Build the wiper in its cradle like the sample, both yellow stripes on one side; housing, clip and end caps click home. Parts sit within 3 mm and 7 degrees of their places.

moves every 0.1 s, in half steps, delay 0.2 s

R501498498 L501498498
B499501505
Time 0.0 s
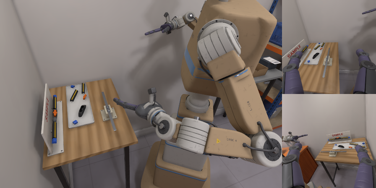C539 R521594512427507432438536570126t500426646i500574647e618609537 L493611378453518587588506546126t500575646i500426647e580605317

B497504517
B494509534
R502496496 B491513549
B489516561
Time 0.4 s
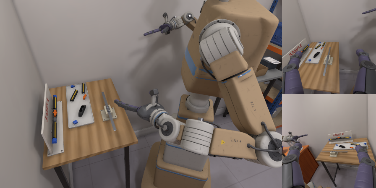C539 R516595505432507427434536566126t500426646i500574647e613609537 L498611371448518583585506552126t500575646i500426647e586605316

B487517569
B487518571
B487518571
L502498501 B489516563
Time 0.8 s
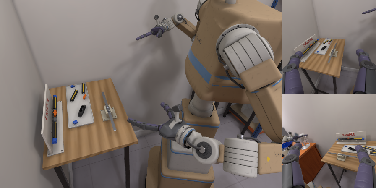C539 R507594486445507417424536554126t500426646i500574647e595609534 L511611350434518573575506566126t500575646i500426647e610605311

B490513553
B493509535
B497505519
B500500509
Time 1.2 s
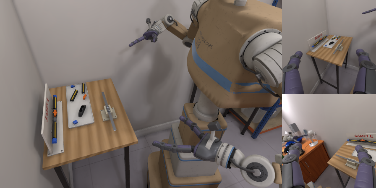C539 R501594467458507409416536541126t500426646i500574647e581609529 L526611334424518562564506577126t500575646i500426647e630605311

B501497512
B502494523
B503492535
B504489545
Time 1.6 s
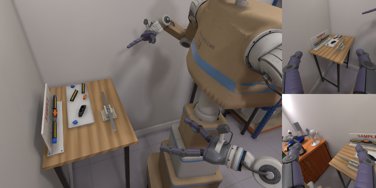C539 R498594464463507407414536537126t500426646i500574647e575609529 L530611332420518558560506580126t500575646i500426647e634605314

B505487555
B506485564
B506483570
B507482577
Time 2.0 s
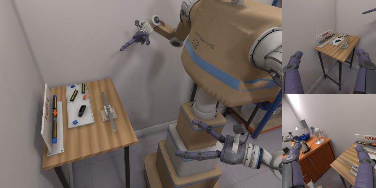C539 R489594456477507403410536524126t500426646i500574647e555609531 L540611329413518546548506588126t500575646i500426647e645605327

B507481581
B507481582
B507481581
B508482581
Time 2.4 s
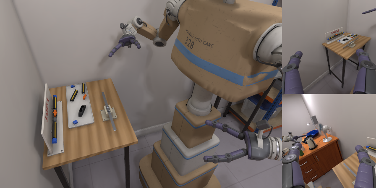C539 R476594438502507400407536500126t500426646i500574647e525609528 L557611328404518523524506597126t500575646i500426647e659605350

B508482578
B507483573
B505485564
B505487558
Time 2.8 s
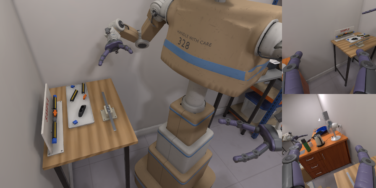C539 R469594422521507403408536482126t500426646i500574647e497609518 L570611330402518504505506600126t500575646i500426647e667605374

B504489549
B503491538
B502493526
B502496514
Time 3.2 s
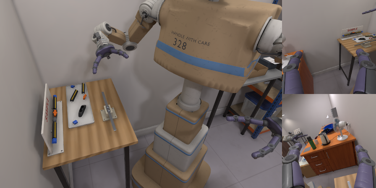C539 R467594409535507407412536469126t500426646i500574647e480609508 L580611333402518489490506599126t500575646i500426647e669605391

hold
hold
hold
hold
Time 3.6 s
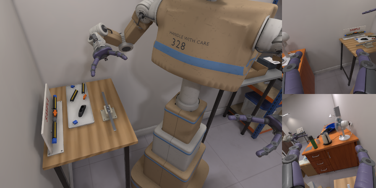C539 R467594407538507408413536467126t500426646i500574647e477609506 L581611334402518487488506599126t500575646i500426647e669605394

hold
hold
R473498517502500501500t500512500i500488500
R443498535505500503500
R416496550513500505500t500510499i500490499e446428541
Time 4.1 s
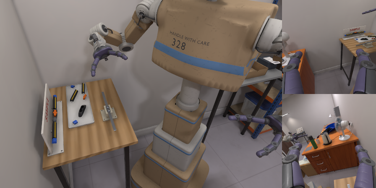C539 R466594407538507408413536467126t500426646i500573647e476608507 L581611334402518487488506599126t500575646i500426647e669605393

R406498556523502508500t500507499i500490499e433406544
R402500556530502512500t500506500i500489500e431398531
R411510552534502514500t500506500i500488500e436408513
R425532542537502515500t500506500i500488500
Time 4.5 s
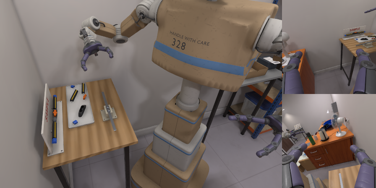C539 R449595417537520409411536472099t500441646i500557647e464591514 L581611334402518487488506599126t500575646i500426647e669605393

R444556531537502515500t500507500i500488500
R463570523537504515500t500508500i500488500
R475576516537504515500t500508500i500488500
R481576510539504516500t500508500i500488500
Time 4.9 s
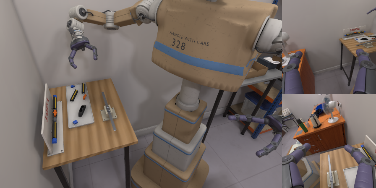C539 R434604426532545417407532481076t500449646i500542647e455577515 L581611334402518487488506599126t500575646i500426647e669605393

R482574508539504516500t500508500i500488500
R484574509537504515500t500509500i500495500
R485572508535504515500t500512500i500495500
R487558507529502513500t500512500i500496500e475446482
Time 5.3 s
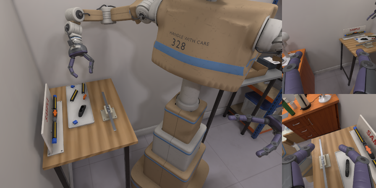C539 R428623429523571434403524492050t500461646i500528647e451570513 L581611334402518487488506599126t500575646i500426647e669605393

R490546506521502511500t500501500i500498500e477452483
R490540506518504509500t500510497i500481494e484486483
R489542508520504509500t500505500i500499500e492534477
R486558509526502512500t500511498i500487496
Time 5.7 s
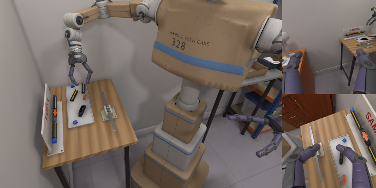C539 R426634430517582446402518497038t500470646i500524647e447562509 L581611334402518487488506599126t500575646i500426647e669605393

R486580509532502513500t500500501i500508502
R481596510535502515500t500498501
R478600511534502516500
R480594512529502513500i500504501
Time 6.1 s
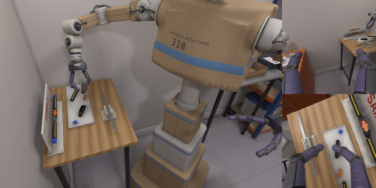C539 R422648432509592462401511502023t500478645i500518645e445576500 L581611334402518487488506599126t500575646i500426647e669605393

R483584511523504512500
R487568511516502509500
R490552510509502505500
R494530506
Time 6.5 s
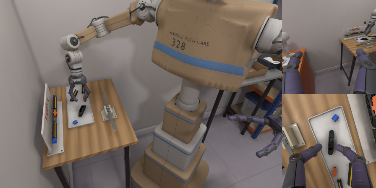C539 R417667435501598479400502504031t500476646i500524646e445586490 L581611334402518487488506599126t500575646i500426647e669605394

hold
R502498501
hold
hold
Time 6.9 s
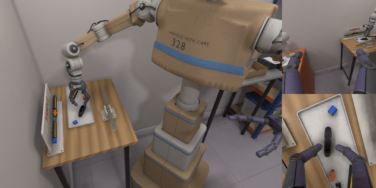C539 R415673436499598482400500505031t500476646i500524646e446587489 L581611334402518487488506599126t500575646i500426647e669605394

hold
R502496501
R504494500
hold
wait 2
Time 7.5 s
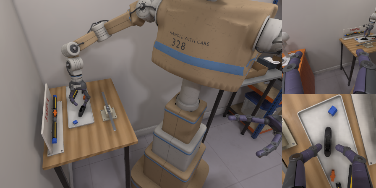C539 R416673436499598482400500505031t500476646i500524646e446587489 L581611334402518487488506599126t500575646i500426647e669605394

R504518502
R504538500501500503500
R504542500
R502530501
R502516501
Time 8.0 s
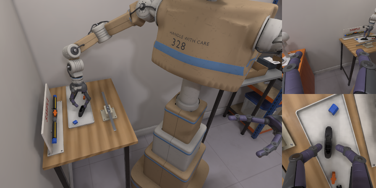C539 R416679436499598482400499505031t500476646i500524646e447590488 L581611334402518487488506599126t500575646i500426647e669605394

hold
hold
hold
Rt500505500i500495500
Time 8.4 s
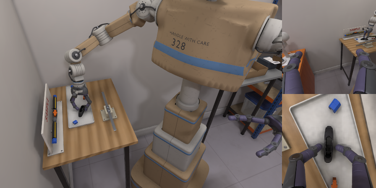C539 R416681436498598482400499505031t500476646i500524646e447591487 L581611334402518487488506599126t500575646i500426647e669605394

hold
Rt500505500i500495500
Rt500505500i500495500
Rt500505500i500495500
Rt500502500i500498500
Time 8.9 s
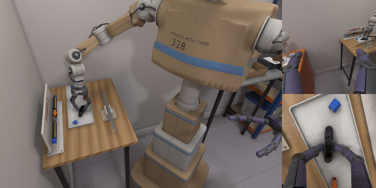C539 R416681436498598482400499505020t500482646i500518647e447591487 L581611334402518487488506599126t500575646i500426647e669605394

Rt500516493i500477489
Rt500531482i500456471
Rt500540471i500447453
hold
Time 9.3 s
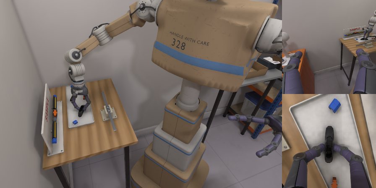C539 R416681436498598482400499505014t500485645i500516646e447591487 L581611334402518487488506599126t500575646i500426647e669605394

Ri500447454
Rt500538474
hold
hold
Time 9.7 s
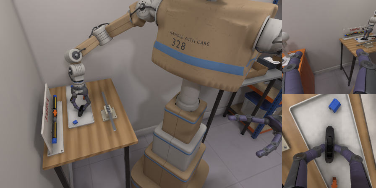C539 R416681436498598482400499505013t500486644i500516646e447591487 L581611334402518487488506599126t500575646i500426647e669605394

R502468501
R504438502500498500500
R512416499500490500500
R526412498500482500500e484452525
R554428493499476502500e488454527
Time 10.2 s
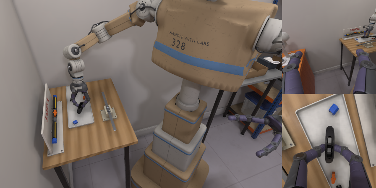C539 R417671436498598482400499502013t500486644i500516646e446587490 L581611334402518487488506599126t500575646i500426647e669605394

R583454490501470503500e496470525
R601478486501468503500e502490517
R605492486501468503500e501494507
R602498487500472500500
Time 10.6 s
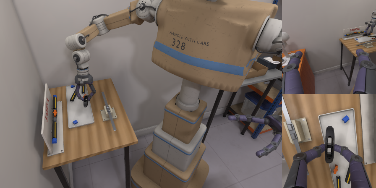C539 R431661434499598482402496483013t500486644i500516646e444580495 L581611334402518487488506599126t500575646i500426647e669605394

R598502487500478500500e499506493
R584512491500486500500e501514489
R566522492e504520488
R540530494
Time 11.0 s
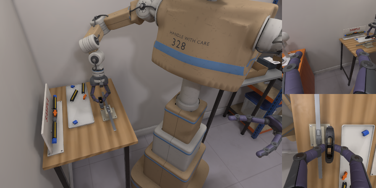C539 R452663431501598482406495467013t500486644i500516646e445581494 L581611334402518487488506599126t500575646i500426647e669605393

R519532499
R506520501
hold
Ri500446453
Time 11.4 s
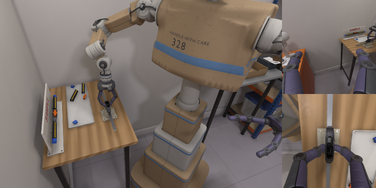C539 R456668430501598482406495467013t500486644i500516646e446585493 L581611334402518487488506599126t500575646i500426647e669605393

hold
R502498501
R500500500498500499500
R499504502
R499506502
R502508501
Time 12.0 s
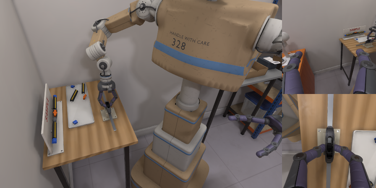C539 R456669430502598482406495467013t500486644i500516646e446585494 L581611334402518487488506599126t500575646i500426647e669605393

R502508501
R502510501
R502510501
R502514501
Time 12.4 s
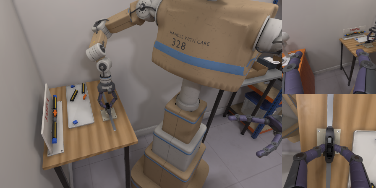C539 R456671430502598482406495467013t500486644i500516646e447586494 L581611334402518487488506599126t500575646i500426647e669605393

R502520501
R502522501t500538473i500446454
hold
hold
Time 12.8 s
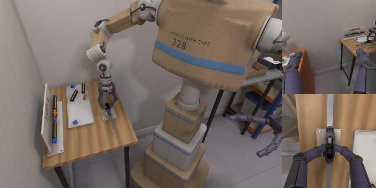C539 R456671430501598481406495467013t500487644i500517645e447587494 L582611334402518487488506599126t500575646i500426647e669605393

hold
R501512503
R500504504
R501502503
hold
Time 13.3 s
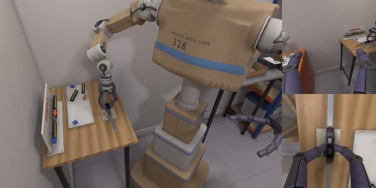C539 R456671430501598481406495467013t500487643i500517645e447586494 L582611334402518487488506599126t500575646i500426647e669605393

hold
hold
R501500503t500521490i500467483
R501498503t500499500i500499500
Rt500498500i500501500
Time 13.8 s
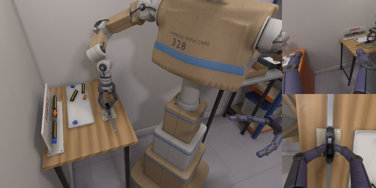C539 R456671430501598481406495467013t500487644i500517646e447586494 L582611334402518487488506599126t500575646i500426647e669605393

Rt500497500i500503500
hold
hold
hold
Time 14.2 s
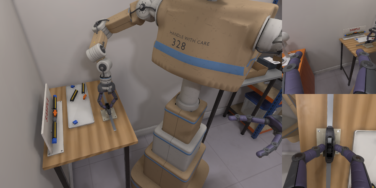C539 R456671431502598482406495467020t500483644i500520646e447586494 L581611334402518487488506599126t500575646i500426647e669605393

R497470505500498500500t500495500i500505500
R490444510502494501500t500485501i500514500
R467442528503480504500t500485501
R448460547506466506500t500489501
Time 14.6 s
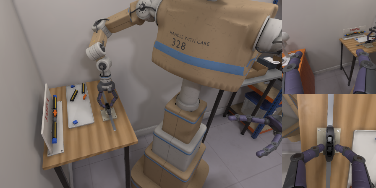C539 R454664432502598482407495464039t500473645i500528646e446583495 L581611334402518487488506599126t500575646i500426647e669605393

R435478558507452508500t500495501i500504500
R433492557509444509500
R433502557509440509500t500499500
R436506552510440507500
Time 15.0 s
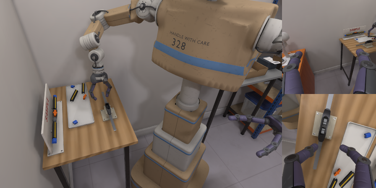C539 R442661442501599487422493438052t500465646i500534646e444573500 L581611334402518487488506599126t500575646i500426647e669605393

R440512552510438507500
R438518551510438507500
R440524552509440505500
R438528553509442505500
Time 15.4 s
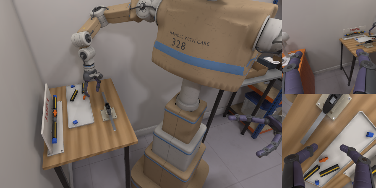C539 R429664453501600494455495411053t500465646i500534646e444571502 L581611334402518487488506599126t500575646i500426647e669605393

R443530547507452504500
R449530543507462504500
R460528535505476503500
R471518525503488504500
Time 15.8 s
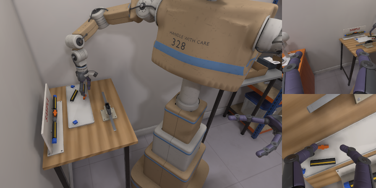C539 R415671464501600500491500400053t500465646i500534646e444574499 L581611334402518487488506599126t500575646i500426647e669605393

R485510515
hold
R502498501500500500500
hold
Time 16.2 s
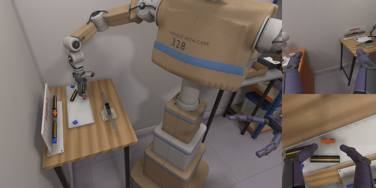C539 R412674466500600500495500400053t500465646i500534646e444575498 L581611334402518487488506599126t500575646i500426647e669605393

hold
R503518499
R503538499499502502500
R504542497
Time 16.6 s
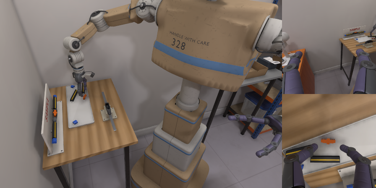C539 R412676466500600500494500400053t500465646i500534646e444576498 L581611334402518487488506599126t500575646i500426647e669605393

R503530499
R503516499
R502504496
R502498496
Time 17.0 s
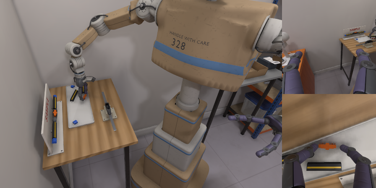C539 R412682466500600500494500400053t500465646i500534646e445581495 L581611334402518487488506599126t500575646i500426647e669605393

hold
hold
Rt500505500i500495500
hold
Rt500505500
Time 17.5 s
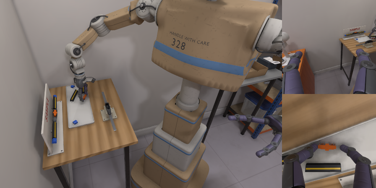C539 R412682465500600500494500400053t500465646i500534646e445581495 L581611334402518487488506599126t500575646i500426647e669605393

Rt500505500i500495500
Rt500505500
Rt500501500i500499500
Rt500503499i500494499
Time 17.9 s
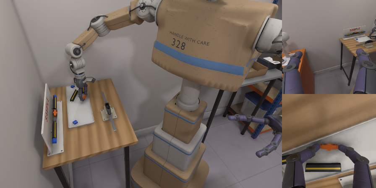C539 R412682465500600500494500400041t500472646i500530647e445581495 L581611334402518487488506599126t500575646i500426647e669605393

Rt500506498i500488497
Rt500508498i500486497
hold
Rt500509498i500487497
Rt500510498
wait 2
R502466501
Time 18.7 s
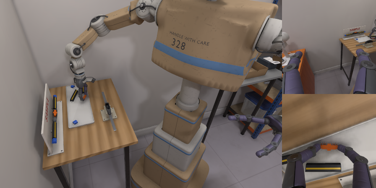C539 R412682465500600500494500400039t500472646i500528646e445581495 L581611334402518487488506599126t500575646i500426647e669605393

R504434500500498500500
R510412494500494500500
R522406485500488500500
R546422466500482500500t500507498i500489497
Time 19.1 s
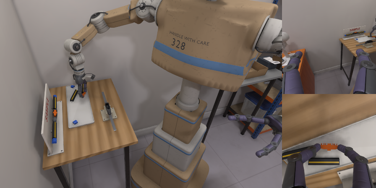C539 R413672465499600500495500400029t500477645i500523645e444574499 L581611334402518487488506599126t500575646i500426647e669605394

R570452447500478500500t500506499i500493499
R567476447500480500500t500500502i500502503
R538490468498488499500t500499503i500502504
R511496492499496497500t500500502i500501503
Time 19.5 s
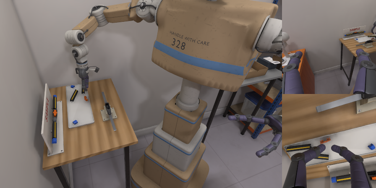C539 R424661456498600500509500400012t500484644i500513644e443570500 L581611334402518487488506599126t500575646i500426647e669605393

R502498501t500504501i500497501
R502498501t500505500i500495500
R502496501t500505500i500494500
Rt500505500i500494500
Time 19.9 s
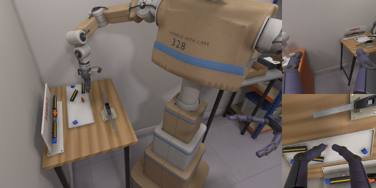C539 R425661455499600500511500401010t500486646i500513647e443571500 L581611334402518487488506599126t500575646i500426647e669605393

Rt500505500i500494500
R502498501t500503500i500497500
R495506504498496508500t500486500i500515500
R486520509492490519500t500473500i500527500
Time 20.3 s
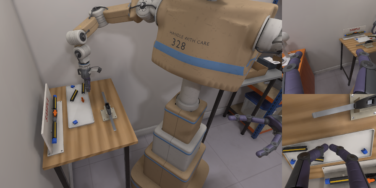C539 R425661455499600500511500401000t500491646i500507647e443571500 L581611334402518487488506599126t500575646i500426647e669605393

R482526513488486526500t500476500i500526500
R483522511488484530500i500516499
R485520510488484530500
R486518509490486531500
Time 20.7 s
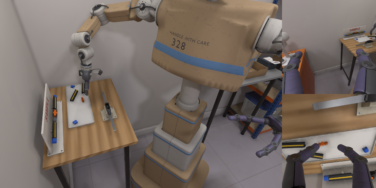C539 R421666457482598492521496402052t500465646i500534647e445567505 L581611334402518487488506599126t500575646i500426647e669605394

R486518509489486533500
R486516509489484533500
R486518509492484532500
R485520510494486533500
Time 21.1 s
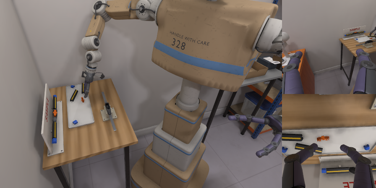C539 R417670458463591482533495406054t500464646i500535646e447565509 L581611334402518487488506599126t500575646i500426647e669605393

R483524511494488533500
R480524512493488530500
R485518510496492520500
R494508506499496511500
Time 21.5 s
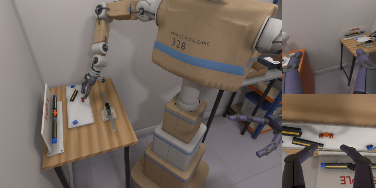C539 R413675459448582475541499409054t500464646i500535646e449570511 L581611334402518487488506599126t500575646i500426647e669605393

hold
hold
R503500499
R503516499
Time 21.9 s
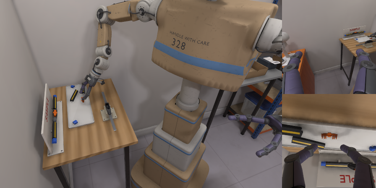C539 R412676460445579474542500409054t500464646i500535646e450572511 L581611334402518487488506599126t500575646i500426647e669605393

R501532498
R501534498
R500526500
R502514501
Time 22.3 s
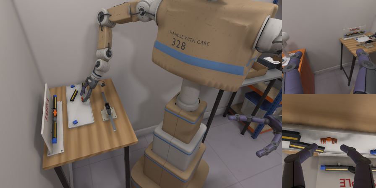C539 R412681460445579474542500409054t500464646i500535646e451577510 L581611334402518487488506599126t500575646i500426647e669605393

hold
Rt500499500
hold
hold
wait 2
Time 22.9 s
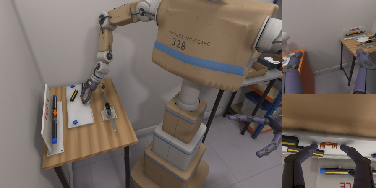C539 R412683460444579474543500409054t500464646i500535647e452579509 L581611334402518487488506599126t500575646i500426647e669605393

Ri500501501
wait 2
Rt500505500i500495500
R502498501
Rt500505500i500495500
Rt500505500i500495500
Rt500505500i500495500
Rt500506500i500495500
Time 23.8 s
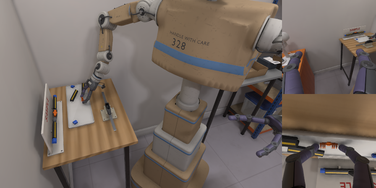C539 R412683460444579474542500409043t500470646i500529647e452579510 L581611334402518487488506599126t500575646i500426647e669605393

Rt500506500i500495500
Rt500502499i500497499
Rt500505498i500492498
Rt500508497i500487496
hold
Rt500505499i500492498
Rt500503500i500494499
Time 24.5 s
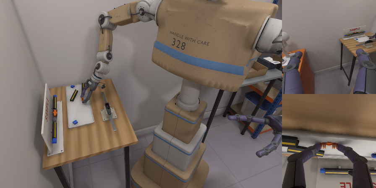C539 R412683460445579474542500409037t500473646i500527646e452579510 L581611334402518487488506599126t500575646i500426647e669605393

R502496501
R500480500498502499500t500504499
R498464499496504495500i500494499
R499464497487510486500
R499472497478518477500
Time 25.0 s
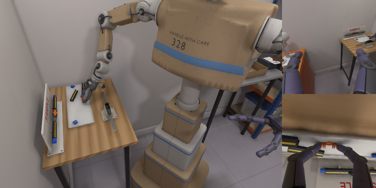C539 R412681460445579474542499409038t500472646i500527646e451576510 L581611334402518487488506599126t500575646i500426647e669605393

R497480496471526469500
R495482497466532461500i500493498
R495484497465532459500t500505499i500492498
R496484495466534457500t500504499i500493498
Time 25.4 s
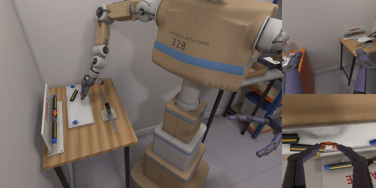C539 R411676459455583468526478406038t500473646i500527647e449568511 L581611334402518487488506599126t500575646i500426647e669605393

R497486494469534456500t500505499i500492498
R494488494472534455500t500506499i500491498
R494488494475534454500t500507498i500490497
R495488493476534453500t500508498i500488497
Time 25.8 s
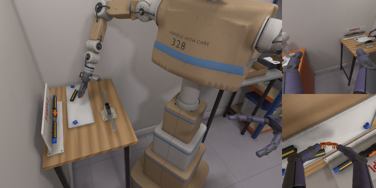C539 R411674458473586457492454412038t500472646i500527646e448565511 L581611334402518487488506599126t500575646i500426647e669605393

R495492493478532452500t500509498i500487497
R496492491479532450500
R496492491482532449500t500507498i500489497
R496494491485532449500i500491498
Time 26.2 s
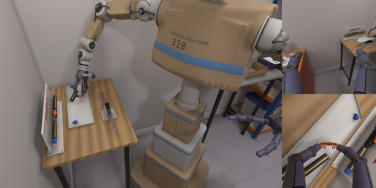C539 R410672456491585447455449427037t500473646i500526646e448569509 L581611334402518487488506599126t500575646i500426647e669605393

R494496490487530448500t500505499i500492498
R495496488488530446500t500503499i500495499
R498496487491530445500t500504499i500494499e478548411
R496496486493528446500e478550386
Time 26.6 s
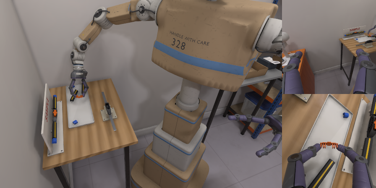C539 R408672454508579439424465445037t500473646i500527646e446578501 L581611334402518487488506599126t500575646i500426647e669605393

R490494485494522456500t500506499i500492498e490552392
R485492485496518466500i500491498e512558423
R496492491499510477500t500507498i500489497e518548458
Rt500508498i500488497e513526484
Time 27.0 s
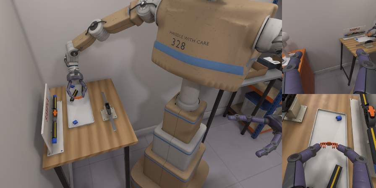C539 R407671451522570432407493463038t500473646i500527647e445589481 L581611334402518487488506599126t500575646i500426647e669605393

R505498503t500507498i500490497
Rt500504499i500494499
Rt500503499
hold
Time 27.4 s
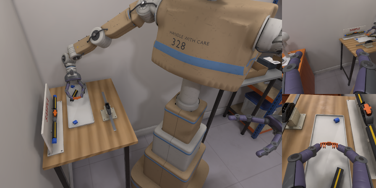C539 R407671450526568431406500465037t500473646i500527646e446592479 L581611334402518487488506599126t500575646i500426647e669605394

R501502503e500504509 L504504500e505502498
R501516503t500504499e498514512 L504518502e513508498
R504534502e500534509 L502534501e517518498
R503544499e503548499 L502542501e515526497
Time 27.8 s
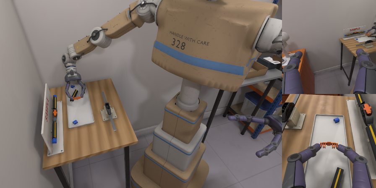C539 R407671450526568431406500465038t500472646i500527647e446593480 L581612334402518487488506599126t500575646i500426647e670605393

R502542501e501548498 L503542499e513530498
R502532501e494532503 L504534500e513526498
R502516501e493514505 L504518502e511512497
R502502501500500500500e496504503 Le507500499
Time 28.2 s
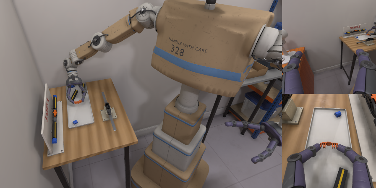C539 R407681450526568431406500465038t500472646i500527647e446602480 L581621334402518487488506599126t500575646i500426647e673611393

hold
hold
R503496499
hold
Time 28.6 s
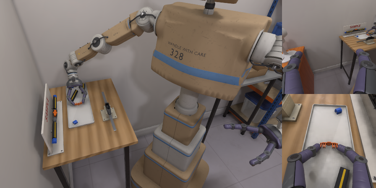C539 R407682450526568431406500465038t500472646i500527647e446602481 L581622334402518487488506599126t500575646i500426647e674611393

R502498501
R502502501
R504504502
R504502500e508508511
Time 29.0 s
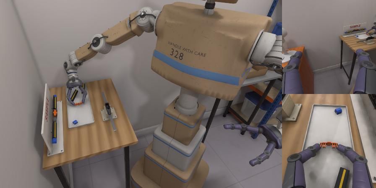C539 R407682450526568431406500465038t500472646i500527647e446603480 L581622334402518487488506599126t500575646i500426647e674611393

hold
Rt500505499
Rt500504499
hold
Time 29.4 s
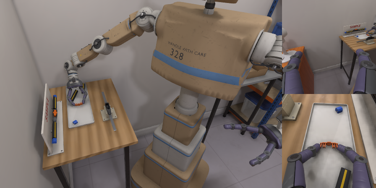C539 R407683450526568431406501465038t500472646i500527647e447604482 L581622334402518487488506599126t500575646i500426647e674611393

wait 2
Rt500502499i500497499
Rt500501500i500499500
Rt500498500i500502500
Rt500496500i500504500
Rt500492500i500508500
Rt500494500
hold
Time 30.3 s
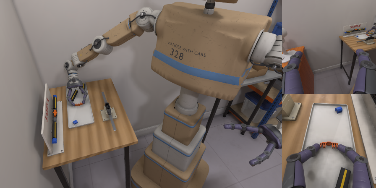C539 R407683450526568431406500465044t500469646i500530647e447604482 L581622334402518487488506599126t500575646i500426647e674611393

hold
R499496497502502501500e491480513
R499496497512500504500e474440536
R500494500520500509500
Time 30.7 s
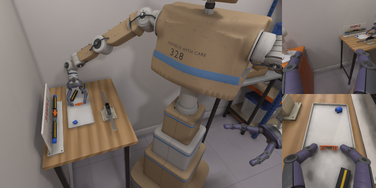C539 R407683450526568431406500466055t500464646i500535647e446603483 L581622334402518487488506599126t500575646i500426647e674611393

R505494503525500509500
R505492498535500512500
R507490492550500518500
R508490493559500521500
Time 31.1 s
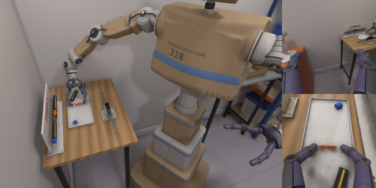C539 R407683450520581444406500466055t500464646i500535647e441586490 L581622334402518487488506599126t500575646i500426647e674611393

R508490493564498521500
R507492490566498522500
R504494488566500522500
R504496488565500523500
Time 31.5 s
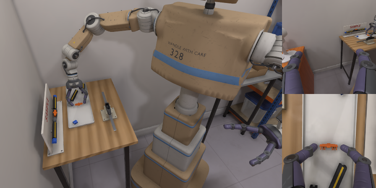C539 R407682450508597478406500466055t500464646i500536647e437576485 L581622334402518487488506599126t500575646i500426647e674611393

R505496487565500523500
R506500485566500524500
R506502485566500524500
R508504486558500522500
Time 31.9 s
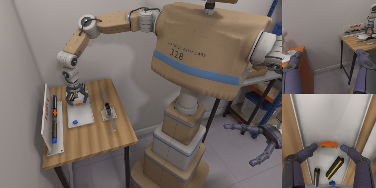C539 R407682449492597523406500466055t500464646i500536647e436578462 L581622334402518487488506599126t500575646i500426647e674611393

R510506490550500518500
R511506492534500514500
R511504492
hold
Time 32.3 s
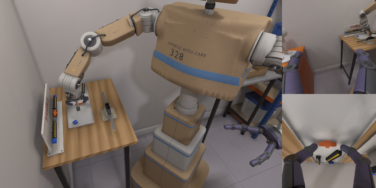C539 R407682448479579558406500465055t500464646i500536647e449592435 L581622334402518487488506599126t500575646i500426647e674611393

hold
hold
hold
hold
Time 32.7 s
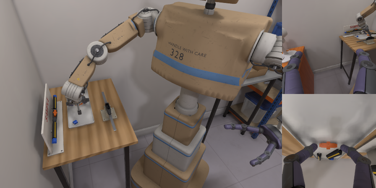C539 R408682448477577560406499465055t500464646i500536647e451593433 L582622334402518487488506599126t500575646i500426647e674611393

R504500502
R503500504
hold
hold
Rt500501500i500499500
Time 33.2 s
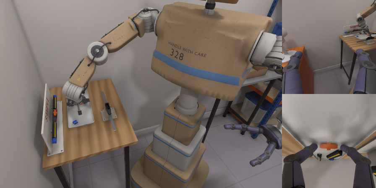C539 R408683448477577560406500465055t500464646i500536647e451594433 L581622334402518487488506599126t500575646i500426647e674611393

Rt500505500i500495500
R504498502
Rt500505500i500495500
Rt500505500i500495500
Rt500505500i500495500
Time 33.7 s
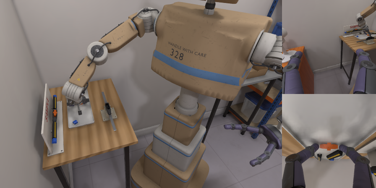C539 R408683448477577560406500465046t500469646i500531647e451593433 L581622334402518487488506599126t500575646i500426647e674611393

Rt500505500i500495500
Rt500503499i500495499
Rt500506498i500490497
Rt500508498i500485496
Rt500506499i500491498
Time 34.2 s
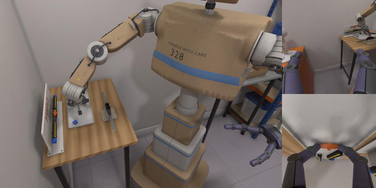C539 R408683448478577560406500465040t500472646i500528647e451593433 L581622334402518487488506599126t500575646i500426647e674611393

Rt500505499i500494499
Rt500503499i500496499
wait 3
Rt500504499i500494499
Rt500505499i500493498
R501496503t500506499i500491498
Rt500507498i500490497
R499496502t500508498i500489497
Rt500505499i500493499
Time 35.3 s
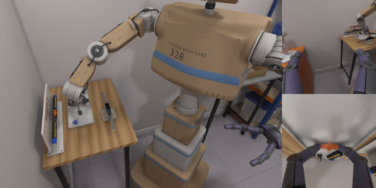C539 R408683448477577560406500465039t500472646i500527646e451593433 L581622334402518487488506599126t500575646i500426647e674611393

Rt500504499i500495499
Ri500494499
R501492503t500503499i500495499e508506498 L501492503e502492496
R501478503e512498499 L501478503e505476496
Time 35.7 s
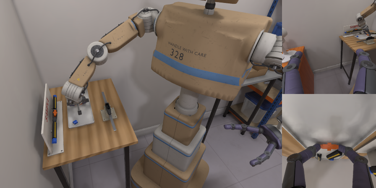C539 R408683447477577560406500465039t500472646i500527646e451593433 L581622334402518487488506599126t500575646i500426647e674611393

R503460504t500504499i500493498e511482501 L501462503e505458496
R503450504t500506499i500492498e508468502 L502452501e506448494
R503452506t500507499i500491498e506466501 L502452501e506448494
R503462504i500490498e504472502 L501462503e505460496
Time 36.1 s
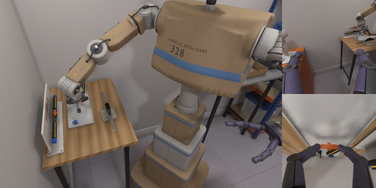C539 R408675447478577560406500465039t500472646i500527646e452590434 L581615334402518487488506599126t500575646i500426647e675603393

R503478504500500500500t500508498i500488497e500486504 L501478503e504478497
Rt500505499i500492499e498498504
Rt500503499i500496499
hold
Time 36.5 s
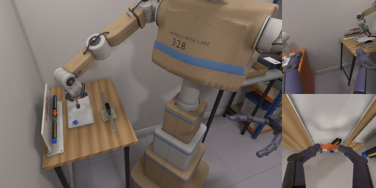C539 R408672448478577560406500466038t500472646i500527646e452586435 L581611334402518487488506599126t500575646i500426647e676597392

hold
R495488484494494499500e488482501
R502480492496492491500t500504499i500494499e479466505
R512476511500494487500t500505499i500492499e474462511
R513476514502496488500t500506499i500491498e479468514
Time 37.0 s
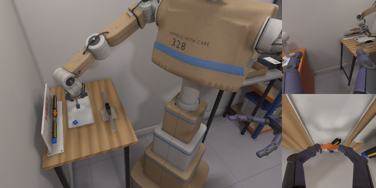C539 R408670446478579558407501462039t500472646i500528646e450583436 L581611334402518487488506599126t500575646i500426647e676598393

R508476507500494487500t500507498i500490497e484472509 L501498503
R512476499498490483500t500504499i500494499e483468511
R526472494496478470500t500503499i500496499e476456523
R542472486491466457500e473450529
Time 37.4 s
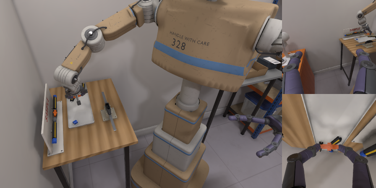C539 R410666447483580557410511458038t500472646i500527646e445576439 L581611334402518487488506599126t500575646i500426647e676598393

R550478484488460450500t500504499i500494499e476448523
R550488484486460449500t500505499i500493498e485458519
R549492485485458449500t500506499i500491498e489470521
R545494484481456451500t500507499i500490498
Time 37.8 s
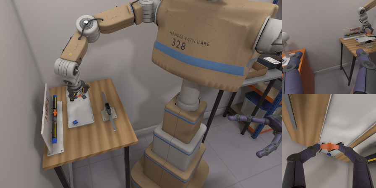C539 R418662444494587550428530438039t500472646i500528646e440566444 L581611334402518487488506599126t500575646i500426647e676598393

R544494485478456452500t500508498i500489497
R544494485476456455500i500488497
R544494485474456456500
R545494484471454457500
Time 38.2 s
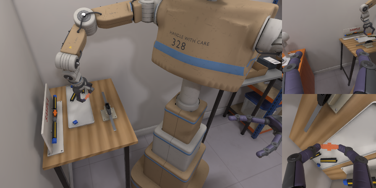C539 R428662440511592538464540416038t500473646i500527646e438562450 L581611334402518487488506599126t500575646i500426647e676598392

R547494484472456460500
R550496484468456462500
R555496482467458464500
R558496481469462470500
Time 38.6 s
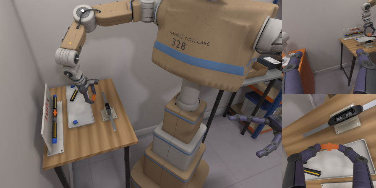C539 R438661436528592526504526404038t500473646i500527646e436561455 L581611334402518487488506599126t500575646i500426647e676598392

R562500479474470477500t500506499i500490498
R559508479482480483500t500505499i500492498
R544520485t500502499i500496499
R527526492t500503499
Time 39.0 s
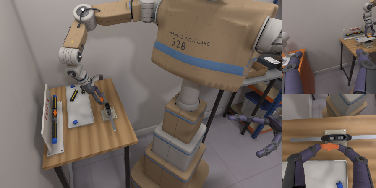C539 R451662431542589516533502406038t500472646i500527646e436563458 L581611334402518487488506599126t500575646i500426647e676598392

R511518497
Rt500504499i500494499
Rt500505499i500493499
Rt500506499i500491498
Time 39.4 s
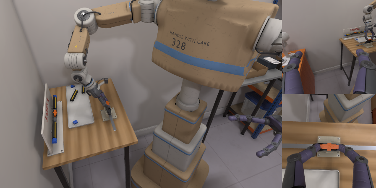C539 R455666430543589516534501406039t500472646i500528646e437565457 L581611334402518487488506599126t500575646i500426647e676598392

R502498501t500508498i500489497
R500500500499500502500t500508498i500488497
R499504502496500503500t500505499i500492499
R501506503t500503499i500496499
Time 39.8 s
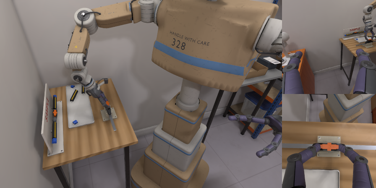C539 R454666430542589515534500406038t500472646i500527646e437565457 L581611334402518487488506599126t500575646i500426647e676598392

R501504503
R502504501
Ri500495499
R501500503t500504499i500493499
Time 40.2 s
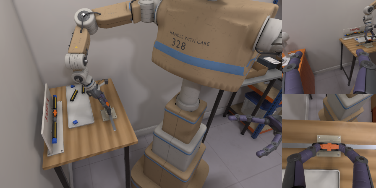C539 R454667430542590514533499406039t500472645i500528646e437566458 L581611334402518487488506599126t500575646i500426647e676598392

R501500503t500506499i500492499
Ri500491498
Rt500507499i500489498
Rt500508498i500488497
R500500504
R499500506
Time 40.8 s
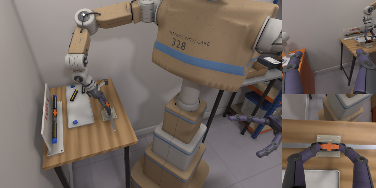C539 R454667430542590514533499406038t500473646i500527646e437566458 L581611334402518487488506599126t500575646i500426647e676598392

hold
hold
R501498503500500500500
hold
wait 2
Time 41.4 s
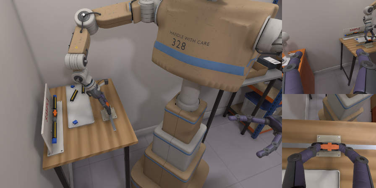C539 R454667430542590514533499406038t500473645i500528646e436566458 L581611334402518487488506599126t500575646i500426647e676598392

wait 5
Rt500504499i500492499
Rt500501500i500498500
Rt500498500i500501500
R502498501t500497500i500504500
Rt500496500i500504500
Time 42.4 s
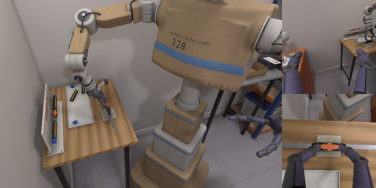C539 R454667430542590514533499406040t500472646i500528646e436566458 L581611334402518487488506599126t500575646i500426647e676598392

hold
Rt500497500
hold
R502496501498500504500i500501500
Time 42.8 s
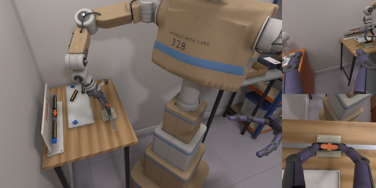C539 R454667430542590514533499406049t500467646i500532646e437566458 L581611334402518487488506599126t500575646i500426647e676598392

R504490505497498514500
R506484506496498525500
R509484505493500530500
R508488502489500533500
R506492501489500533500
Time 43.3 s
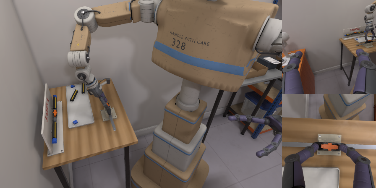C539 R455666430531594512534501406050t500467646i500533646e435563464 L581611334402518487488506599126t500575646i500426647e676598392

R506496501490500527500
R504498502494500515500
hold
R501498503
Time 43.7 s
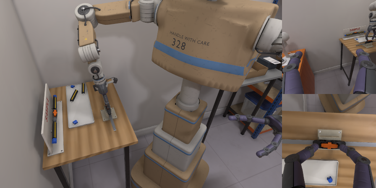C539 R455665430511599505534501406050t500467646i500533646e435563468 L581611334402518487488506599126t500575646i500426647e676598392

hold
Rt500504500i500495500
hold
Rt500504500
Rt500504500i500495500
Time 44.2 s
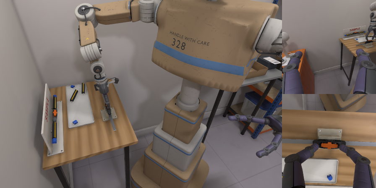C539 R455665430511599505534501406046t500469646i500531646e435563468 L581611334402518487488506599126t500575646i500426647e676598392

Rt500504500
Rt500504500i500496500
Rt500504500i500496500
Rt500504500i500496500
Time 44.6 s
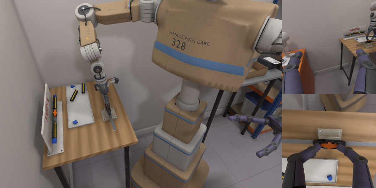C539 R455665430511599505534501406035t500474646i500526646e435563468 L581611334402518487488506599126t500575646i500426647e676598392

Rt500504500i500496500
Rt500504500i500496500
Rt500504500i500496500
Rt500504500i500496500
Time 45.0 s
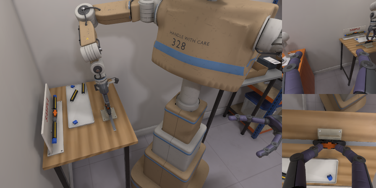C539 R455665430511599505534501406026t500479646i500521646e435563468 L581611334402518487488506599126t500575646i500426647e676598392

Rt500504500i500496500
Rt500504500i500496500
Rt500504500i500496500
Rt500504500i500496500
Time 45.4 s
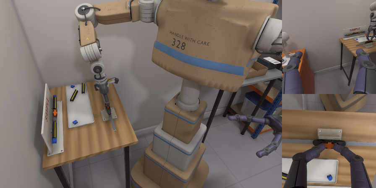C539 R455665430511599505534501406015t500485646i500516646e435563468 L581611334402518487488506599126t500575646i500426647e676598392

Rt500504500i500496500
Rt500504500i500496500
Rt500504500i500496500
Rt500504500i500496500
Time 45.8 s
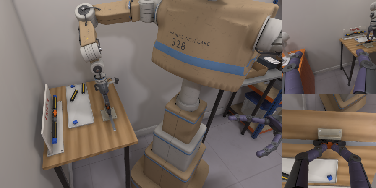C539 R455665430511599505534501406006t500489646i500512646e435563468 L581611334402518487488506599126t500575646i500426647e676598392

Rt500504500i500495500
Ri500495500
Rt500506498i500490496
R502502501t500508496i500488494
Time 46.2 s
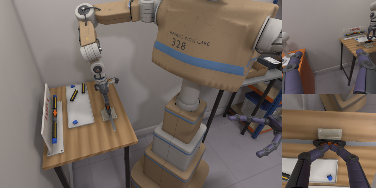C539 R455665430511599505534501406000t500493646i500508647e435563468 L581611334402518487488506599126t500575646i500426647e676598392

R501508498t500504498i500495497
R500510500i500495498
R500512500t500505498i500493497
R500516500t500521488i500470481
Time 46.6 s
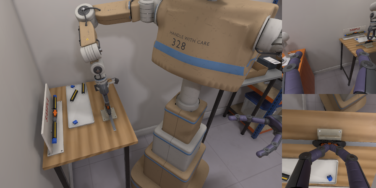C539 R455666430511599505534501406000t500494645i500506646e435563467 L582611334402518487488506599126t500575646i500426647e676598392

R502518501t500535475i500454460
R500518500t500539468i500450449
R501512498t500538469
R501500498i500450450
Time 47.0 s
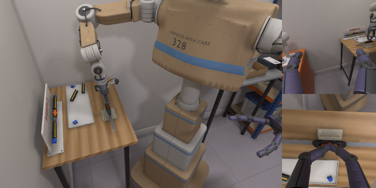C539 R455666431510599505534502406000t500496644i500505645e435564467 L582611334402518487488506599126t500575646i500426647e676598392

R501488498
R500478500t500537470
R502474501
hold
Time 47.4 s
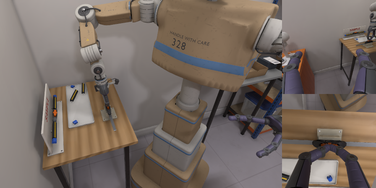C539 R455665430511599505534501406000t500496644i500505645e435563467 L581611334402518487488506599126t500575646i500426647e676598392

hold
hold
hold
Rt500536471i500451451
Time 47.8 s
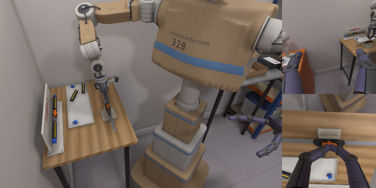C539 R455663430511599505534501406000t500496644i500505645e435562468 L581611334402518487488506599126t500575646i500426647e676598392

Rt500529478i500456461
Rt500514491i500468480
Rt500484506i500506504
Rt500449508i500549508
Rt500433501i500571502
Rt500451496
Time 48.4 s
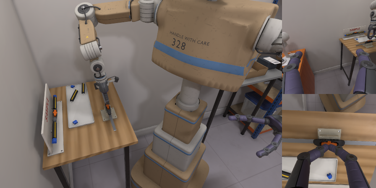C539 R455663430511599505534501406024t500476651i500516651e435562468 L581611334402518487488506599126t500575646i500426647e676598392

Rt500476494
Rt500490497i500510496
Rt500495498
R495498509t500508500i500493499
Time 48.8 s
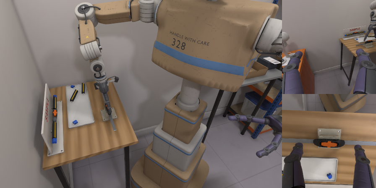C539 R455663430511599505534501406126t500424647i500574648e435562468 L581611334402518487488506599126t500575646i500426647e676598392

R479496527499498502500t500514500i500488499
R460496549497492505500
R449498566494480515500t500508499i500493499e504486568
R444500574494466524500t500506499i500491499
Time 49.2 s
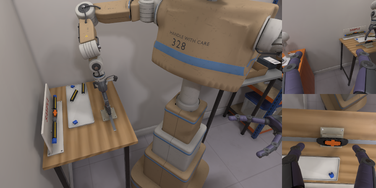C539 R451663435509599504536501407111t500435646i500563647e435561474 L581611334402518487488506599126t500575646i500426647e676598392

R444498574495456527500t500506500i500489500
R445498573498450529500t500507500i500489500
R447498569504444527500t500507500i500488499
R448498567510442524500t500507500i500489495
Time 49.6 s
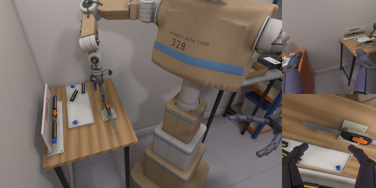C539 R439663449491600500561506421092t500444646i500552647e438559491 L581611334402518487488506599126t500575646i500426647e676598392

R450500564517442518500t500507500i500488489
R451504562522444514500t500508499i500487485
R451510562527444505500t500508496i500489489
R450516559530444498500t500508492i500490494
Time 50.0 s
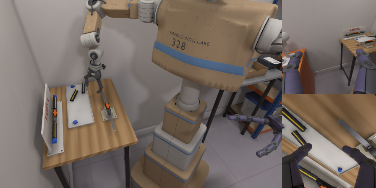C539 R427663463477597504585522453065t500453646i500535636e442559501 L581611334402518487488506599126t500575646i500426647e676598392

R451522558533446490500t500509489i500492498
R452526556534452484500t500511489i500495500
R448532558536454479500t500510492i500497500
R447532556533458477500t500507496i500498500e480528439
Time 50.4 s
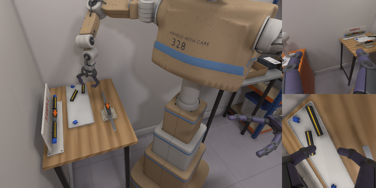C539 R415669477481596519598520498039t500468632i500524631e441560498 L581611334402518487488506599126t500575646i500426647e676598392

R454530552528466477500t500505499e486534442
R460528549522476480500t500505500e493538451
R465522540514484487500t500502500
R474514531507492495500t500502500
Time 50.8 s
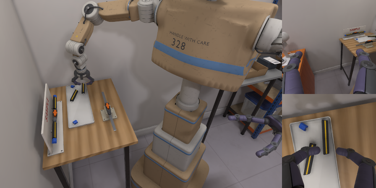C539 R407675487490594533598503520031t500475630i500523630e438567487 L581611334402518487488506599126t500575646i500426647e676598392

R486506517503496499500
hold
R502496501
hold
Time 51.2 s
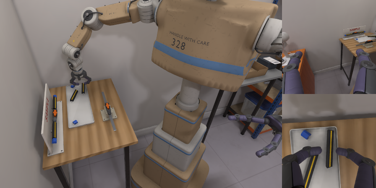C539 R403678491491593535597500524030t500476630i500523630e438570484 L581611334402518487488506599126t500575646i500426647e676598392

hold
hold
R503496499
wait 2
R504516500
R504532500500502500500
R503534499
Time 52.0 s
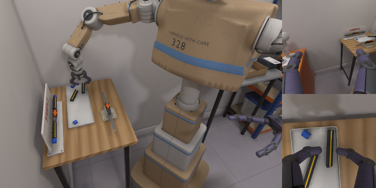C539 R403679491491593535597500524030t500476630i500523630e438570483 L581611334402518487488506599126t500575646i500426647e676598392

R500524500
R496514500
R492506498
R490502497
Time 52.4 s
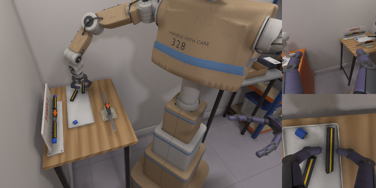C539 R402685490492593535597500523030t500476630i500522630e438576479 L581611334402518487488506599126t500575646i500426647e676598392

R488502498
R488502498
R488500498
R488500496
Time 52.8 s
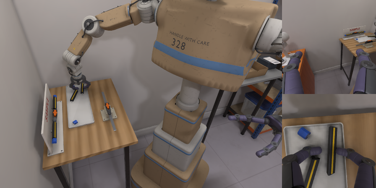C539 R400686490492593535597500523030t500476630i500523630e439578476 L581611334402518487488506599126t500575646i500426647e676598392

R488500498
hold
R498498499
hold
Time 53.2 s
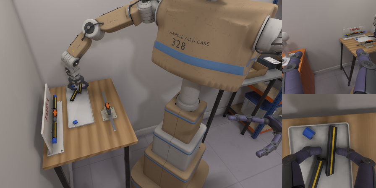C539 R397687489492593536597500523030t500476630i500523630e440580473 L581611334402518487488506599126t500575646i500426647e676598392

hold
Rt500504500i500495500
hold
Rt500504500i500495500
Rt500503500i500495500
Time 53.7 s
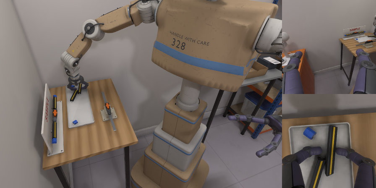C539 R397687489491593535597500524023t500479630i500519630e440581473 L581611334402518487488506599126t500575646i500426647e676598392

Rt500503500i500495500
Rt500503500i500495500
Rt500501499i500496498
Rt500507495i500488492
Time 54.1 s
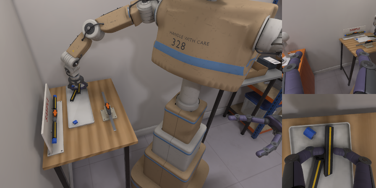C539 R397687489491593535597500524017t500482630i500515631e440580473 L581611334402518487488506599126t500575646i500426647e676598392

Rt500512492i500480487
Rt500513492i500480487
Rt500514492i500478486
Rt500511494i500482490
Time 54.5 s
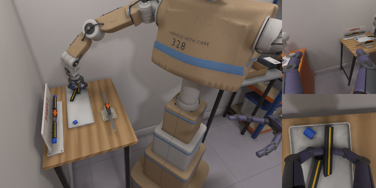C539 R397687489491593535597500524014t500483629i500514630e440581473 L581611334402518487488506599126t500575646i500426647e676598392

Rt500507497i500488494
Rt500506497i500489495
hold
R502492501
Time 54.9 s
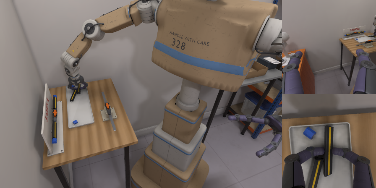C539 R397687489491593535597500524014t500483630i500514630e440581473 L581611334402518487488506599126t500575646i500426647e676598392

R502466501
R504436502498498504500
R511416506490496510500
R523412508479492518500t500508496i500487493
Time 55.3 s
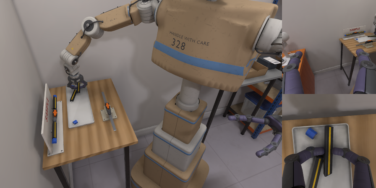C539 R397678489489593534597502525014t500483630i500514630e438574478 L581611334402518487488506599126t500575646i500426647e676598392

R553428503476488519500t500510495i500485491
R584452500483488516500t500511494i500483489
R603476494497490505500t500512493i500480487
R608496494512494491500t500514492i500478486
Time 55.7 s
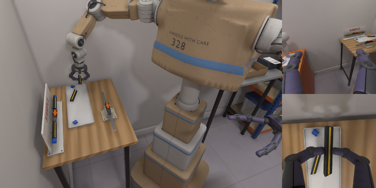C539 R407666489477595521594517530014t500483630i500514630e444560505 L581611334402518487488506599126t500575646i500426647e676598392

R604508492522498480500i500478485
R596516490525500479500
R578530485517500484500t500514491
R562542481
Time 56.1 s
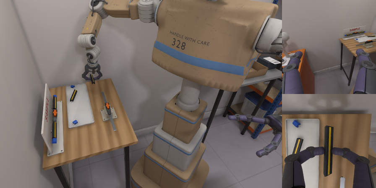C539 R427667488484594531594505534014t500483630i500514630e442561501 L581611334402518487488506599126t500575646i500426647e676598392

R540542481t500513492i500479486
R520536484t500509495i500485491
R508522489t500507496i500488493
Rt500506497i500489494
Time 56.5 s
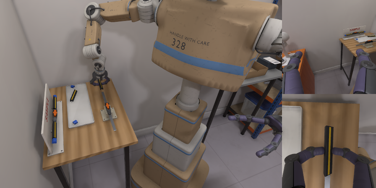C539 R436677484487593535594501534014t500483630i500514631e439567492 L581611334402518487488506599126t500575646i500426647e676598392

hold
hold
hold
hold
R501498498
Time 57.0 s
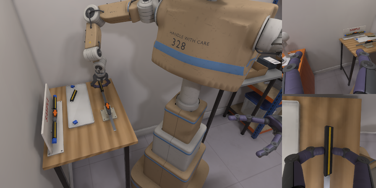C539 R436677484487593534594501534014t500483630i500514631e439568491 L581611334402518487488506599126t500575646i500426647e676598392

R502498496497502501500
R503498495
R504496493
R505496491
R505498491
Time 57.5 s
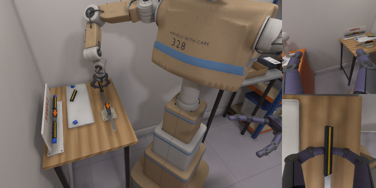C539 R437677482487593534594501533014t500483630i500514631e439568490 L581611334402518487488506599126t500575646i500426647e676598392

R505498491
R504498493
R503496495
hold
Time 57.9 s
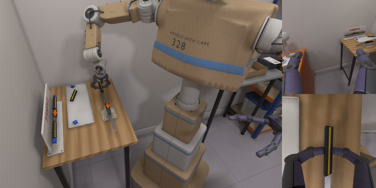C539 R437677481487593533594501533014t500483630i500514631e439569489 L581611334402518487488506599126t500575646i500426647e676598392

hold
hold
R508498489500498500500
R515498472
R520498454500498500500
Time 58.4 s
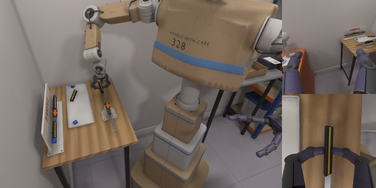C539 R437677480487593534594501533014t500483630i500514631e438569488 L581611334402518487488506599126t500575646i500426647e676598392

R521498443
R525498436
R525498436
R522498442
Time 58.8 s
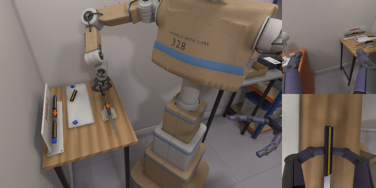C539 R441677470487593533594501534014t500483630i500514631e437572478 L581611334402518487488506599126t500575646i500426647e676598392

R520498450
R515496463
R512498474
R507498483
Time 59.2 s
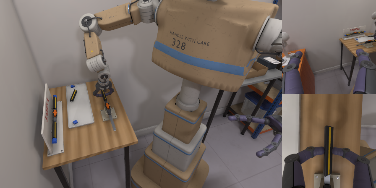C539 R446677458487593533594501534014t500483630i500514631e438575468 L581611334402518487488506599126t500575646i500426647e676598392

R505498491
hold
hold
R502498501
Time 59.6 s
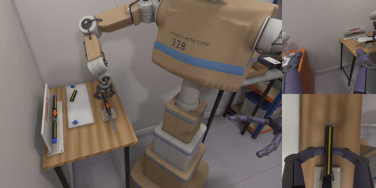C539 R447677455487593533594501534014t500483630i500514631e438576465 L581611334402518487488506599126t500575646i500426647e676598392

hold
Rt500505498i500491495
Rt500502499i500497498
Rt500499500i500501500
Rt500497500i500503500
Rt500495500i500505500
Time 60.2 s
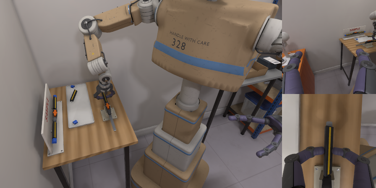C539 R447677455487593533594501534016t500482630i500515631e438576465 L581611334402518487488506599126t500575646i500426647e676598392

Rt500493500i500509500
Rt500497500i500506500
hold
hold
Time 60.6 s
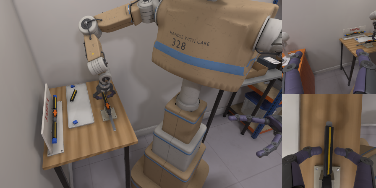C539 R447677455487593533594501534030t500476630i500522631e438576465 L581611334402518487488506599126t500575646i500426647e676598392

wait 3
R494468503497500501500e492470502
R485442508494500506500e486450517
R461442518483502518500e489452558
R437460528472506526500
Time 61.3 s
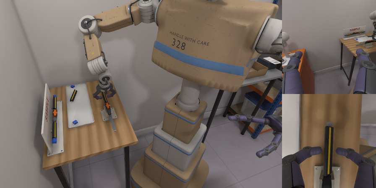C539 R445671455485594531594503534029t500477630i500523631e436570467 L581611334402518487488506599126t500575646i500426647e676598392

R417482535460510528500
R406496540452512526500
R398506542452516513500
R393510542456518497500
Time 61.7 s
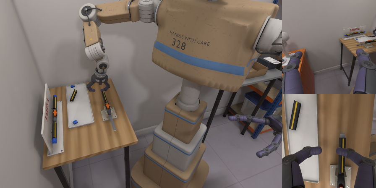C539 R432667460472595512593525526029t500477630i500523631e439563494 L581611334402518487488506599126t500575646i500426647e676598392

R391518537461516479500
R395526534468514467500
R410528529478512461500
R426526524487510466500
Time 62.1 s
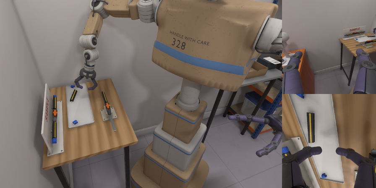C539 R410671468478597489597523507029t500477630i500523631e444561505 L582611334402518487488506599126t500575646i500426647e676598392

R442522519493506476500
R458518514496502486500
R477508508
R492500502
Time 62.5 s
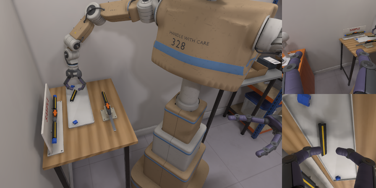C539 R396677472499598481600501500029t500477630i500523631e439570490 L581611334402518487488506599126t500575646i500426647e676598392

R501498503502502501500
hold
hold
R498518499499496502500
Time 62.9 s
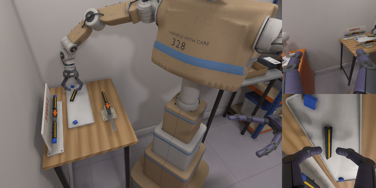C539 R394678473500598481600499499029t500477630i500523631e439572488 L581611334402518487488506599126t500575646i500426647e676598392

R496538498499492502500
R499542497501492503500
R503532499
R504516502
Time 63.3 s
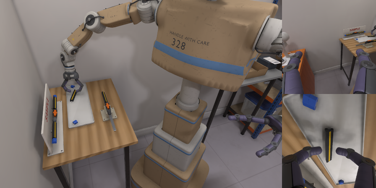C539 R394683472501598481600500503029t500477630i500523631e440579483 L581611334402518487488506599126t500575646i500426647e676598392

hold
hold
hold
Rt500506500i500495500
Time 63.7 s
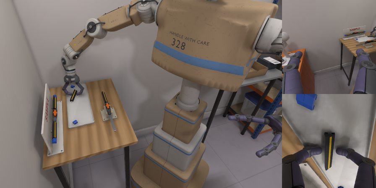C539 R394687472500598481600501504029t500477630i500523631e441581482 L581611334402518487488506599126t500575646i500426647e676598392

hold
Rt500505500i500495500
Rt500503500i500495500
Ri500495500
Rt500498499i500499499
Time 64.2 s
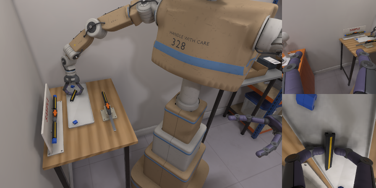C539 R394687472500598481600501504018t500483630i500517631e441581482 L581611334402518487488506599126t500575646i500426647e676598392

Rt500503497i500491495
Rt500510493i500483489
Rt500514492i500480487
Ri500481488
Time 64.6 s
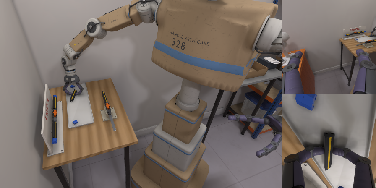C539 R394687472500598481600501504015t500483629i500514629e441581482 L581611334402518487488506599126t500575646i500426647e676598392

Rt500515492i500479487
hold
hold
R500464500i500478486
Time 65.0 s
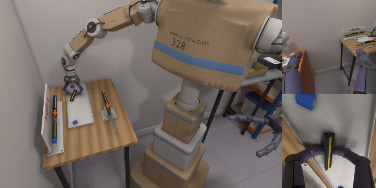C539 R394687472500598481600501504014t500484629i500515630e441581482 L581611334402518487488506599126t500575646i500426647e676598392

R501430498499500502500
R508404493501500507500
R522400480501498512500
R545424454500496516500
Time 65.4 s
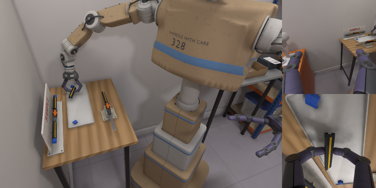C539 R394673471496598481600505503014t500484629i500515630e439569491 L581611334402518487488506599126t500575646i500426647e676598392

R566456429501494519500
R574482413501494519500
R578492410501494519500
R577498412502492517500e488504475
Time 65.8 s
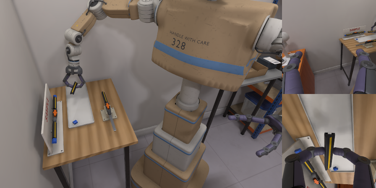C539 R405665459485597482598517507014t500484629i500515630e443560502 L581611334402518487488506599126t500575646i500426647e676598392

R578500410500492516500e482506458
R576500409501492512500
R576500414502492508500
R577500412503490504500
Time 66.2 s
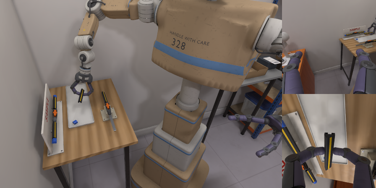C539 R420665441475595482595527512014t500484629i500515630e439561495 L581611334402518487488506599126t500575646i500426647e676598392

R574500413502490501500
R573500415502490496500e487514398
R572500414502490492500
R573500412502488488500
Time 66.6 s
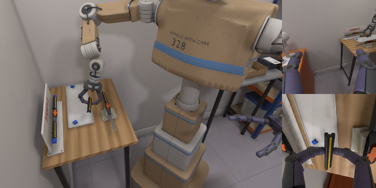C539 R437666420476595482594528520014t500484629i500515630e436565476 L581611334402518487488506599126t500575646i500426647e676598392

R573500415501488485500
R571498415501490482500
R573498412500490479500
R572500414500490479500e522506417
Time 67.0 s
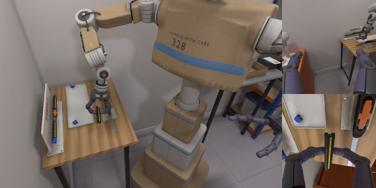C539 R450667404486597481595519527014t500484629i500515630e437568457 L581611334402518487488506599126t500575646i500426647e676598392

R571500415499492481500
R570500417498494483500
R567504422499494486500
R555522441499496490500
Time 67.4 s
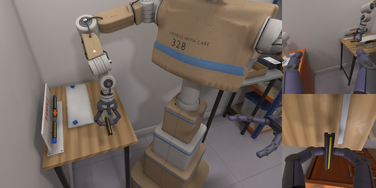C539 R466667386501598481595506532014t500484629i500515630e443570440 L582611334402518487488506599126t500575646i500426647e676598392

R540538465
R520546493
R503540511
R497524514
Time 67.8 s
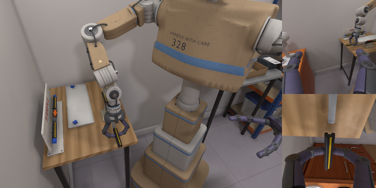C539 R475674377505598481594501534014t500484629i500515630e449576432 L582611333402518487488506599126t500575646i500426647e676598393

hold
hold
hold
hold
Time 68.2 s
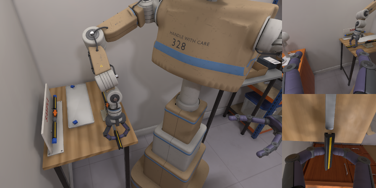C539 R474678379505598480594502534014t500484629i500515630e449578433 L582611334402518487488506599126t500575646i500426647e676598393

hold
R498496504
hold
R498498504
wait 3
R497498505
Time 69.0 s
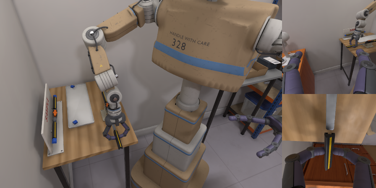C539 R474677379505598480594502534014t500484629i500515630e449578433 L582611334402518487488506599126t500575646i500426647e676598392

R498500508501500503500
R497500510
R499498511
R496496512
R496498512
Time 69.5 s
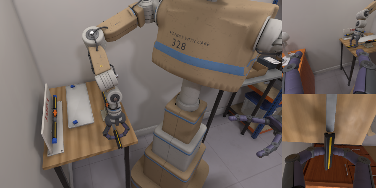C539 R473678380504598481594503534014t500484629i500515630e449578434 L582611334402518487488506599126t500575646i500426647e676598392

R496498512
R498498512
hold
hold
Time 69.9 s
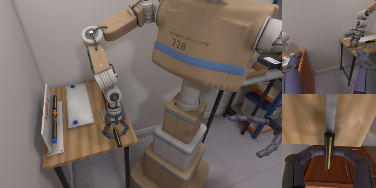C539 R473678382504598481594503534014t500484629i500515630e448578435 L582611334402518487488506599126t500575646i500426647e676598392

hold
R496498516
R490496531499498497500
R483498548
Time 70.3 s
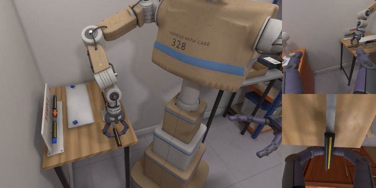C539 R472678383504598481594503534014t500484629i500515630e447578436 L582611334402518487488506599126t500575646i500426647e676598392

R479498559e474488548
R477498567t500513493i500477485
R478496566
R481498560
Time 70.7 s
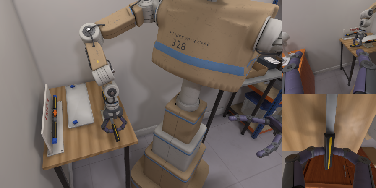C539 R468678395505598481594502535014t500484629i500515630e442576446 L582611334402518487488506599126t500575646i500426647e676598392

R483498552
R486498543
R491498529
R495498518
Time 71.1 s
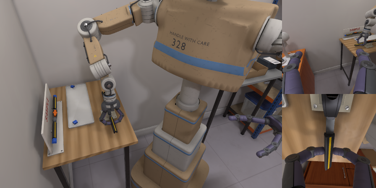C539 R464678405505598481594502534014t500484630i500514630e439575456 L581611334402518487488506599126t500575646i500426647e676598392

R496498512
hold
hold
hold
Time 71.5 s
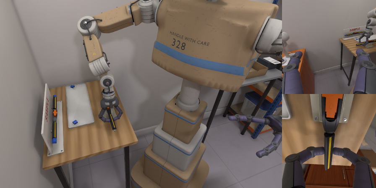C539 R463678408505598481594502534014t500484630i500514630e438574459 L581611334402518487488506599126t500575646i500426647e676598392

hold
hold
R502498501
hold
R502498501
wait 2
Rt500507496i500488493
Rt500499500i500499500
Rt500498500i500502500
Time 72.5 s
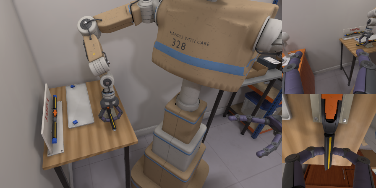C539 R464678408505598481594502535014t500484630i500514630e438574459 L581611334402518487488506599126t500575646i500426647e676598392

Rt500496500i500504500
Rt500493500i500508500
hold
Rt500498500i500504500
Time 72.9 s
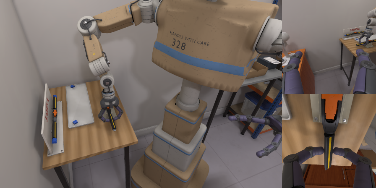C539 R464678408505598481594502535023t500479630i500519631e438574459 L581611334402518487488506599126t500575646i500426647e676598392

hold
hold
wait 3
R497468505500504500500t500507500i500495500
R490440515502508501500
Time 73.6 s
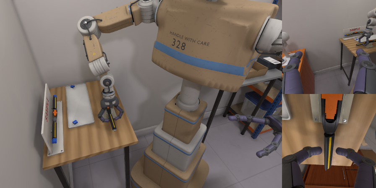C539 R464678408505598481594502535029t500477630i500522631e438574459 L581611334402518487488506599126t500575646i500426647e676598392

R468440538504520500500i500495500
R445456564507532499500t500502500i500495500
R430476578508546498500t500501500i500495500e494468570
R427490581510554499500t500502500i500495500e499476565
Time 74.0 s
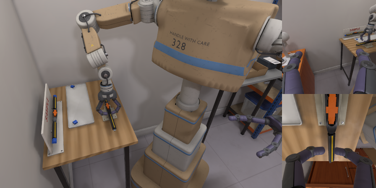C539 R455667417502599483598501517015t500484630i500516631e436567468 L582611334402518487488506599126t500575646i500426647e676598392

R429498577512560499500t500503500i500495500
R431500577511564501500t500504500i500495500
R435498574510566503500t500504500i500495500
R441498568509564505500t500504500i500495500
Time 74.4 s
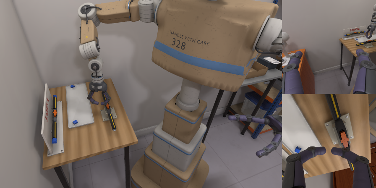C539 R442666431497599490598500479007t500487630i500511631e436564481 L581611334402518487488506599126t500575646i500426647e676598392

R442498566508564507500t500504500i500495500
R443498564505564507500t500504500
R445498564504564509500t500504500
R445500564504566509500t500501499i500497498
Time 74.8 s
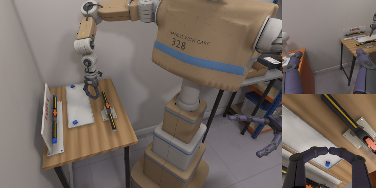C539 R428667447490600498575506434000t500492630i500506631e438563489 L581611334402518487488506599126t500575646i500426647e676598392

R444502561503566511500t500501498i500495497
R444502561501564512500
R443504563500564513500t500502499
R444506565499564515500
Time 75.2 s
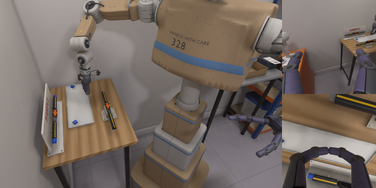C539 R415667460484599506535511407000t500492630i500505631e439563494 L581611334402518487488506599126t500575646i500426647e676598392

R444510565499562515500
R441512568498564517500
R437516571497564519500e498506495
R436518572497560519500
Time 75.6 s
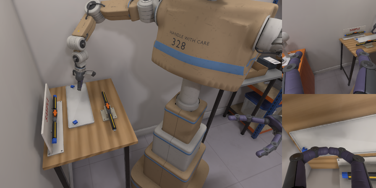C539 R404670472479597513495512401000t500492630i500505631e440564496 L581611334402518487488506599126t500575646i500426647e676598392

R431518577496556520500t500501499i500497498
R433520578495550518500
R438518569496540516500
R448514558495530513500
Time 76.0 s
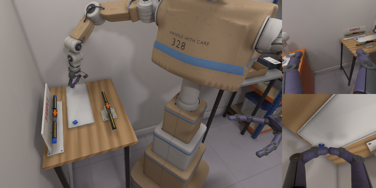C539 R390674487473594520455506411000t500491630i500505630e440567493 L581611334402518487488506599126t500575646i500426647e676598392

R458510548497520510500
R469508536499510506500
R484502521501504503500
R496498507
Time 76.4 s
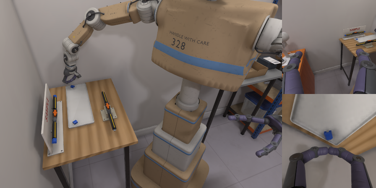C539 R380677498470593522441500419000t500491630i500505630e440573489 L581611334402518487488506599126t500575646i500426647e676598392

hold
hold
Rt500501499
Ri500498498
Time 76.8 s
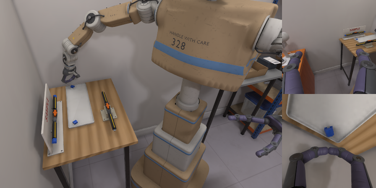C539 R379678498470593522441500420000t500491630i500505630e440574488 L581611334402518487488506599126t500575646i500426647e676598392

hold
R504496500i500498499
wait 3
R502514501
R502530501499500502500
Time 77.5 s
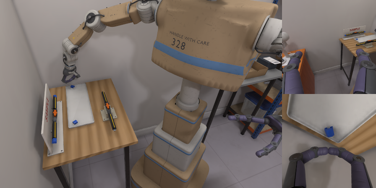C539 R379678498470593523441500420000t500491629i500505630e440574489 L581611334402518487488506599126t500575646i500426647e676598392

R502532501
R502522501
R505512498
R509502496
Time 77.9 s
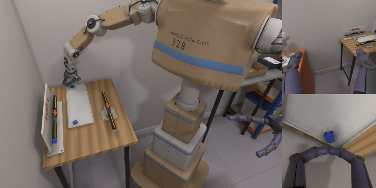C539 R379684499470593522440500420000t500491629i500505630e441580485 L581611334402518487488506599126t500575646i500426647e676598392

R512498495
R514498491
R519502485
R525506484
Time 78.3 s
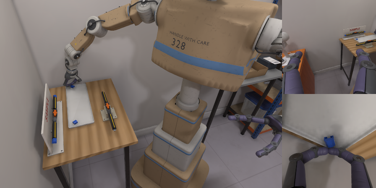C539 R381685497469593522441500420000t500491629i500505630e441580485 L581611334402518487488506599126t500575646i500426647e676598392

Rt500503499i500494497
R504496500t500507496i500488493
R499494502t500508495i500487492
Rt500507496i500489493
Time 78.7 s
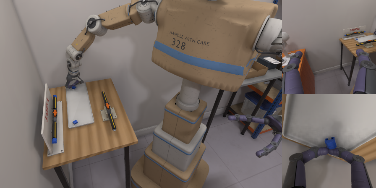C539 R384686496469593522441500420000t500492629i500503630e441579487 L581611334402518487488506599126t500575646i500426647e676598392

Rt500509495i500487491
Rt500510494i500485490
R503492499t500511493i500484489
R504472497500496500500t500504496i500492493
R506450497500490500500t500493501i500507499
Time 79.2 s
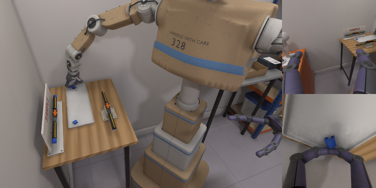C539 R384685495470593522441500419000t500493629i500503630e441578487 L581611334402518487488506599126t500575646i500426647e676598392

R509452496500478500500t500485501i500519501
R511470492498468499500t500485502i500519502
R514486487500464500500
R514492483500464500500t500497500i500505501
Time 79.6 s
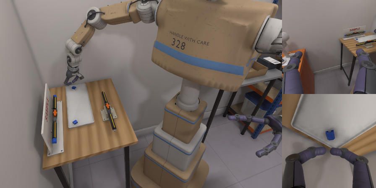C539 R385678494467593517453500412021t500480630i500517630e441570495 L581611334402518487488506599126t500575646i500426647e676598392

R511496488500476500500i500501500
hold
hold
hold
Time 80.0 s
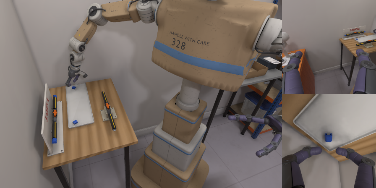C539 R386677491465593512469500405029t500476630i500522631e442568498 L581611334402518487488506599126t500575646i500426647e676598392

R503518499e494510481
R501538498
R499540497
R503530499
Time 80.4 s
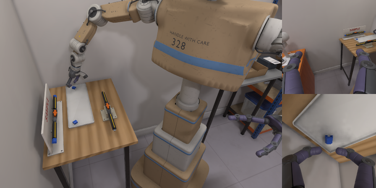C539 R386683491465593512469500405029t500476630i500522631e441570495 L581611334402518487488506599126t500575646i500426647e676598392

R502516496
R500504496
R500500496
Rt500501500
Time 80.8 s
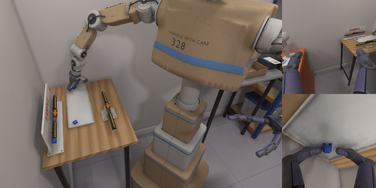C539 R386686491465593512468500405029t500476630i500522631e441574492 L581611334402518487488506599126t500575646i500426647e676598392

hold
hold
Rt500506500i500495500
Rt500505500
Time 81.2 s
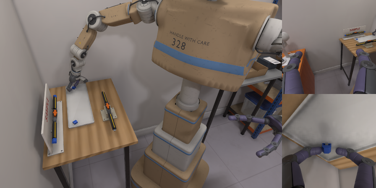C539 R386686490465593512468500405029t500477630i500522631e441575491 L581611334402518487488506599126t500575646i500426647e676598392

Rt500504500i500495500
R502496501t500502500i500495500
Rt500502500i500495500
Rt500498500i500499500
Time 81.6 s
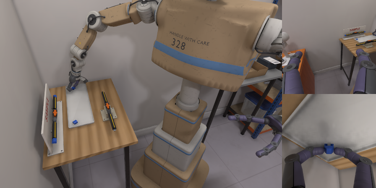C539 R386687490465593512468500405018t500482630i500517631e441575491 L581611334402518487488506599126t500575646i500426647e676598392

Rt500504497i500492495
Rt500510493i500484489
Rt500515491i500479486
Rt500513493
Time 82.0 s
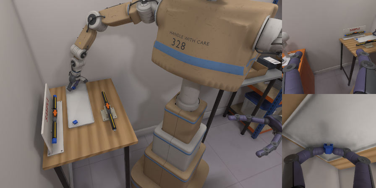C539 R386686490465593512468500405014t500483629i500514629e441575491 L581611334402518487488506599126t500575646i500426647e676598392

Rt500514493i500479487
Ri500478487
hold
R502492501i500478486
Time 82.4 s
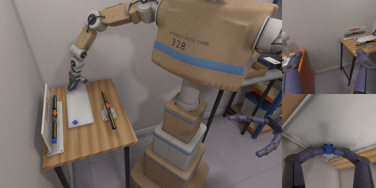C539 R386686490465593512468500405014t500484629i500514630e441575491 L581611334402518487488506599126t500575646i500426647e676598392

R502468501
R505438498500502500500
R519416494498514499500
R539416491497528496500
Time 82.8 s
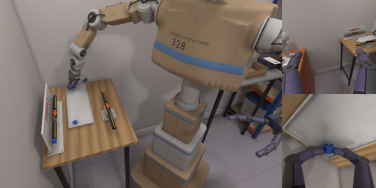C539 R386680490465593512468500405014t500484629i500514630e441570495 L581611334402518487488506599126t500575646i500426647e676598392

R565440485497542496500
R589468478498554495500
R603490474500560496500
R604500472502562496500
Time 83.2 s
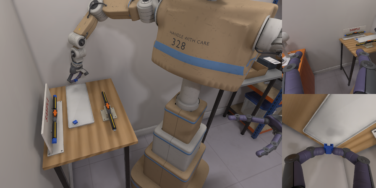C539 R398668488471594519443499418014t500484629i500514630e443562503 L581611334402518487488506599126t500575646i500426647e676598392

R605504475503562499500
R605506475503560499500
R605506475504552500500e485520456
R600510474504540500500e485520451
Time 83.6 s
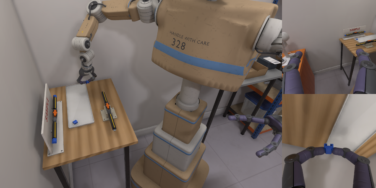C539 R419669482482594530415500448014t500484629i500514630e441565498 L581611334402518487488506599126t500575646i500426647e676598392

R582516474504524500500
R568524475503514499500
R541530479
R523532483
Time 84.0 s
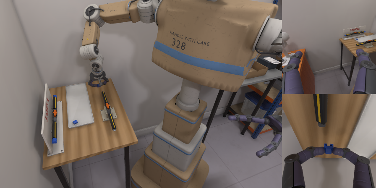C539 R437673477487593535406500466014t500484629i500514630e439569489 L581611334402518487488506599126t500575646i500426647e676598392

R510520490
hold
R502498501
hold
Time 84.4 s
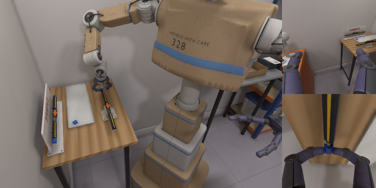C539 R440677475488593535406501467014t500484629i500514630e439573484 L581611334402518487488506599126t500575646i500426647e676598392

hold
hold
hold
R499498502
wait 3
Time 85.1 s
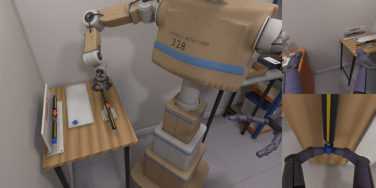C539 R439677475488593535406501467014t500484629i500514630e439573484 L581611334402518487488506599126t500575646i500426647e676598392

hold
R504496497
R505496496
R504496493499500502500
R505498491
R505498491
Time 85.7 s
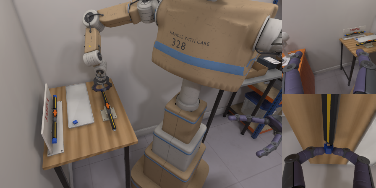C539 R440677474488593535406500467014t500484629i500514630e439573484 L581611334402518487488506599126t500575646i500426647e676598392

R505498491
R505496491
R505496491
R507498492
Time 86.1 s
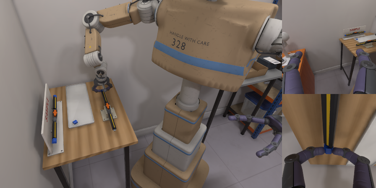C539 R440677472488593535406500467014t500484629i500514630e438574482 L581611334402518487488506599126t500575646i500426647e676598392

R505498496
hold
R502498501
hold
hold
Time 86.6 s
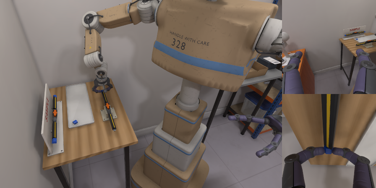C539 R441677471488593535406500467014t500484629i500514630e438574481 L581611334402518487488506599126t500575646i500426647e676598392

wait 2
Ri500478484
Rt500518489i500472479
Rt500523483i500466468
R501496498t500524483
R503496495t500525482i500464467
R505498491
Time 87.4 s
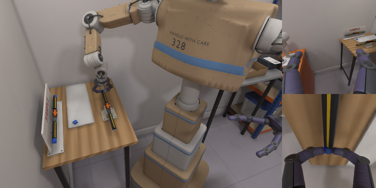C539 R441677471488593535406500467014t500484629i500514630e438574481 L581611334402518487488506599126t500575646i500426647e676598392

R507498488
R507498483
R507496479i500463465
R509496475
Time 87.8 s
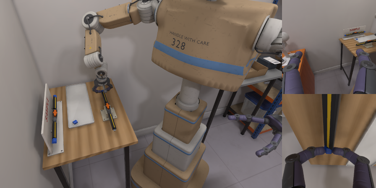C539 R441677471488593536406500467013t500485630i500515631e438575480 L581611334402518487488506599126t500575646i500426647e676598392

R511496472t500525480
R509496471
R509498471
hold
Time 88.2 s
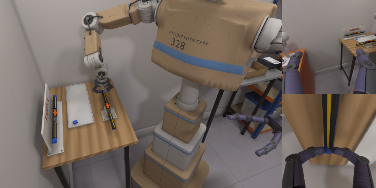C539 R441677471487592537406500467013t500485630i500515632e438575479 L581611334402518487488506599126t500575646i500426647e676598392

hold
R504496480
R500494487
R502494488
R502496488
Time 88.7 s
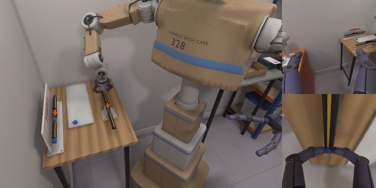C539 R441677471488593536406500467013t500485631i500515632e438575480 L581611334402518487488506599126t500575646i500426647e676598392

hold
hold
R502496492t500520485i500469475
R500496496t500507496i500487494
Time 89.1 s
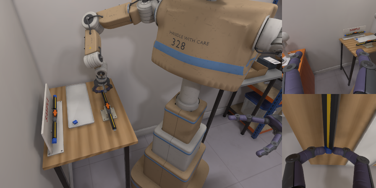C539 R441677470488593536406500467013t500485631i500515632e438574480 L581611334402518487488506599126t500575646i500426647e676598392

Rt500499500i500501500
Rt500497500i500503500
Rt500495500i500505500
Rt500491500i500509499
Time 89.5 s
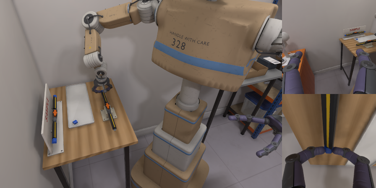C539 R441677470488593535406500467017t500483631i500516632e438574481 L581611334402518487488506599126t500575646i500426647e676598392

Rt500494499i500507498
Rt500498499i500503499
hold
Rt500501500i500499500
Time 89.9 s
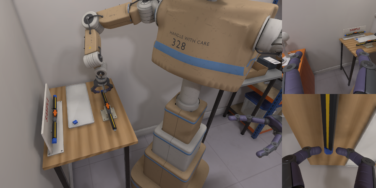C539 R441677470488593535406500467031t500476630i500523631e438574481 L581611334402518487488506599126t500575646i500426647e676598392

R500482500500498500500t500501500
R498456495498496499500
R491444479493484501500
R482452461488468501500
R475470450486452501500
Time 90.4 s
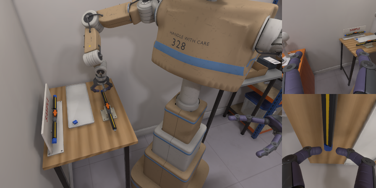C539 R440671469487593533407500465029t500477630i500523631e438571483 L581611334402518487488506599126t500575646i500426647e676598392

R471484444483442502500
R471494444484436505500
R474498447485432508500
R476498451489432508500
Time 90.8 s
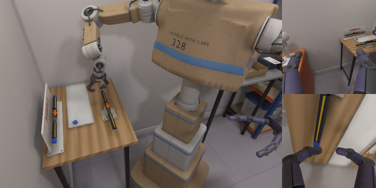C539 R434666456476596514429492430029t500477630i500523631e438568487 L581611334402518487488506599126t500575646i500426647e676598392

R476498453491434509500
R476502453494434511500e503492520
R477504454496432512500e504494509
R477504454501434512500
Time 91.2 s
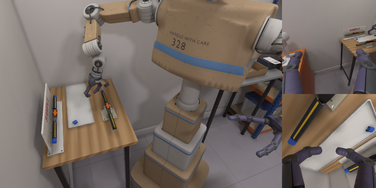C539 R429667446469595497464485408029t500477630i500523631e439567491 L581611334402518487488506599126t500575646i500426647e676598392

R477506454503434511500
R474510452505432512500
R475510450506432510500
R472512446508432511500
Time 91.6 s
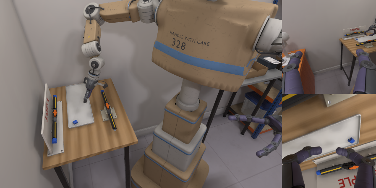C539 R424668436467593483511485402029t500477630i500523631e439567490 L581611334402518487488506599126t500575646i500426647e676598392

R471516444510432510500
R469520440510436510500
R468522437511442508500
R471522441509454505500
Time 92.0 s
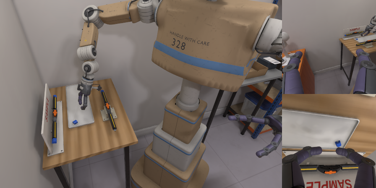C539 R417673422472592473560495420029t500477630i500523631e437570483 L581611334402518487488506599126t500575646i500426647e676598392

R477518449505470503500e497514437
R486512467504486502500
hold
hold
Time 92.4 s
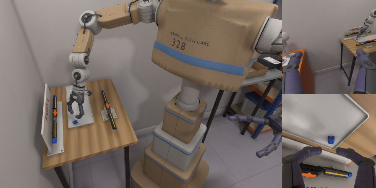C539 R412677412477593471577499436029t500477630i500523631e437572471 L581611334402518487488506599126t500575646i500426647e676598392

R501496503
hold
R500510500
R500530500
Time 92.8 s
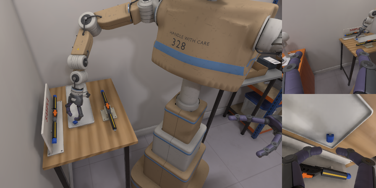C539 R411677412476593471577500437029t500477630i500523631e437573470 L581611334402518487488506599126t500575646i500426647e676598392

R499540502499502502500
R499536502
R497524505
R493512510
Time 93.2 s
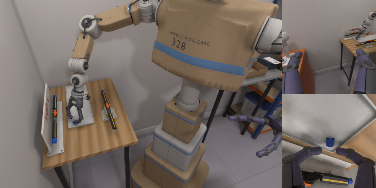C539 R411684411476593471577500436029t500477630i500523631e439578468 L581611334402518487488506599126t500575646i500426647e676598392

R490502510
hold
hold
R501498503
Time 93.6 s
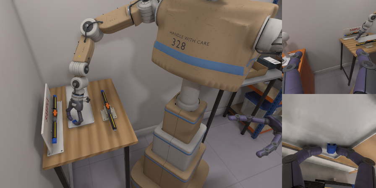C539 R409686413476592471577500436029t500477630i500523631e439579467 L581611334402518487488506599126t500575646i500426647e676598392

hold
Rt500504500i500495500
hold
Rt500504500i500495500
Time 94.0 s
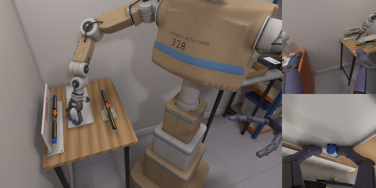C539 R409687413475592471577500436029t500477630i500522631e439579468 L581611334402518487488506599126t500575646i500426647e676598392

Rt500503500i500495500
Ri500495500
Rt500503500i500495500
Rt500501498i500495497
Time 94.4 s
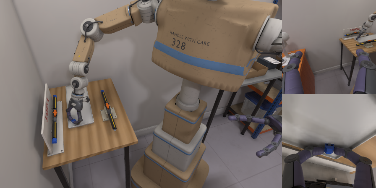C539 R409687413475592471577500436018t500482630i500516631e439579468 L581611334402518487488506599126t500575646i500426647e676598392

Rt500507495i500487491
Rt500512492i500480486
Rt500514492i500480487
Rt500515492i500478486
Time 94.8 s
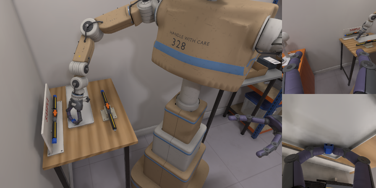C539 R409687413475592471577500436015t500483629i500514630e439579468 L581611334402518487488506599126t500575646i500426647e676598392

hold
hold
hold
R502466501
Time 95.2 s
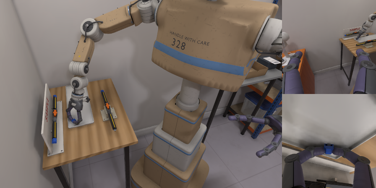C539 R409687413475592471577500436014t500484629i500514630e439579468 L581611334402518487488506599126t500575646i500426647e676598392

R504434500502496501500
R519414490505488507500
R540412481511476513500e486446509
R570438467516466517500e491464479
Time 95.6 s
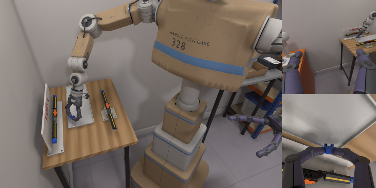C539 R411674412474592472580504440014t500484629i500514630e437572472 L581611334402518487488506599126t500575646i500426647e676598392

R592470456518456517500e497486451
R602494450518450512500e502500437
R602500450517444507500e506504435
R600502454513442498500e507504445
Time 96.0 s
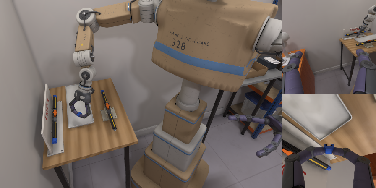C539 R430668403473593474594519470014t500484629i500514630e436568464 L581611334402518487488506599126t500575646i500426647e676598392

R600502454507440490500e508502452
R599500451501440485500e507500463
R599502451497442480500e507504470
R597502455491450479500e509508471
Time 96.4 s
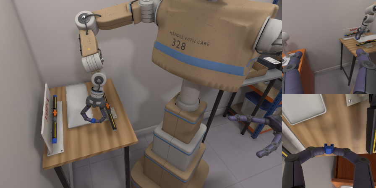C539 R448669394488595471599515507014t500484629i500514630e438568454 L581611334402518487488506599126t500575646i500426647e676598392

R593504457489460478500e510514473
R579512468492476485500
R566522479495488493500
R541530495497494496500
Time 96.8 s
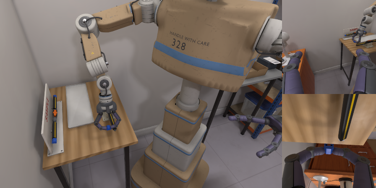C539 R467671385510593466594503535014t500484629i500514630e440571448 L581611334402518487488506599126t500575646i500426647e676598392

R516532509
R501522510
hold
hold
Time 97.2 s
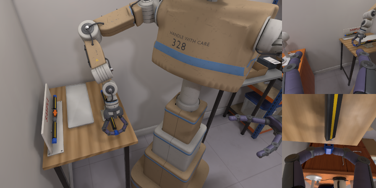C539 R472677385512593465593502537014t500484629i500514630e442576447 L582611334402518487488506599126t500575646i500426647e676598392

hold
R500498504
R499498506499502502500
R497498510
R497498510
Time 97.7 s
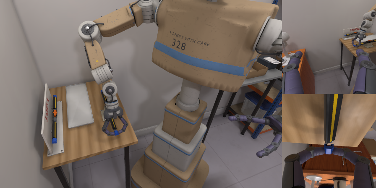C539 R472677385512593465593502537014t500484629i500514630e442576447 L582611334402518487488506599126t500575646i500426647e676598392

R496498512
R496498512
R496498512
R496498512
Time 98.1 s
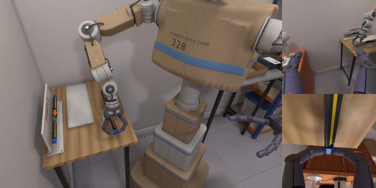C539 R471677387511593465593503536014t500484629i500514630e441576449 L582611334402518487488506599126t500575646i500426647e676598392

R496498512
R497498510
R498498508
hold
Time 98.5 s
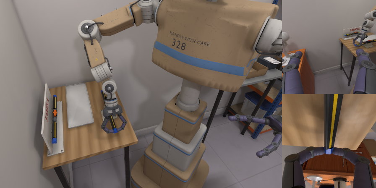C539 R470677389511593465593503536014t500484629i500514630e441576451 L582611334402518487488506599126t500575646i500426647e676598392

hold
Rt500517489i500473481
Rt500523483i500466470
R500498509t500524482i500465468
R498498512t500525481i500464467
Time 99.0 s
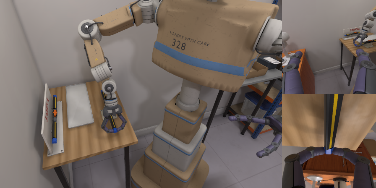C539 R470677389511593465593503536014t500484629i500514630e440576451 L582611334402518487488506599126t500575646i500426647e676598392

R496498516
R493500521
R491500525
R492502527
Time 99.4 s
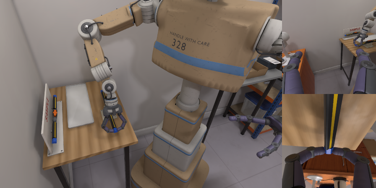C539 R471677389511593464593503536013t500484630i500514631e440576452 L582611333402518487488506599126t500575646i500426647e676598393

R491502529
R490504531
hold
Rt500525479i500464465
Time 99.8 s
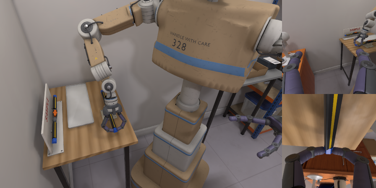C539 R470677390512592463593503536013t500484631i500514632e440576454 L582611333402518487488506599126t500575646i500426647e676598393

hold
hold
R493504521
R497504514
R496502512
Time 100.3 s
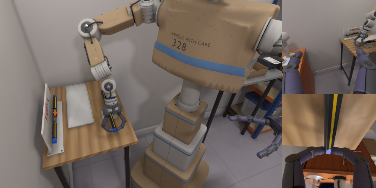C539 R470677390511592464593503536013t500484631i500514632e440576453 L582611333402518487488506599126t500575646i500426647e676598393

R496502512
hold
hold
R497500510t500520485i500469475
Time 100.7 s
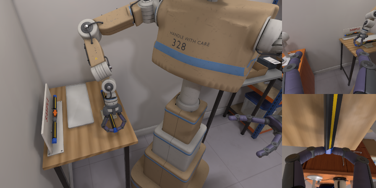C539 R470677390511593464593503536013t500484631i500514632e440576453 L582611334402518487488506599126t500575646i500426647e676598393

R499500506t500508496i500487494
R498500504t500499500i500501500
Rt500497500i500503500
Rt500495499i500505499
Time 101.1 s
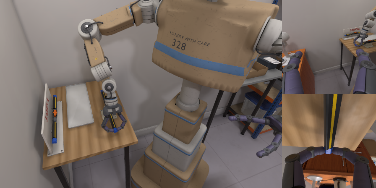C539 R470677390511593465593503536016t500483631i500515633e440576452 L582611334402518487488506599126t500575646i500426647e676598393

R498498504500500500500t500491499i500510498
Rt500495500i500508499
Rt500499500i500504500
R502498501
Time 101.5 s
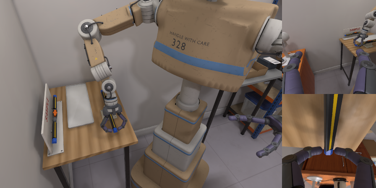C539 R470677390511593465593503536032t500475630i500523631e440576452 L581611334402518487488506599126t500575646i500426647e676598392

R502486501t500493500i500507500
R503460504t500488505i500515507
R504434509501502507500t500488507i500513507
R512420520504504518500e491448486
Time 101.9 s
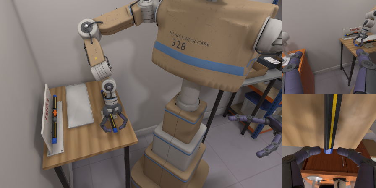C539 R470674390511593465593503536044t500469632i500530633e439574453 L581611334402518487488506599126t500575646i500426647e676598392

R518424530505504528500
R521434536506504531500
R521448536505504528500
R517460532503504520500
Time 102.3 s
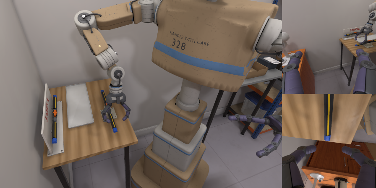C539 R473659396495594467593517534058t500463638i500538638e438565448 L582611334402518487488506599126t500575646i500426647e676598392

R513474523502502513500t500499500
R506486514
hold
hold
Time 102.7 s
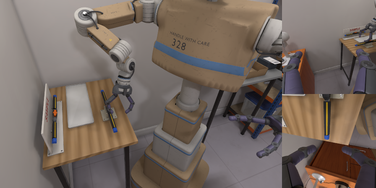C539 R475653400485594468591526533059t500462638i500538638e441561440 L582611334402518487488506599126t500575646i500426647e676598392

hold
hold
hold
hold
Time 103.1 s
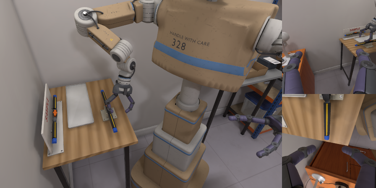C539 R475654400485594469591526533059t500462638i500538638e441561439 L582611334402518487488506599126t500575646i500426647e676598392

hold
hold
hold
hold
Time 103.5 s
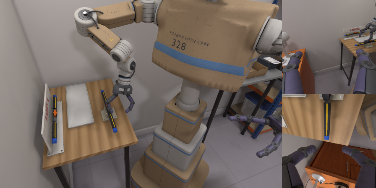C539 R475654400485594469591526533059t500462638i500538638e441561439 L582611334402518487488506599126t500575646i500426647e676598392

done
